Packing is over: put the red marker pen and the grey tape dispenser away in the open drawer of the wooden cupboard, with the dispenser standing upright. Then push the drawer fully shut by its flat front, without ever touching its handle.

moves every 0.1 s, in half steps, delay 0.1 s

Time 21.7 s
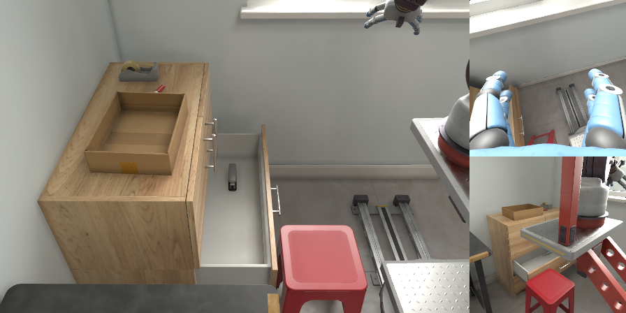C540 R623619552516566573597504474126t518426647i518574647m482574647r482426647e626494465

hold
R498502500
R496510500e494510499
R496522500e490520499
R496532498e486532498
R500540500e484538500
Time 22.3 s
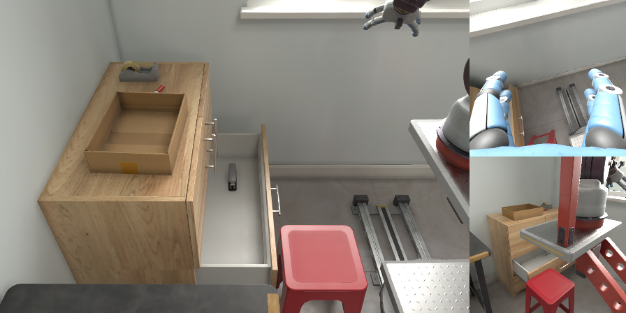C540 R623621552516567573597504474126t518426647i518574647m482574647r482426647e625496465

R498550500e482546504
R498556500e481550508
R500554498e483548506
R500548500e486546502
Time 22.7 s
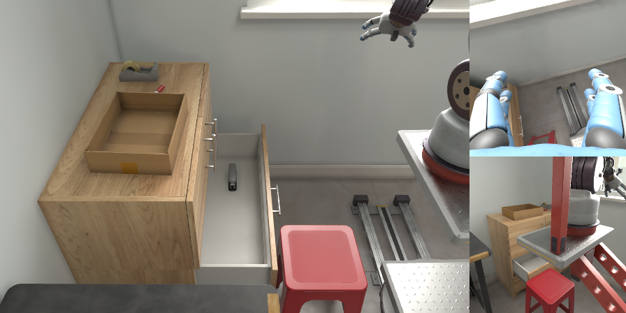C540 R622631552516567573597504474126t518426647i518574647m482574647r482426647e621504466

R502544500e488544499
R502542500e490542497
R502544500e490544499
R500546500e490544499
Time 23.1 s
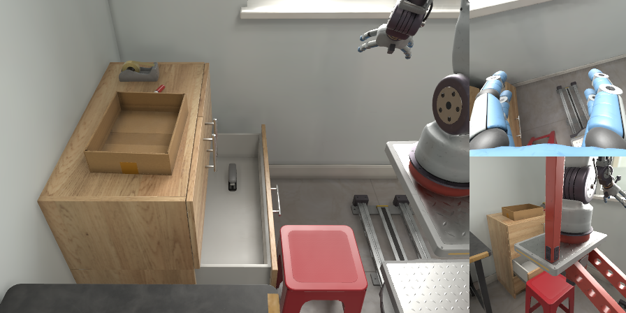C540 R622640552516567573597504474126t518426647i518574647m482574647r482426647e619513466

R500544500e490544497
R502544500e490544499
R502542500e492544499
R502544500e492544501
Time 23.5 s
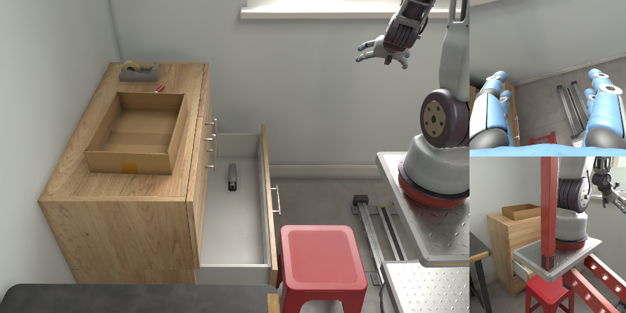C540 R622649552516567573597504474126t518426647i518574647m482574647r482426647e616522466

R502542500e492542499
R502544500e494544501
R500544500e494544499
R500546500e494546501
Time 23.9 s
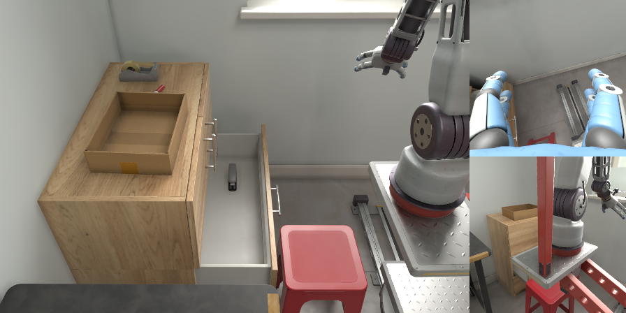C540 R623658552516567573597504474126t518426647i518574647m482574647r482426647e615531466

R502544500e494544499
R502544500e494544501
R502542500e496542498
R502542500e496542498
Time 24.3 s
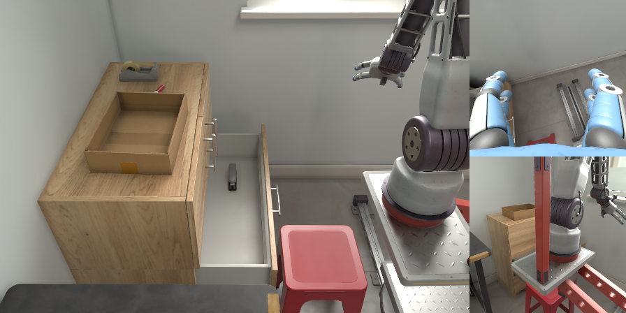C540 R623667552516567573597504475126t518426647i518574647m482574647r482426647e614540466

R502540500e496542497
R502536500e497540490
R502526500e496532486
R500514500e499518490
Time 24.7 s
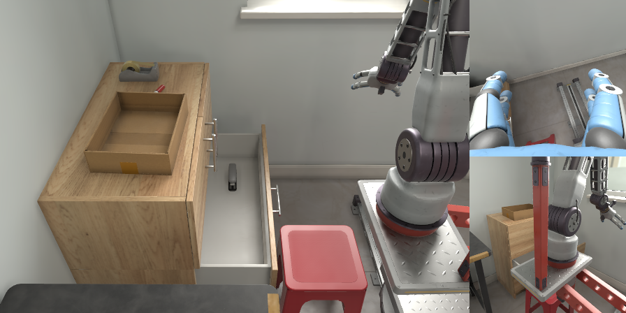C540 R623675552516567573597504474126t518426647i518574647m482574647r482426647e613548466

hold
hold
hold
hold
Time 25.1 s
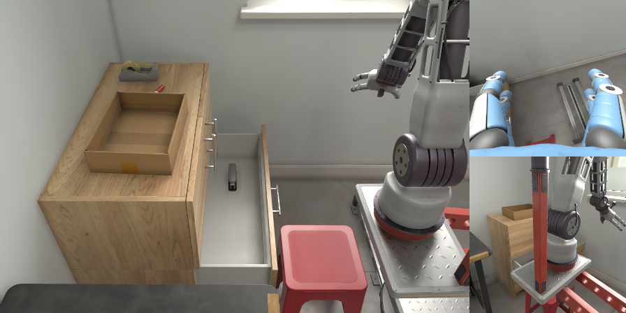C540 R623677552516566573597504474126t518426647i518574647m482574647r482426647e613550464

R473504497494490499500t500502500i500499500m500499500r500501500
R445506494490478497500t500505500i500495500m500495500r500505500
R418508490485468496500t500508500i500492500m500492500r500508500
R408508487481462494500t500510500i500490500m500490500r500510500
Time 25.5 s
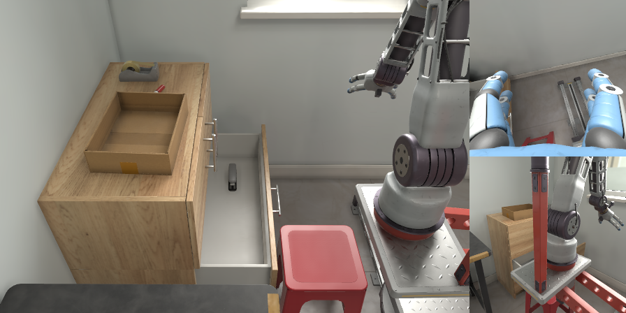C540 R618677552512569571598503481126t518429647i518572647m482572647r482428647e612550464

R395508482479456492500t500510500i500490500m500490500r500510500
R388506477477452491500t500508500i500489500m500489500r500511500
R386506471476448489500t500506500i500489500m500489500r500511500
R386502469476446487500t500505500i500489500m500489500r500511500
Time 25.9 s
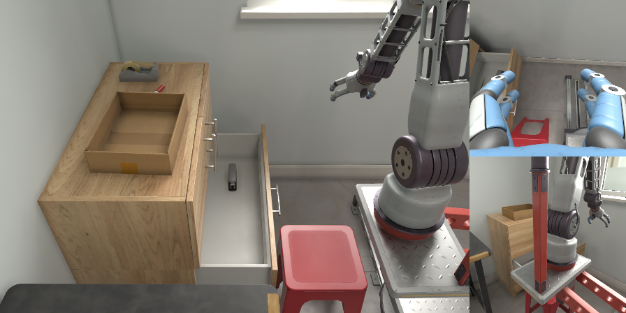C540 R598679548497578563599496509102t518441647i518559647m482559647r482441647e607549461

R383500466476444485500t500505500i500489500m500489500r500511500
R381494464476444485500t500507500i500489500m500489500r500511500
R381488462476442483500t500508500i500489500m500489500r500511500
R381484462478440483500t500508500i500489500m500489500r500511500
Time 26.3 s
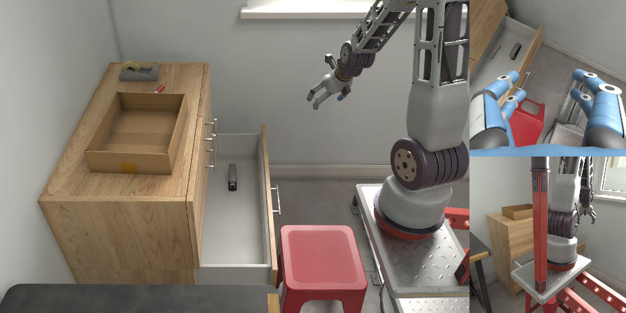C540 R575680541485588546588491546082t518448647i518546647m482546647r482454647e602549459

R381480464478440483500t500508500i500489500m500489500r500510500
R383478466478440484500t500509500i500495500m500495500r500505500
R383472468480442486500t500509500i500496500m500496500r500504500
R386468469480444488500t500509500
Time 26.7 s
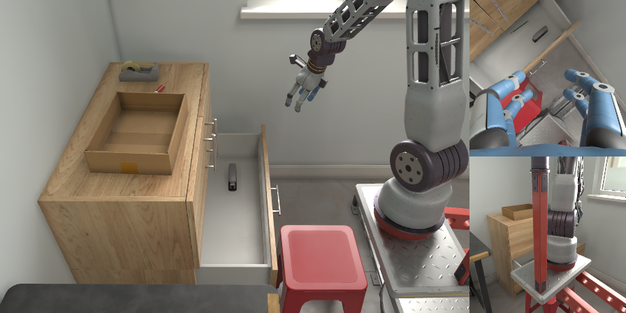C540 R552676533482595525561491579060t518458647i518534647m482534647r482466647e595550459

R386466471482446488500t500505500
R386464475483446490500t500502499i500496499m500496499r500504499
R386462475483448494500t500502500i500499500m500499500r500501500
R387462477484452498500t500502500
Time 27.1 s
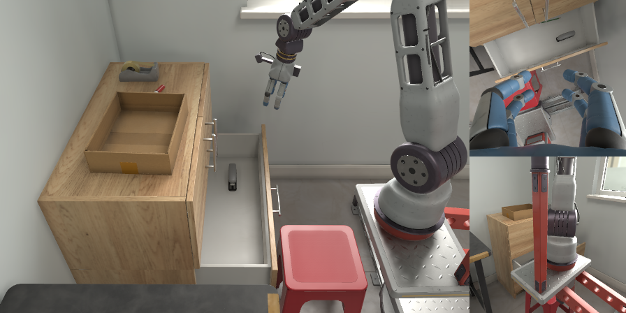C540 R530670527485599507527497596050t518466647i518532647m482532647r482468647e586553461

R386462475484454500500i500501500m500501500r500499500
R388464475486456502500
R388464475486458504500
R388464475485458506500
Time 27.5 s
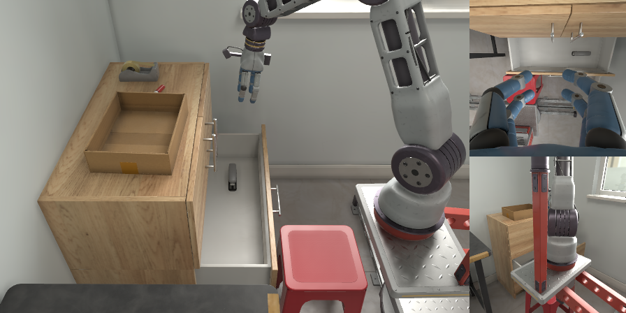C540 R507662521487599492494508600047t518468647i518532647m482532647r482468647e575559466

R388466473485460508500
R390468471485460512500
R390470469486460514500
R390470469484458516500
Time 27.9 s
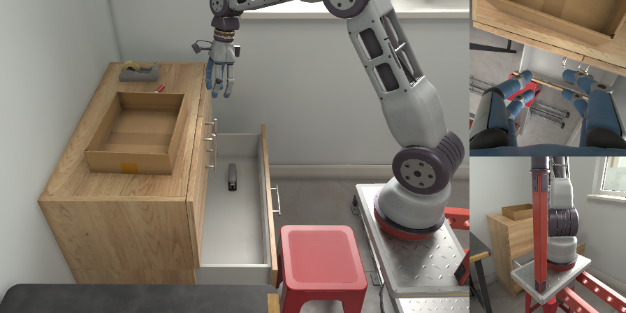C540 R485655515486597478466516593047t518468647i518532647m482532647r482468647e562567470

R389472465484458520500
R391476463484458522500
R390480459485456526500
R392484456483456530500
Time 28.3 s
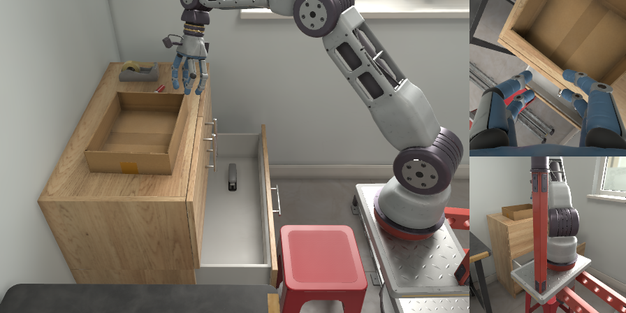C540 R462649508483592464439519577048t518468647i518532647m482532647r482468647e548580475

R398490452484456534500
R404498451484456536500
R420508451486464534500
R436516457489472527500
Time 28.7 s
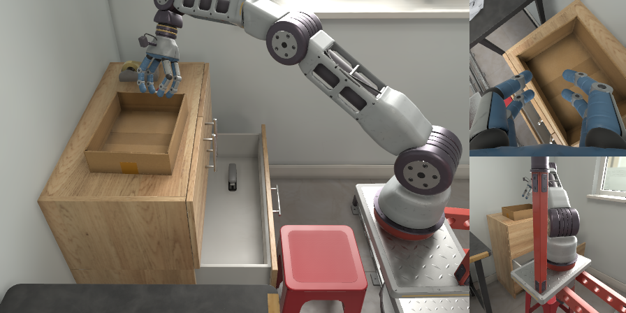C540 R442646498478583449415510552048t518468647i518532647m482532647r482468647e534600479

R458514465494484517500
R469518476497492508500
R486508486
R494506497
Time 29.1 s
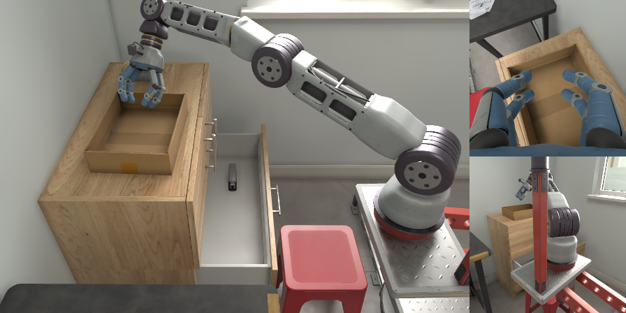C540 R432648490475577442408500539048t518468647i518532647m482532647r482468647e527613479

hold
hold
hold
B500498500
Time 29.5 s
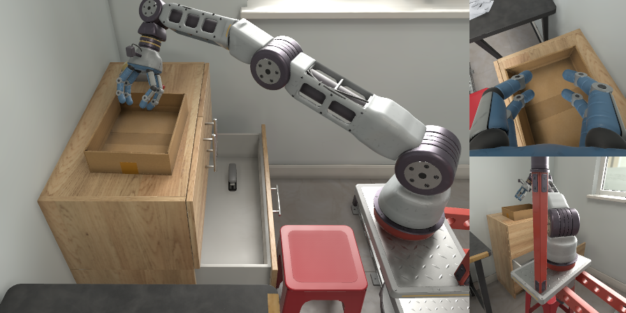C540 R431649490475577441408500539048t518468647i518532647m482532647r482468647e527614479

B500490500
B499479500
B499467500
B499457500
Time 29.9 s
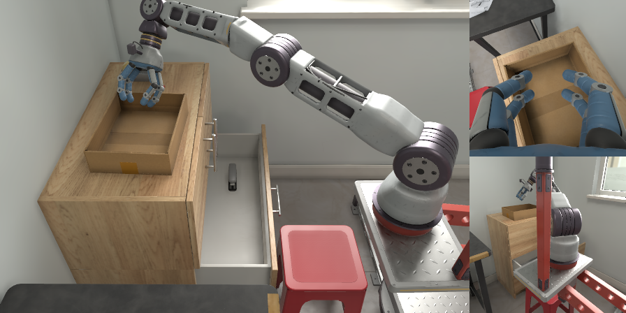C540 R431649495475577441408500539048t518468647i518532647m482532647r482468647e527614482

R500502500498500500500 B499448500
B498440500
B498434500
B498430500
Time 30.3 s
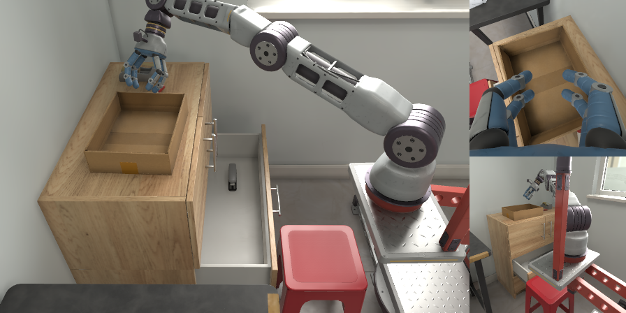C540 R432649516475577441408500539048t518468647i518532647m482532647r482468647e527614502

B498428499
B498427499
B498429500
B499432500
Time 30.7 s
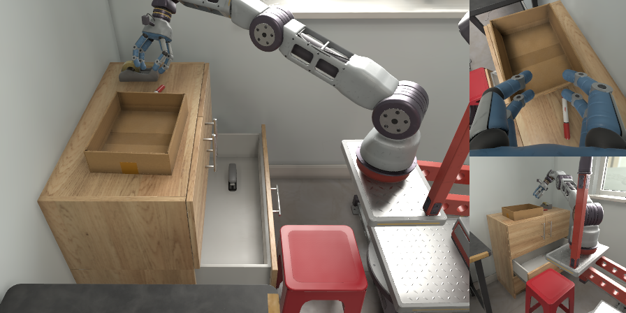C540 R432649546475577441408500539048t518468647i518532647m482532647r482468647e528614531

B499438500
B498444500
R500498500 B498453500
B499462500
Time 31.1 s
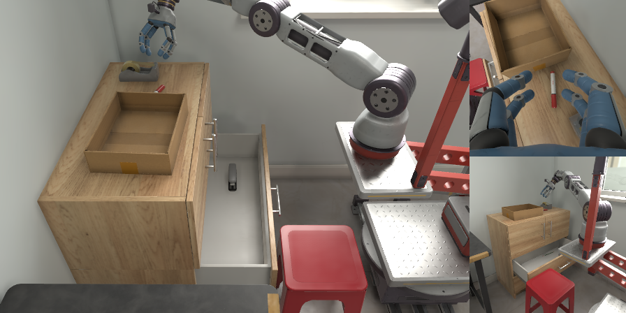C540 R432649570475576441408500539048t518468647i518532647m482532647r482468647e528614556

B500473500
B500485500
hold
hold
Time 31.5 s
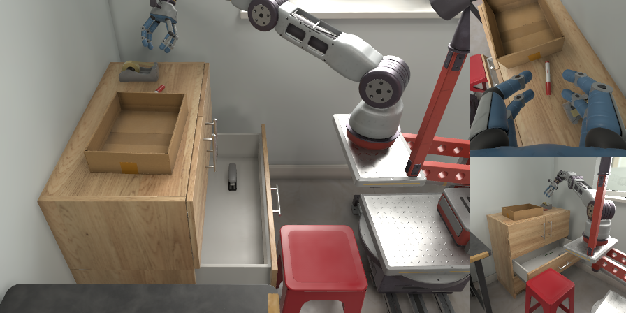C540 R432649580475576441408500539048t518468647i518532647m482532647r482468647e528614569

hold
hold
hold
R493516491500500498500
R486536482502502496500
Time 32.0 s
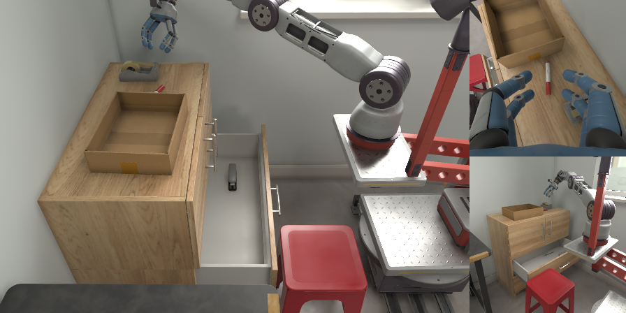C540 R432649580475577441408500539048t518468647i518532647m482532647r482468647e528614568

R476562469
R471574463
R467584460500498502500
R469580461
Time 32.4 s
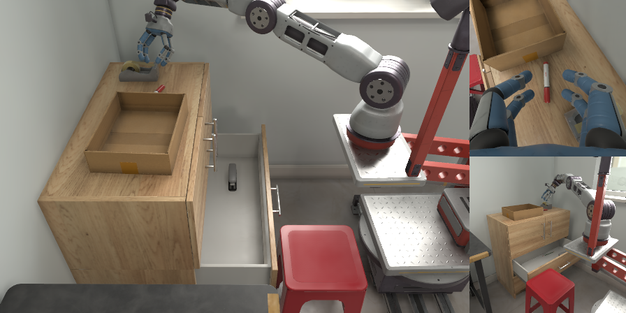C540 R427662573476577441408502540048t518468647i518532647m482532647r482468647e526615566

R476570465500498504500
R482558470
R491542479
R494530483
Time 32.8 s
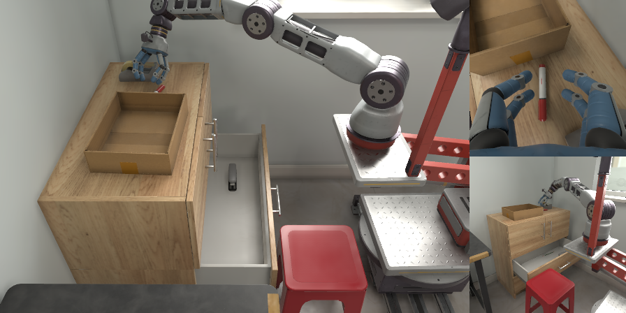C540 R423675567475577441408500539048t518468647i518532647m482532647r482468647e523618562

R497516490
hold
hold
hold
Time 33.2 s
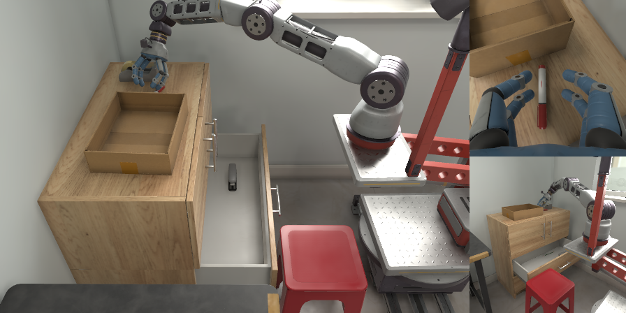C540 R423678565475577441408500539048t518468647i518532647m482532647r482468647e523618561

R509508495t500502500i500498500m500498500r500502500
R519518490498500500500t500506499i500492499m500492499r500508499
R519526490t500502500i500499500m500499500r500501500
R508532497t500503500i500497500m500497500r500503500
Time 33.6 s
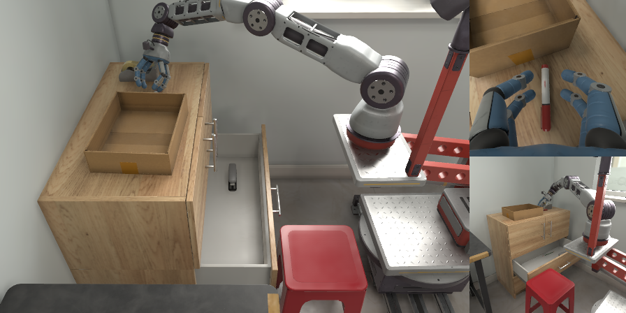C540 R425680564475576441408500539040t518472646i518528646m482528646r482472646e524615561

R502522500t500510497i500486496m500486496r500514496
Rt500501500i500499500m500499500r500501500
hold
hold
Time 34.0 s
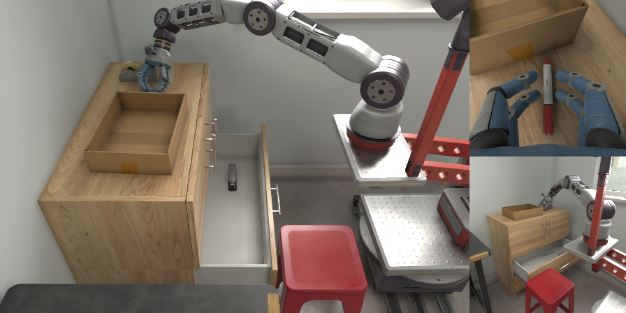C540 R425684564475576440408500539030t518476646i518522645m482522645r482478645e524614561

Rr500497501
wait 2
R500502498500498500500
R500506498
R500510500
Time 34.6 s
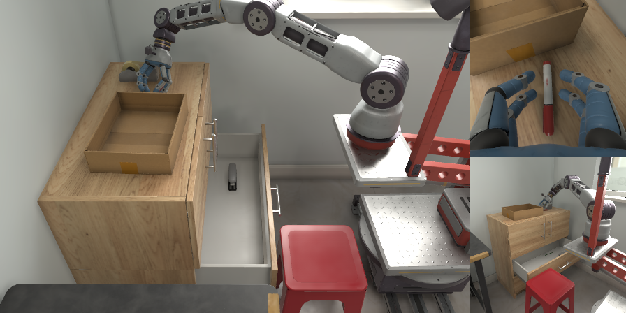C540 R425684564475576440408500539038t518473647i518527646m482527646r482473647e524615561

R500512500
R500514500
R500514500
R500512500
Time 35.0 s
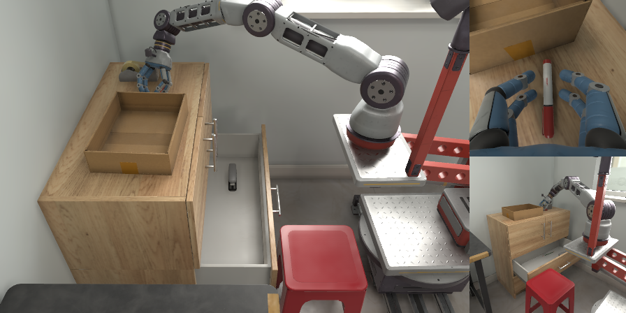C540 R425686563475576440408500538038t518473647i518527646m482527646r482473647e523616561

R500500500
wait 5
Rt500501500i500499500m500499500r500502500
Rt500505500i500496500m500496500r500505500
R500502500
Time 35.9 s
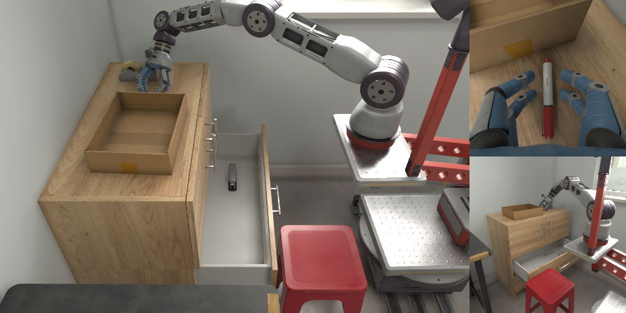C540 R425687563476576440408500538038t518473647i518527646m482527646r482473647e523616561

Rt500505500i500496500m500496500r500505500
Rt500505500i500496500m500496500r500505500
Rt500505500i500496500m500496500r500505500
Rt500505500i500496500m500496500r500505500
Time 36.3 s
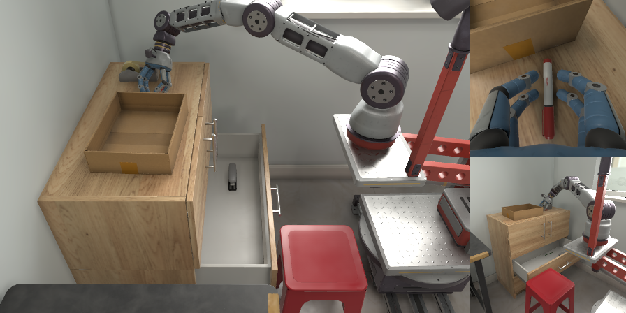C540 R426687563476576440408500538027t518479647i518522646m482522646r482477647e523616561

Rt500505500i500496500m500496500r500505500
Rt500505500i500496500m500496500r500506500
Rt500505500i500496500m500496500r500506500
Rt500505500i500496500m500496500r500506500
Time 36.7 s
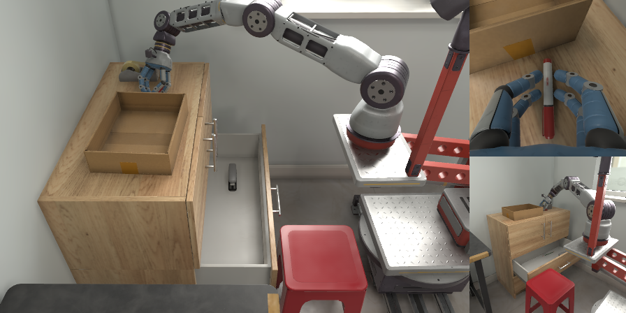C540 R426687563476576440408500538016t518486647i518518646m482518646r482482647e523616561

Rt500505500i500496500m500496500r500506499
Rt500505500i500496500m500495500r500506499
Rt500505500i500496500m500501500r500501499
Rt500504500i500496500
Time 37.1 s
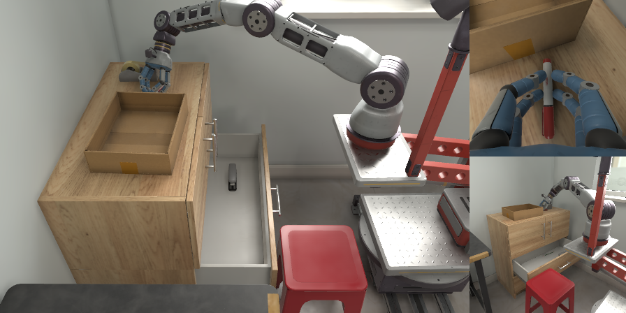C540 R426686563476576440408500538005t518492647i518513646m482515647r482485647e523616561

Ri500496500m500501499
Ri500495500
Ri500495500
Ri500495500r500500501
R500492500t500504498i500495497m500495498r500505498
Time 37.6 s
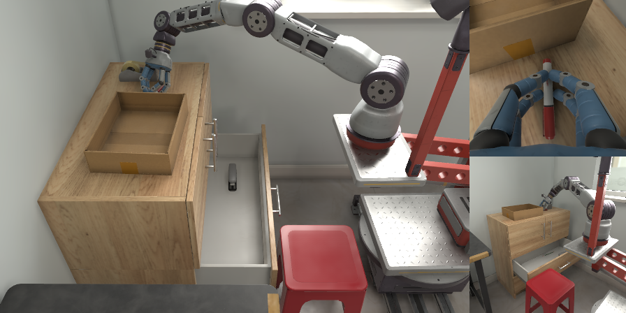C540 R426687563476576440408500538000t518495647i518509647m482516646r482485646e523616561

R500478500
R500460498t500505498i500495497m500495499r500506498
R500450500i500495498m500495499r500505499
R500460500
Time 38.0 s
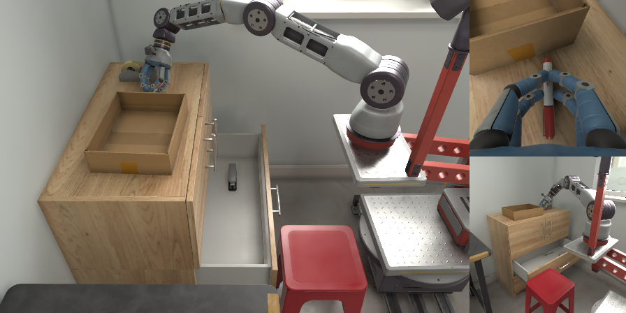C540 R426683563476576440408500538000t518496646i518508646m482516646r482486646e524614561

hold
hold
Ri500495498
Rt500503498
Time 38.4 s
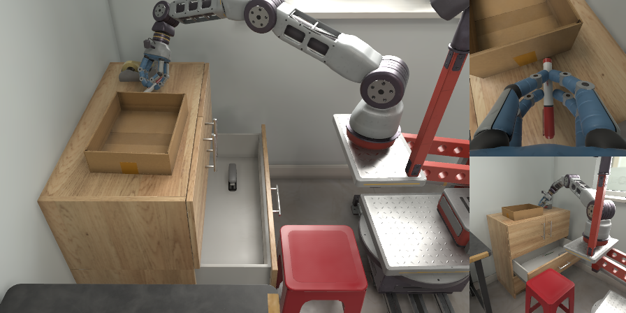C540 R426678563475576440408500538000t518496647i518508647m482515646r482486647e524612560

R500490500502504500500
R500468500502510500500
R502440496500520500500i500496498
R505418493500530500500t500503499
R512408480500536500500
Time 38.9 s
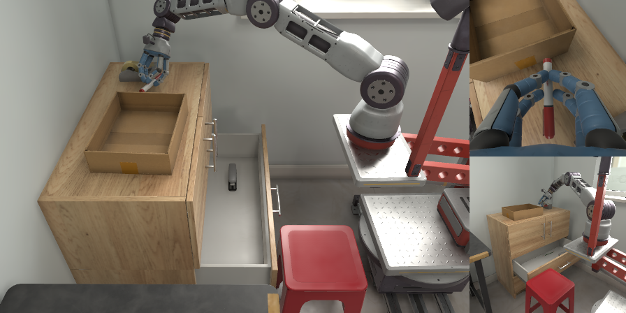C540 R425672563472577443410500544000t518496646i518508646m482515646r482486647e527606559

R520416465500540502500
R530438446500540500500
R544458426500540500500
R550476409500540500500
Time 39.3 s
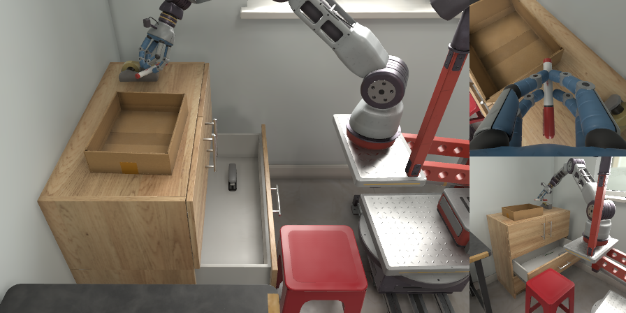C540 R429656557457576452425500566000t518496646i518509646m482515646r482486647e539583550

R556484399500540500500
R560490394500540500500
R564492394500540500500t500502498
R562492394500540500500
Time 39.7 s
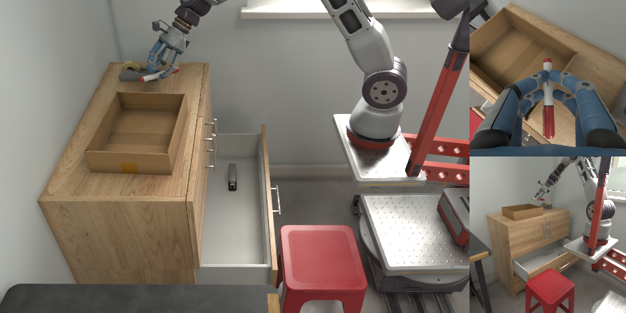C540 R439652538445576466446500584000t518496646i518509646m482515646r482486647e555563535

R562494394500538498500
R560496398500534500500
R560502408500528500500
R557506419500524500500
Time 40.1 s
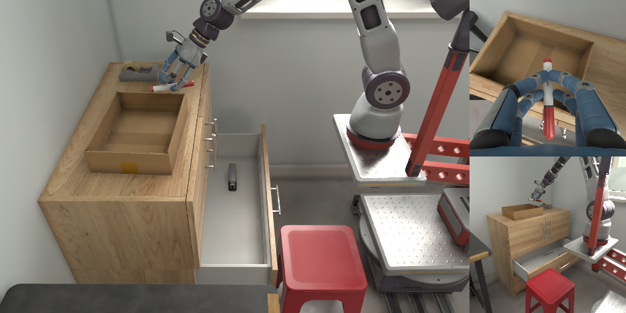C540 R452651518438576481471500596000t518495646i518508646m482515646r482486647e570553521

R551510436500516498500
R544512450500510500500
R542516461498508500500
R542516463498508500500
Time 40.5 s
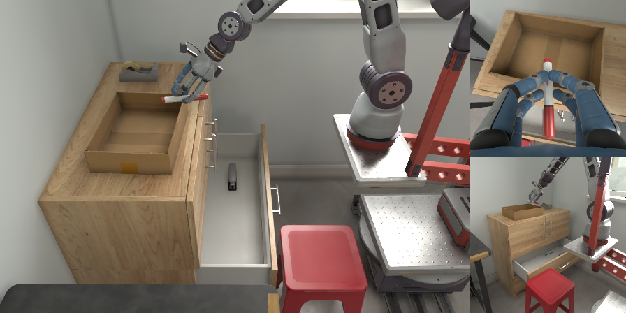C540 R462653505436576489483499599000t518495646i518508646m482515646r482486647e578550515

R554530461500504498500
R573546457500498498500
R585562456500494498500
R584576460500492500500
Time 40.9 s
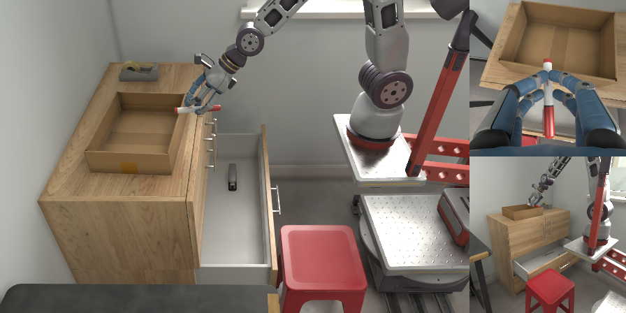C540 R473659497436576491485500599000t518495646i518508646m482515646r482486647e583548512

R572588463500490500500
R562596462500488498500
R546604466500490498500
R535610470500492500500
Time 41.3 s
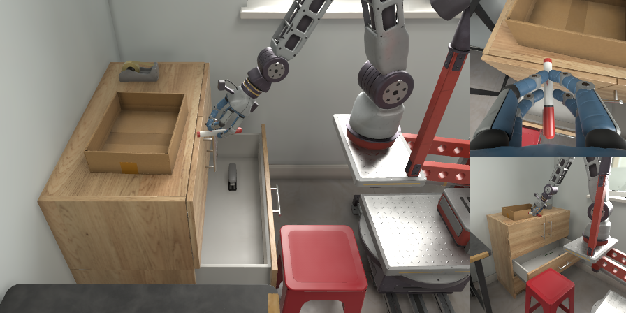C540 R488676489437576487479499598000t518495646i518508646m482515646r482486647e579550509

R521616473500492500500
R511618476500492500500
R504620479498492500500
R500620480498492500500
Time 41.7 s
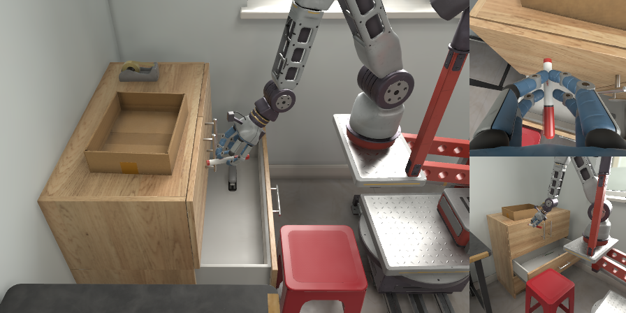C540 R493698484437576484474499597000t518495646i518508646m482515646r482486647e559560501

R498618480500492500500
R498618480500488500500t500502499
R498618480500486500500
R498618482500486500500i500497499
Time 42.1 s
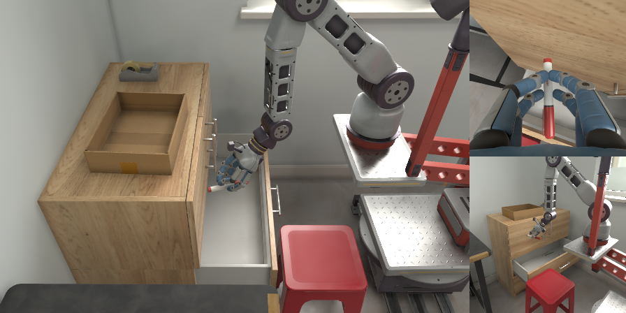C540 R493722479439576479468499595000t518495646i518508646m482515646r482486647e537580494

R498618480500486500500
R498618480500486500500
R496618480500486500500
R498618480500486500500
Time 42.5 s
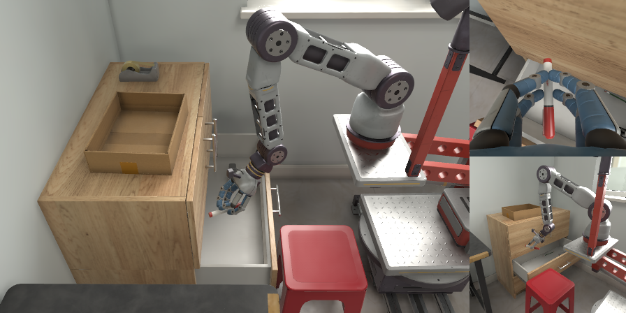C540 R492746475441576474459499591000t518495646i518508646m482515646r482486647e522604490

R498618482500486500500
R498618480500486500500
R496616480500486500500
R494616481500486500500t500503499
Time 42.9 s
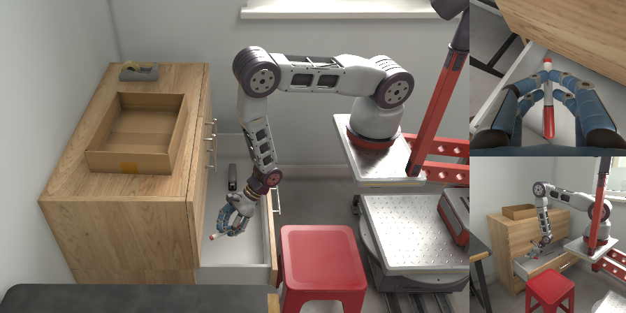C540 R492770471444576468450499587000t518495646i518508646m482515646r482486647e514628487

R488610483500486500500
R482606484500484500500
R470596485500484500500
R462588486500482500500
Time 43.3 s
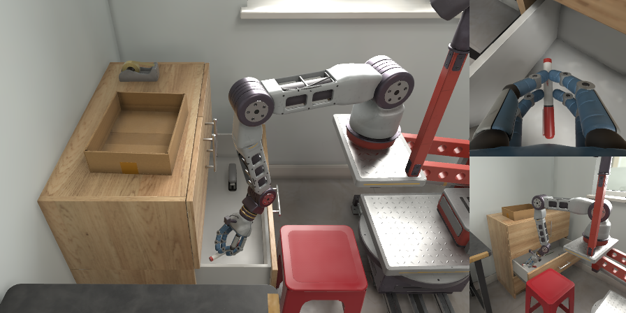C540 R489792467447576463441499581000t518495646i518508646m482515646r482486647e511651488

R460568489500484500500
R465548492500488500500
R475526497500492500500
hold
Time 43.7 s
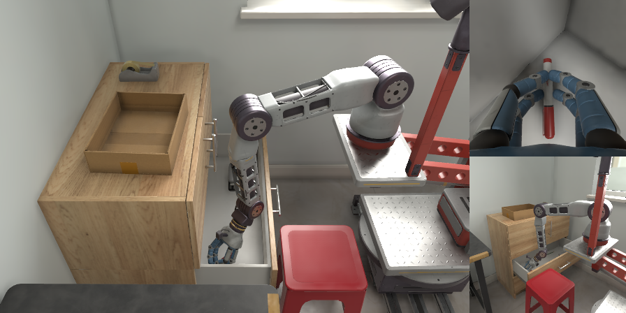C540 R482807464452576457433499574000t518495646i518508646m482515646r482486647e511665491

R498502500
hold
hold
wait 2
R500506500
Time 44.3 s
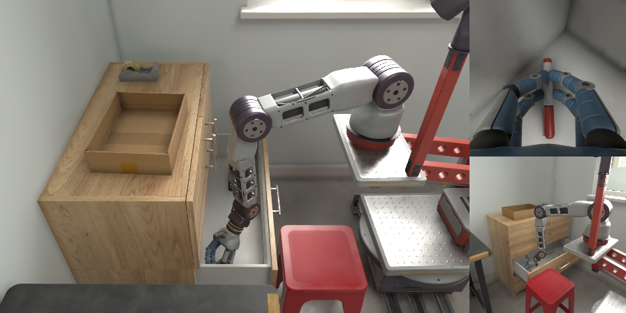C540 R481808464452576456432499573000t518495646i518508646m482515646r482486647e511666492

R500510500
R502514500
R500512500
R500500500
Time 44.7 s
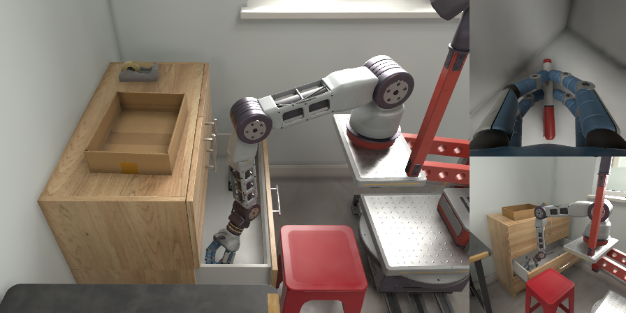C540 R481810464452576456432499573000t518495646i518508646m482515646r482486646e511667492

hold
hold
hold
Rt500502499
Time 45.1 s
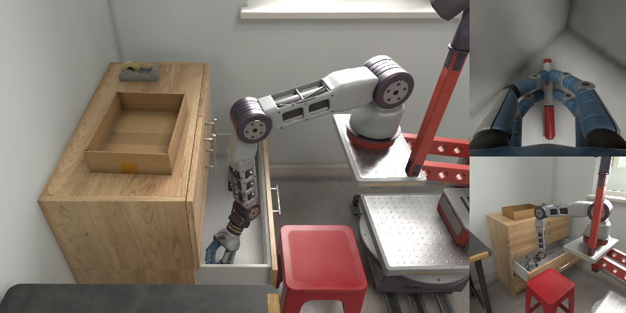C540 R481809464453576456432499573000t518495646i518508646m482515646r482486646e511667492

hold
Rt500501500i500498499m500496499r500504499
Rt500493500i500505500m500501499r500499499
Rt500483501i500514501m500507500r500492500
Rt500480500i500517500m500509500r500489500
Rm500508501
Rt500493500i500507500r500492501
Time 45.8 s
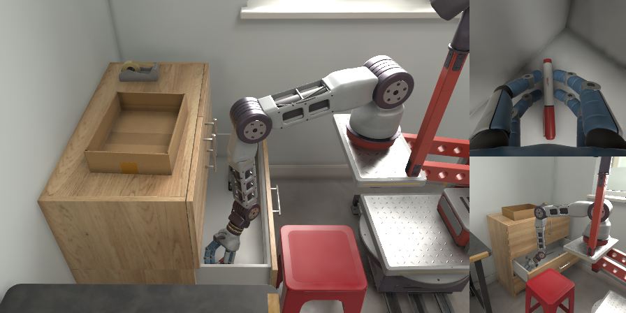C540 R481810464452576456432499573022t518481647i518519647m482520646r482481646e511667492

Rt500498500r500494500
hold
Rr500496500
Rt500501500r500498501
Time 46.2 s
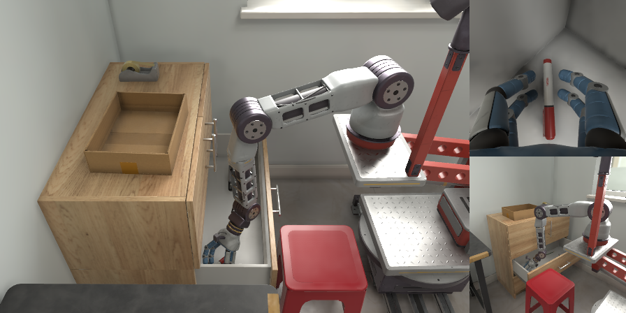C540 R481809464452576456432499573035t518474646i518525647m482525647r482474646e511667492

Ri500499500
Rr500500501
hold
R500500500r500501500
R504484503
R511462511t500499500i500501500m500501500
R520432518500504500500
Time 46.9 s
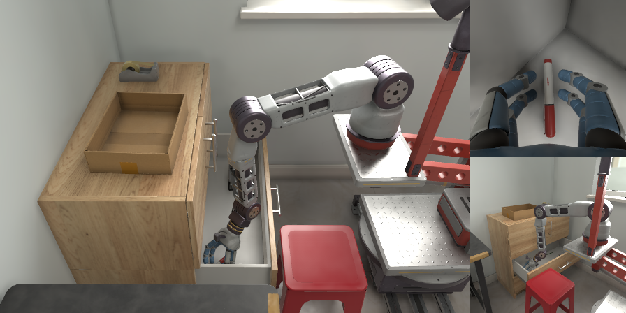C540 R481807465452576456432499573034t518475646i518525647m482525647r482473647e511666492

R531412524500508500500i500502500m500502500
R536396528500514500500t500498500i500502500m500502500r500499500
R534392530500516500500t500499500
R528390531500518498500t500498500i500502500m500502500r500498500
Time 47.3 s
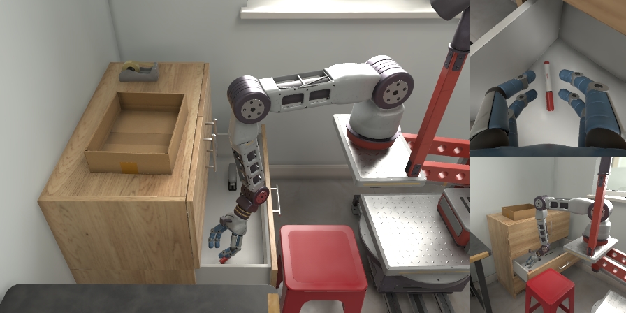C540 R487789470450576460437499578037t518473646i518527647m482527647r482473647e510650493

R522390534500518498500r500499500
R514388537500520500500t500497500i500503500m500503500r500497500
R507388539500520500500t500499500i500501500m500501500r500499500
R501388540500520500500t500497500i500503500m500503500r500497500
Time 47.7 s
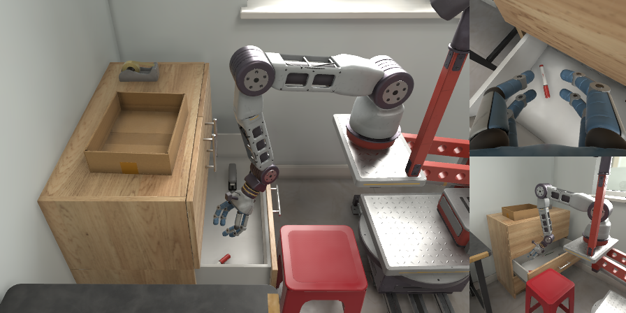C540 R491767477445577467448500585042t518471646i518529647m482529647r482471647e512628495

R497388539500522500500t500499500i500501500m500501500r500499500
R497388539500522500500t500496500i500504500m500504500r500496500
R497388541500522500500t500499500i500501500m500501500r500499500
R495388541500520500500t500496500i500504500m500504500r500496500
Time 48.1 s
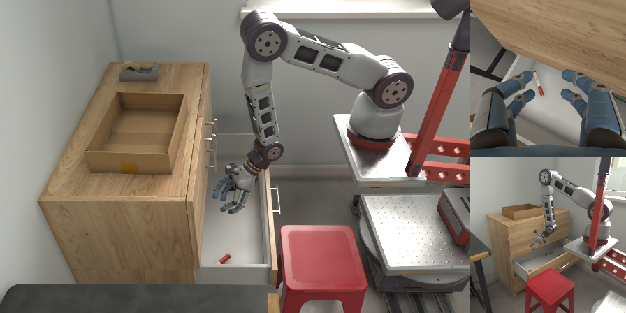C540 R491744485441577475461500592047t518468646i518531647m482531647r482469647e519605499

R495388541500520500500t500499500i500501500m500501500r500499500
R497388541500522500500t500496500i500504500m500504500r500496500
R497388541500522500500t500499500i500501500m500501500r500499500
R495388539500522500500t500496500i500505500m500505500r500495500
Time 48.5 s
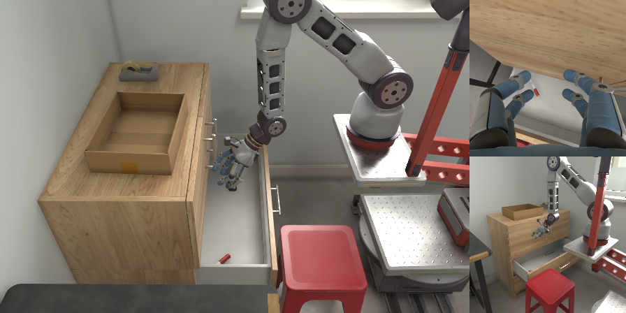C540 R490722494438576484475500597052t518465646i518534647m482534647r482466647e532582505

R495388541500520500500t500499500i500502500m500501500r500499500
R497388541502518500500t500496500i500505500m500504500r500496500
R495388543502516500500t500499500i500501500m500501500r500499500
R491390543500514500500t500496500i500504500m500505500r500495500
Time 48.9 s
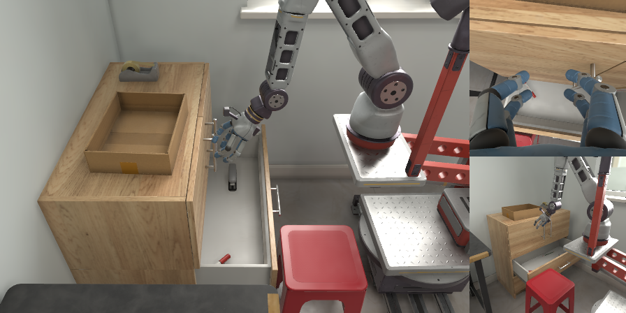C540 R490699502436577492488500599059t518463646i518537647m482537647r482463647e553563510

R486392550500512500500t500499500i500501500m500502500r500499500
R475400559500514500500t500496500i500504500m500505500r500496500
R464410569500516500500t500499500i500501500m500501500r500499500
R451424576500518498500t500496500i500504500m500504500r500495500
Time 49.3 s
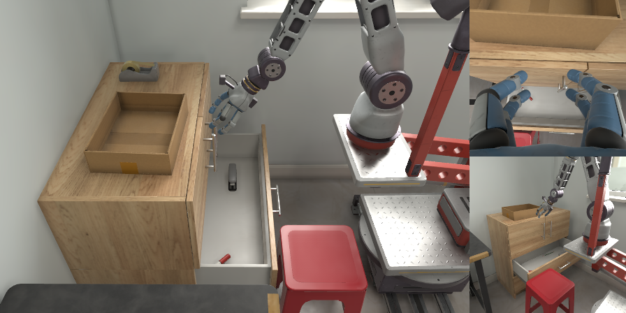C540 R486679513436576498497500600064t518460646i518540647m482540647r482460647e574551515

R443434581500518500500t500499500i500501500m500501500r500499500
R436448586502518500500t500496500i500505500m500504500r500496500
R432458591502518500500t500499500i500501500m500501500r500499500
R429468593500516500500t500496500i500505500m500504500r500496500
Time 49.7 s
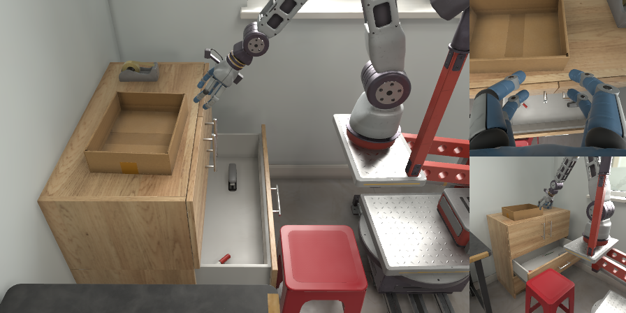C540 R474666529436577506509500600070t518457646i518543647m482543647r482457647e579549519

R427474593500516500500t500499500i500501500m500501500r500499500
R425480594500514500500t500496500i500504500m500504500r500496500
R423484594500512502500t500499500i500501500m500501500r500499500
R423488594t500496500i500504500m500504500r500495500
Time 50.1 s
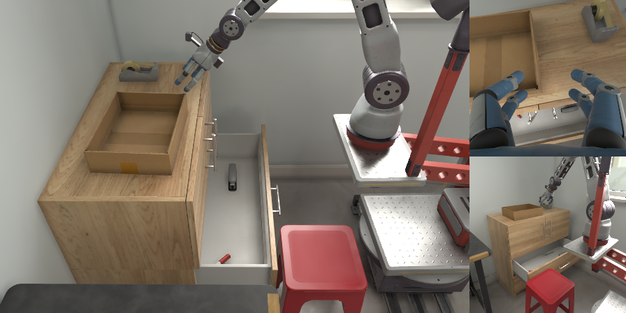C540 R459661547438577512519500598076t518454646i518546647m482546647r482455647e571553524

R423492594502504502500t500496500i500505500m500505500r500495500
R422494592502500500500
R422498590502498500500
R422504590500492502500
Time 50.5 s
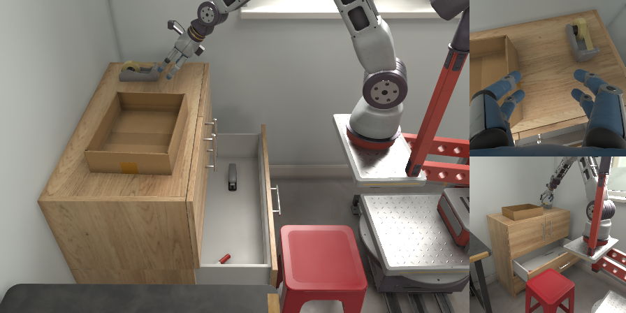C540 R443660566438577513521500598084t518450646i518550647m482550647r482450647e560560532

R422508590500488502500
R422510592500486502500
R422512590500484500500
R422514590500482500500
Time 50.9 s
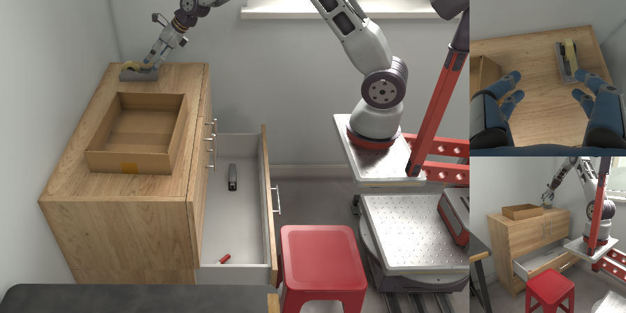C540 R428661584437577508513500599085t518450646i518551647m482551647r482450647e548571544

R426514585500482502500
R436514572500484502500
R452512554500488502500
R472508532500492502500
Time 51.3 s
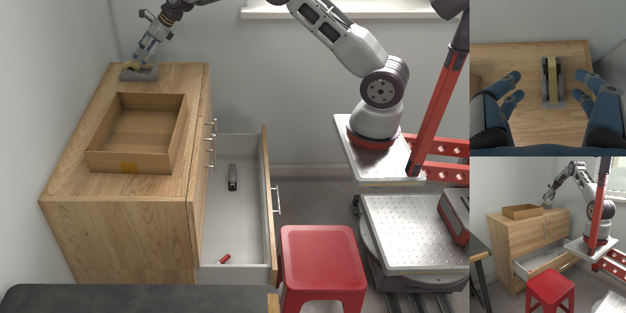C540 R414664599437577500501501600085t518450646i518551647m482551647r482450647e536590556

hold
hold
hold
hold
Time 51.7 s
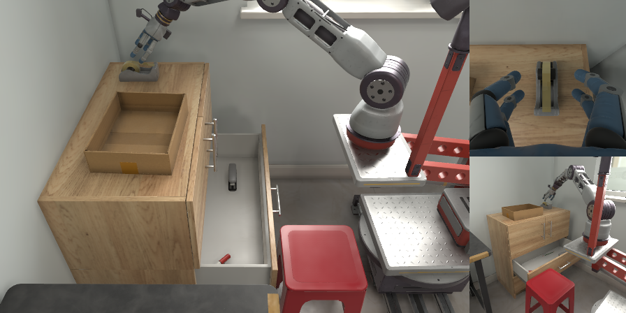C540 R411665602436577499499501600085t518450646i518551647m482551647r482450647e533596560

R488516497
R475534497502502500500t500501500i500499500m500499500r500501500
R469556496
R473558497500504502500t500502500
R480564498t500502500i500498500m500498500r500502500
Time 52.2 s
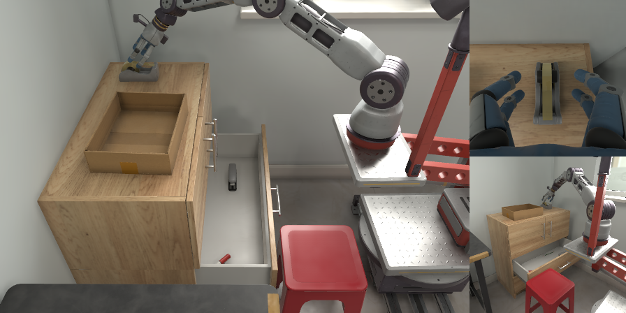C540 R408670601436577500500500600084t518450646i518550647m482550647r482450647e530601560

R490560497t500508500i500488500m500489500r500511500
R496552498t500502500i500497500m500498500r500502500
R500542500t500505500i500492500m500492500r500508500
R500524500t500497501i500504500m500503500r500497500
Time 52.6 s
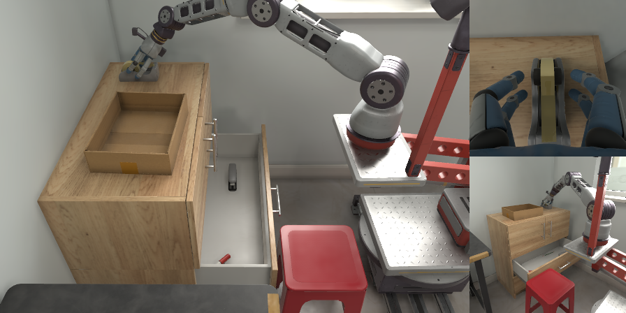C540 R405681601436577500501500600073t518455646i518545647m482545647r482455647e526608560

Rt500498501i500503500
Rt500497500
Rt500501500i500498500m500498500r500502500
Rt500505500i500493500m500493500r500507500
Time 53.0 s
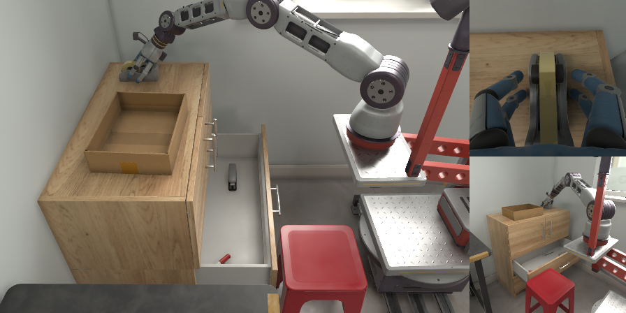C540 R405686601436576500501500600077t518453647i518546647m482546647r482454647e526609561

Rt500508500i500490500m500490500r500510500
Rt500510500i500489500m500489500r500511500
Rt500511500i500489500m500489500r500510500
Rt500505500i500495500m500495500r500505500
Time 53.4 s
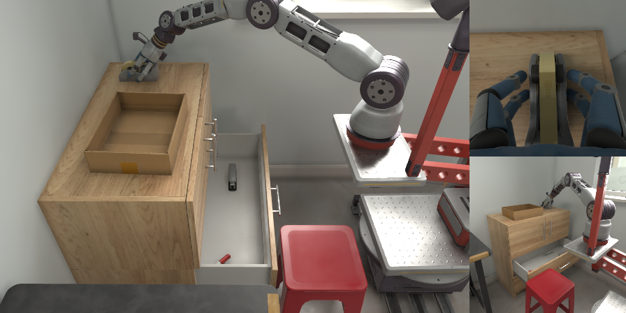C540 R405686601436576501501500600060t518461647i518537647m482537647r482463647e526609561

Rt500501499i500498499m500498499r500502499
Rt500515496i500479494m500478494r500522494
Rt500529491i500460485m500460485r500541485
Rt500538485i500448475m500448474r500552474
Ri500449475r500551475
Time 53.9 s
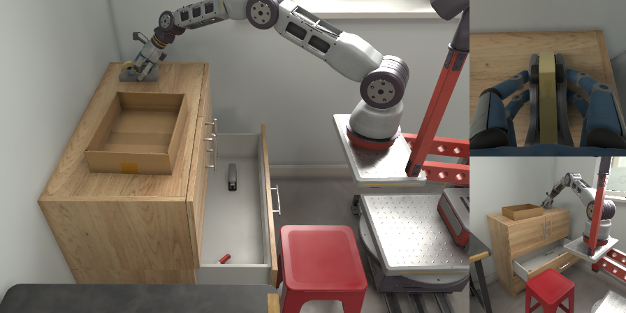C540 R405686601436576500501500600051t518467646i518534646m482534646r482467646e526609561

R500494500t500535486i500450476m500450476r500549476
R500490500t500534487i500452478m500452478r500547478
R500478500t500533488i500453479r500546479
R500464500t500532488m500453479
R502454500i500454480r500546480
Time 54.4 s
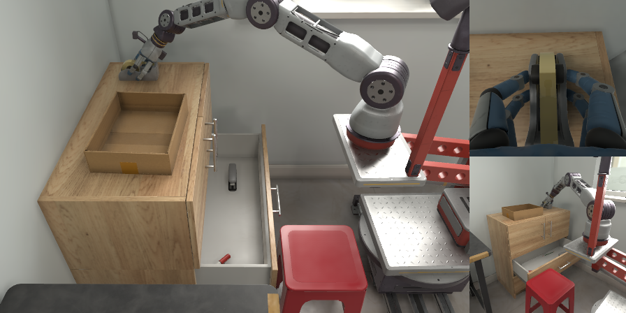C540 R405684601436577501501500600051t518467646i518534646m482534646r482467646e526609561

R502454502r500545480
R502466502
Rt500531489
hold
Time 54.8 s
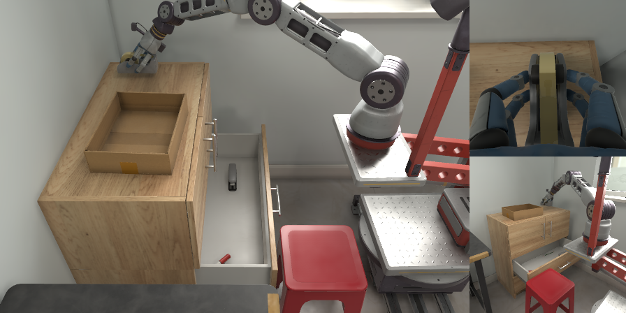C540 R405677601436576501501500600051t518467646i518534646m482534646r482467646e527606560

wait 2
R504472498500508500500
R512448497500516500500
R536426494502526500500
R564434492500532500500
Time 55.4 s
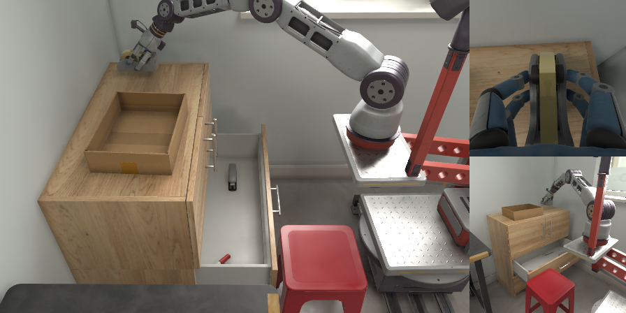C540 R406672601435576504506500600051t518467646i518534646m482534646r482467646e529602558

R593452489500532500500
R611482489500528498500
R621504488500524498500
R623510487500522498500
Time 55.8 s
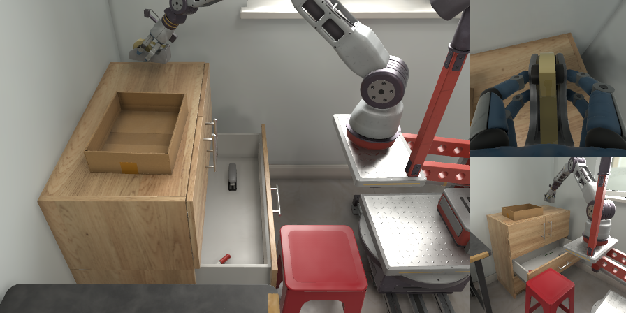C540 R422664600438576517526500596051t518467646i518534646m482534646r482467646e541581551

R623512485500520498500
R621510484500518498500
R620510480500516498500
R618510478500512498500
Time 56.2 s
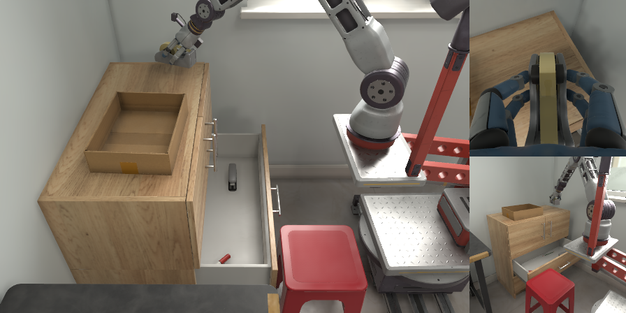C540 R446666597441576526540500592051t518467646i518534646m482534646r482467646e555567546

R618512474500510498500
R618512472500508498500
R615516468500506498500
R611522467500504498500
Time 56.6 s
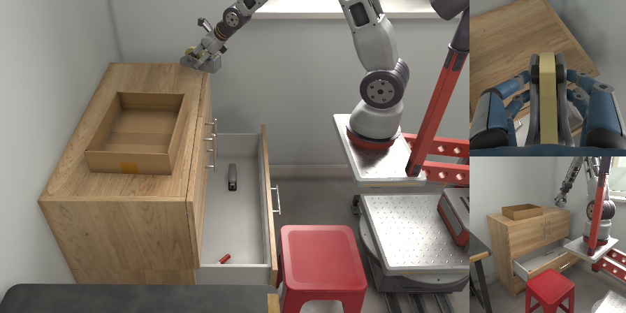C540 R470669592443576530547500589051t518467646i518534646m482534646r482467646e568557541

R602538464500504498500
R596552460
R581574456
R565586452500498498500
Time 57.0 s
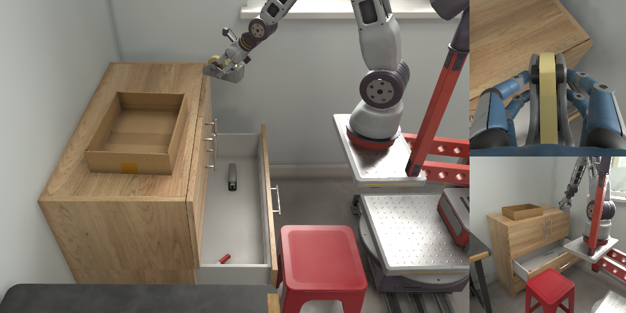C540 R491676584443576532549500587051t518467646i518534646m482534646r482467646e576553537

R541602453500496498500
R525606455500494500500
R513612456
R507610457
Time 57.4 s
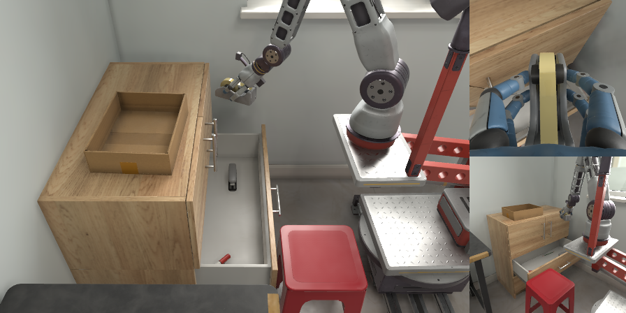C540 R500693576443576531547499588051t518467646i518534646m482534646r482467646e565559542

R505612455498502498500
R503612455498506498500
R505612455500508498500
R503612455500508500500
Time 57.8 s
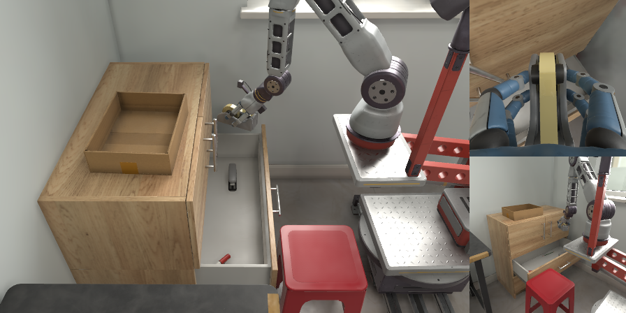C540 R502718567443577531548500588051t518467646i518534646m482534646r482467646e543576545

R505612455500508500500
R505612455500510500500
R505612455500510500500
R505612455500508500500
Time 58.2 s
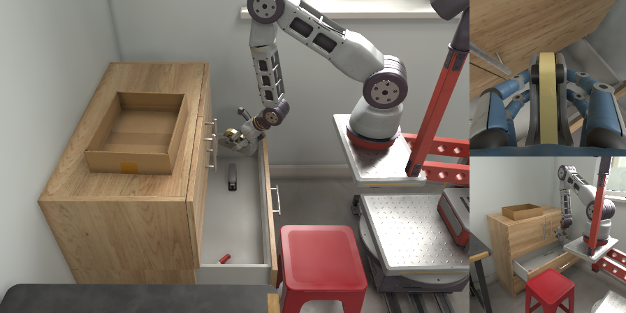C540 R502742558446576535553499585051t518467646i518534646m482534646r482467646e523600540

R505610455498508498500
R503610455498508498500
R497608460500510500500
R492606465500510500500
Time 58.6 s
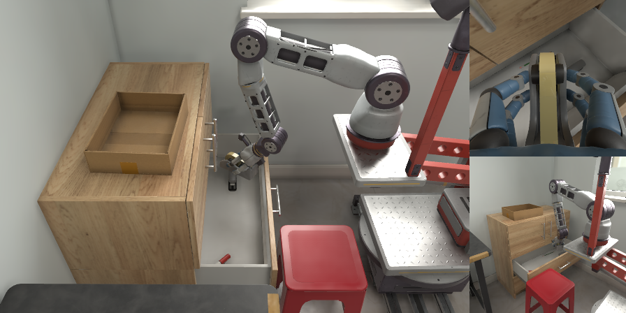C540 R503764550448577537558500581051t518467646i518534646m482534646r482467646e511625529

R481600472500512500500
R471594479500512500500
R462586484500514500500
R457578491500516500500
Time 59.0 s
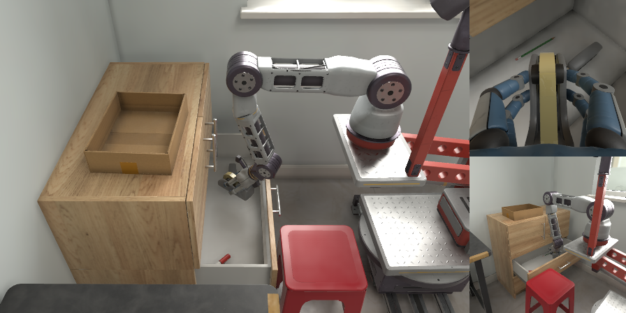C540 R500783545450576541564500577051t518467646i518534646m482534646r482467646e507646519

R451570498498516500500
R450564500498514498500
R456552501500512498500
R464540502500510500500
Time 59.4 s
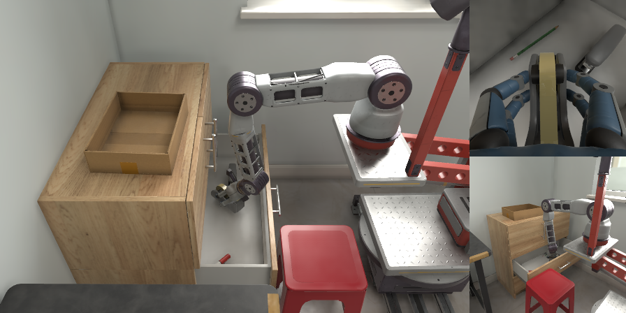C540 R490801544456576547572500569051t518467646i518534646m482534646r482467646e508659514

R480526502
R492518501t500525492i500462486m500462486r500537486
R500508500500500500500t500510498i500484497m500484497r500515497
Rt500499500i500500501m500500501r500500501
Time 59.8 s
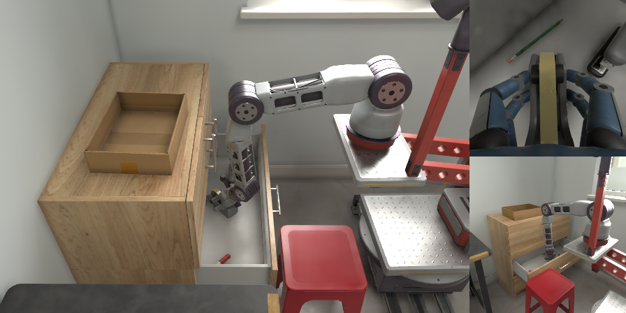C540 R485808544458576549575500566051t518467646i518534646m482534646r482467646e509666513

Ri500501500r500499500
Rm500501500
R500502500t500499500i500500499r500500499
Rt500498500i500501500m500502499r500498500
Rt500494500i500505500m500505499r500493500
Rt500491500i500510500m500510499r500489500
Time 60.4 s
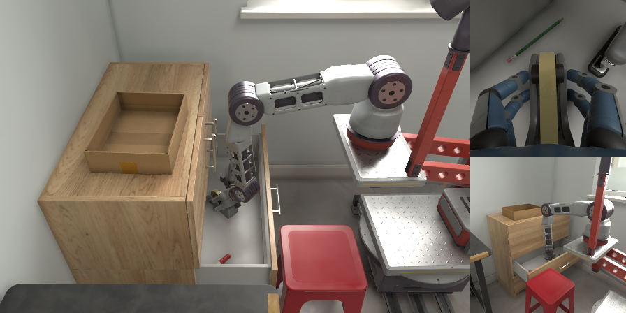C540 R485808544458576549576500566058t518463646i518537646m482537647r482464646e509666513

Rt500491500i500510500m500509500r500490500
Rr500494500
Ri500503500
hold
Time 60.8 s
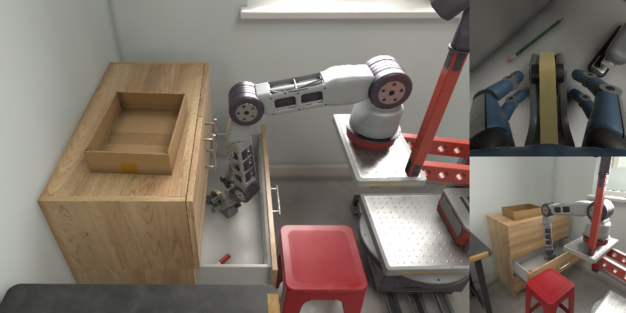C540 R485809544458576549576500566078t518453646i518547646m482547646r482453646e509666513

hold
R507480493
R512458484
R517434476
R523424475t500501500i500499500m500499500r500501500
R531414488500498500500
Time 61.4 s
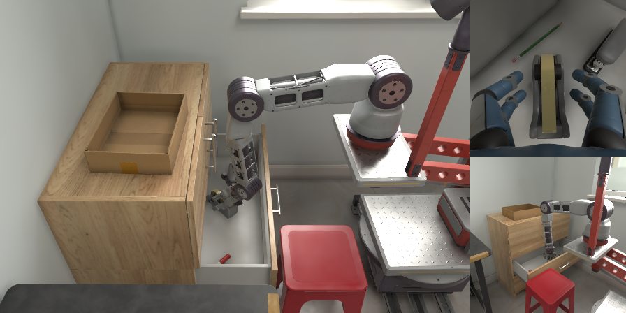C540 R487801541458576549575500566078t518453646i518547646m482547646r482453646e508659511

R535414510500494500500t500502500i500498500m500498500r500502500
R539420544500490500500t500503500i500496500m500496500r500504500
R543432571500486500500t500510499i500485499m500485499r500514499
R545438589500484500500t500502500i500497500m500497500r500502500
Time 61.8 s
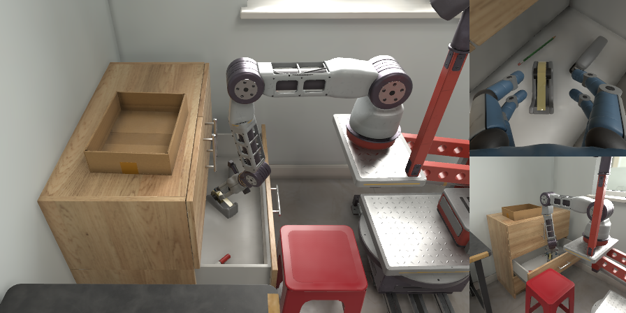C540 R494784543456576547573500569074t518455646i518545646m482545646r482455646e508643513

R547440591500482500500t500505500i500493500m500494500r500506500
R553442588500480500500t500501501i500501501m500501501r500499501
R561446585502478502500i500498500m500498500r500502500
R572450580502476502500t500503500i500498500m500497500r500503500
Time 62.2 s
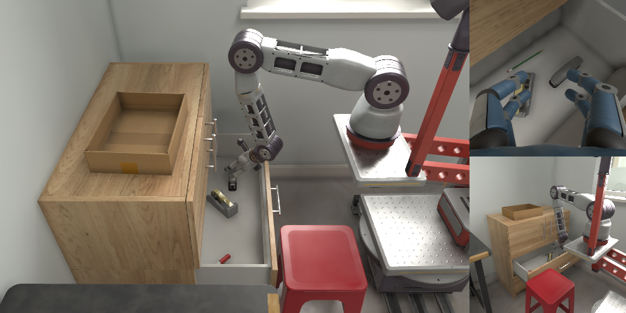C540 R503772560450577541564500577060t518461646i518537646m482538646r482462647e511633540

R583456573502474502500t500505499i500493499m500493499r500507499
R594462563500470504500t500517497i500476495m500476495r500524495
R601470552500466504500t500502500i500498500m500499500r500501500
R606476542500466504500t500501501i500501501m500501501r500499501
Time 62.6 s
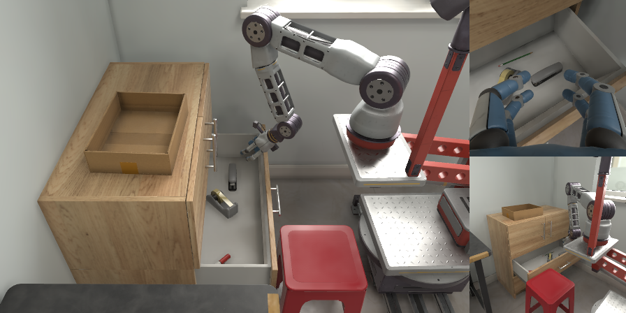C540 R519763574443575532549500587045t518468646i518530645m482529645r482470645e526627573

R606484532503464506500t500500501i500504502m500504502r500496502
R606506524501464506500t500504501i500497501m500497501r500504501
R599530516501462506500t500505500i500494500m500494500
R573560505501466506500t500506500r500507500
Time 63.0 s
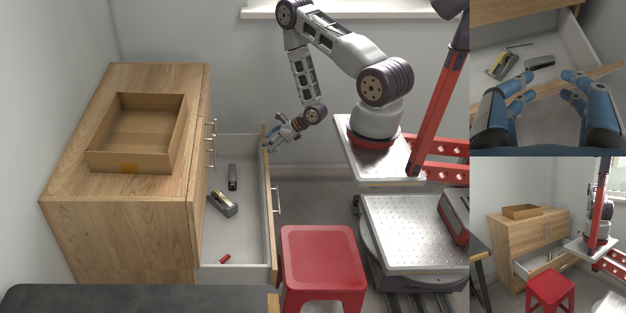C540 R540760581434573518527500596040t518472646i518528646m482528646r482472646e559629605

R544582497501472506500t500506500i500495500m500495500
R517596488498480504500i500496500m500495500r500505500
R505592487498486502500t500504500i500496500r500505500
R496576486500490502500t500505500i500496500m500495500r500505500
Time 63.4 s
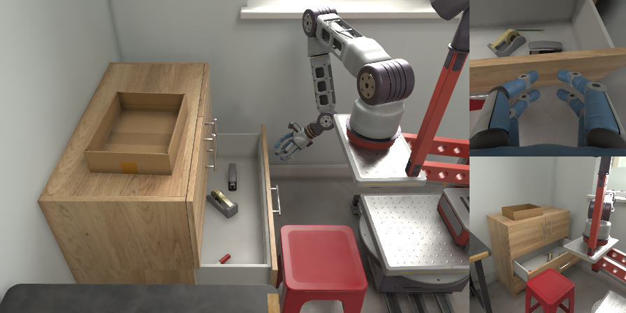C540 R550774580429570505507500600027t518479646i518522646m482522646r482478646e582646618

R497556490500494500500t500505500i500496500m500495500r500505500
R499532494500496500500t500504500i500496500
Rt500504499i500494498m500494498r500506498
Rt500511496i500484494m500485494r500516494
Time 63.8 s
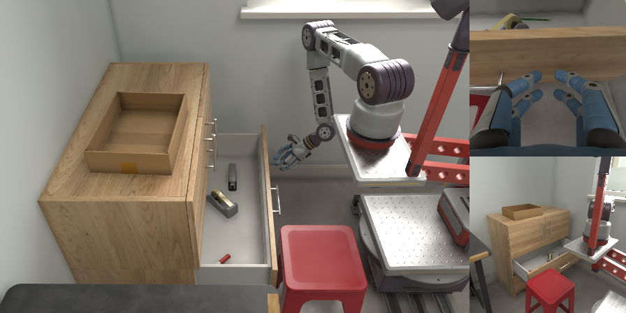C540 R549786578428569501502500600017t518484646i518518646m482517646r482484647e582658618

Rt500500501i500499500m500500501r500500501
Rt500497501i500503502r500496502
R492500501m500507503
R480500500
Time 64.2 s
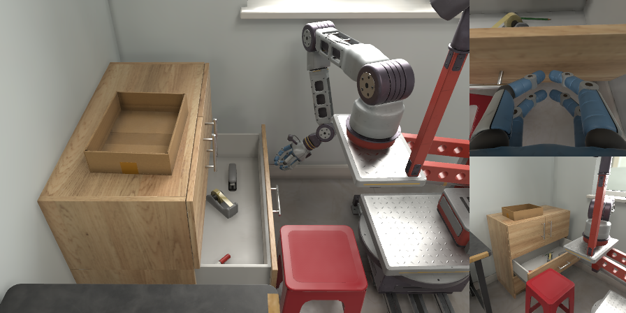C540 R549786578428569501502500600009t518487646i518512645m482512646r482489646e582658618

R468500502
R462500501
R458500501
R452500500
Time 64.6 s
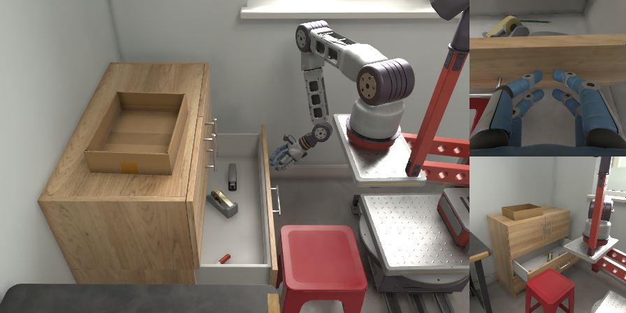C540 R544786578428569501502500600014t518485646i518515646m482515646r482485647e574657615

R438498501
R418498504t501499501
R408498505t501500500i500499500m500497499r500503499
R406498505t501504499i500494498m500492497r500508497
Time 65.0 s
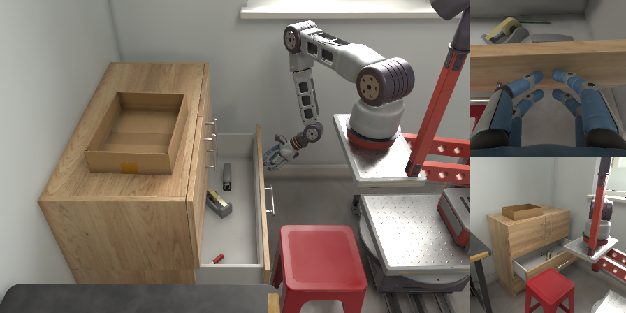C540 R534786578428570501502501600013t518486646i518515646m482515646r482485647e562655609

R404498505t501507497i500489496m500487495r500512495
R402498506m500490496
R400498506t501506498i500493498m500495498r500505498
R400498508t501504499i500499500m500498499r500502499
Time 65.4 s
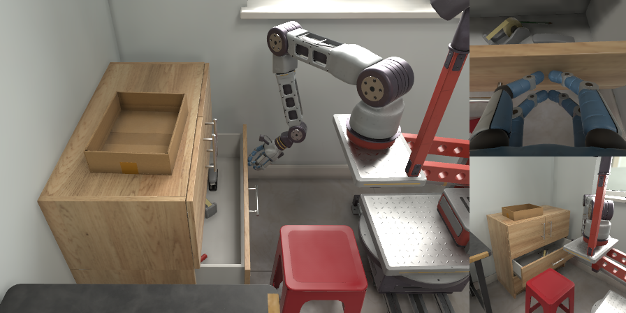C540 R518786578429570500501501600003t517488644i518507643m482506643r482493643e546652598

R400498510t502502500i500502501m500499500r500501500
R400498510t502501501i500503502m500500501r500500501
R403498512i500504502m500501501r500499501
R407498511t502501501i500505503m500502501r500499501
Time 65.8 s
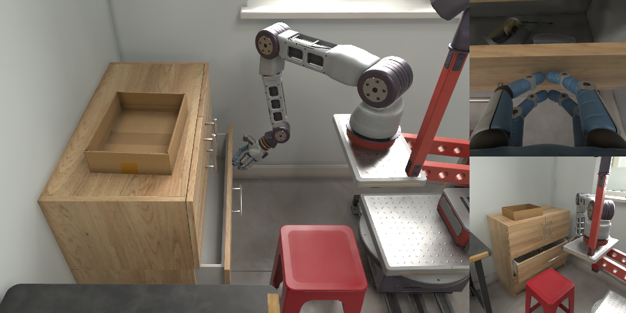C540 R501786578428570500501501600001t517488644i518505642m482507644r482493644e535649588

R417498510t502501501m500503501r500498501
R429498509t501500501i500505502m500503501r500497501
R442500507i500505502m500503501r500496501
R455500507i500505502m500503501
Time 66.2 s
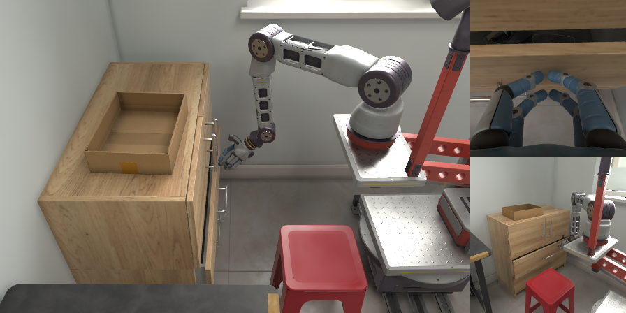C540 R487786579428570500501501600005t517487646i518508644m482510645r482491645e529648581

R461500507t501500500i500505502
R464500506r500498500
R464500506i500506502m500502500
R466500506
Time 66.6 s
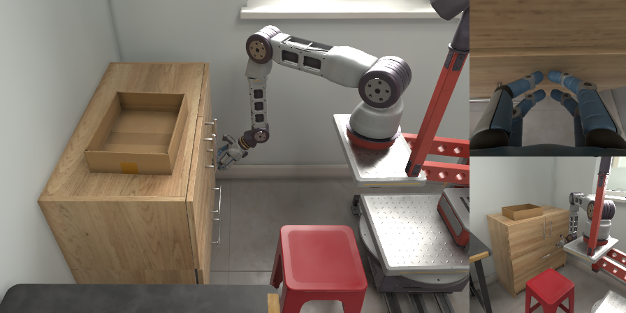C540 R481786579428570500501501600006t517486645i518508644m482512646r482488646e527648578

R471500508t502502501i500503502m500498500r500502500
R473498507t502504500i500500501m500494498r500506498
Rt502507498i500495499m500489496r500510496
hold
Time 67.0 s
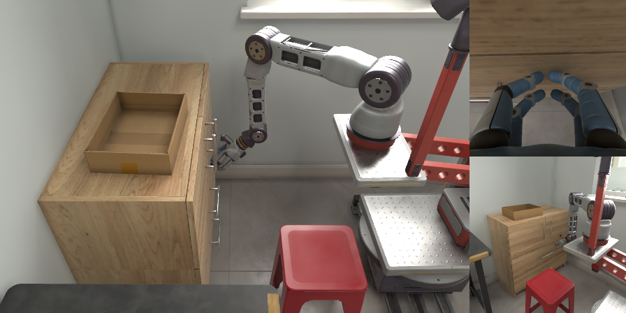C540 R480786579428570500501501600005t517487645i518508643m482511646r482489645e527648578

Rt502505499i500497500m500498499r500502499
R475498509t501503500i500500501m500501500r500500501
R491498509t501500501i500504502m500504501r500497501
R513496509t501498502i500507504m500506502r500494502
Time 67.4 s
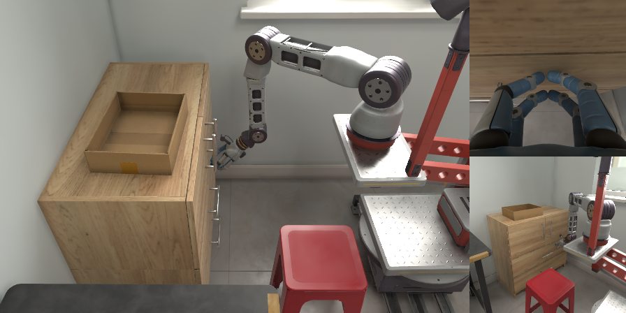C540 R479786579428570500501501600002t517488644i518506642m482507644r482493644e527648577

R545492505502504498500t501493501i500513504m500511502r500488502
R576486499t501489501i500515503m500514502r500486502
R588468498499502494500t501487501i500514501m500514501r500485501
R587452500499500494500t501488500i500513500m500514500r500487500
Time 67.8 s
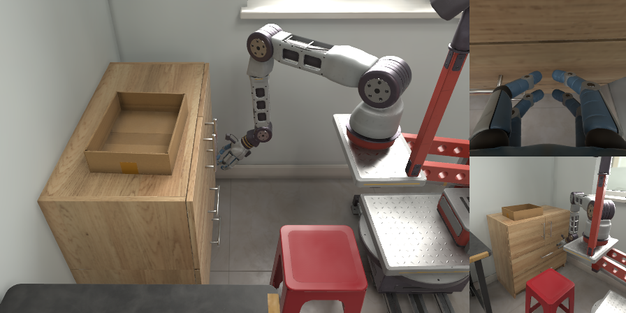C540 R487785579429570502502500600020t517482646i518517646m482517646r482483646e529646581

R578440499499500492500t501489500i500512500m500513500r500488500
R570438498501500492500t500491500i500510500m500510500r500490500
R554448498501498492500
R538462499499500494500
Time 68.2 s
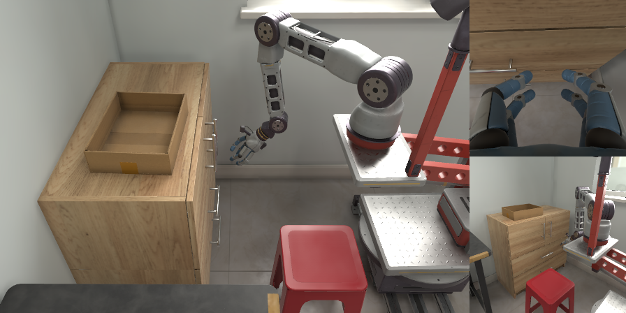C540 R503774579432573502502500600048t519467647i518532647m482532646r482468646e536634587

R520480500
Ri500501500
hold
hold
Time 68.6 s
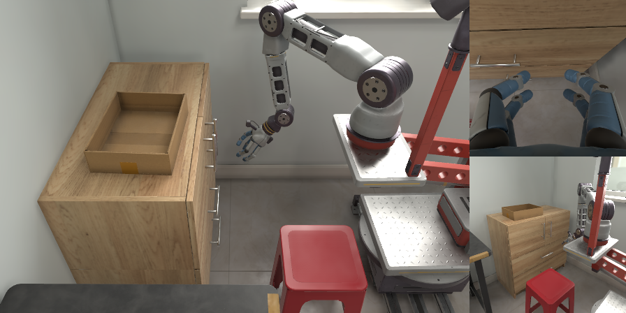C540 R509769579434575502502500600054t518465647i518535647m482535646r482465646e539628589

hold
hold
hold
hold
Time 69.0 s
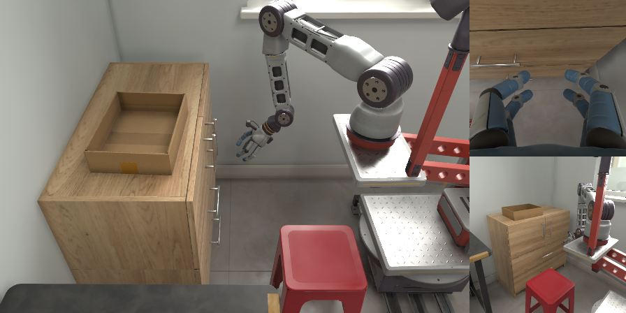C540 R509769579434575502502500600054t518465647i518535647m482535646r482465646e539629589

hold
hold
hold
hold
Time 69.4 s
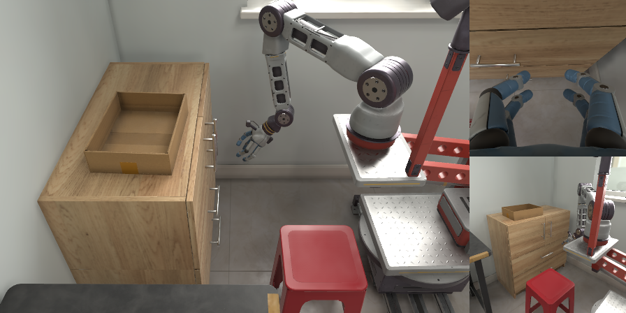C540 R509769579434575502502500600054t518465647i518535647m482535646r482465646e539629589

done
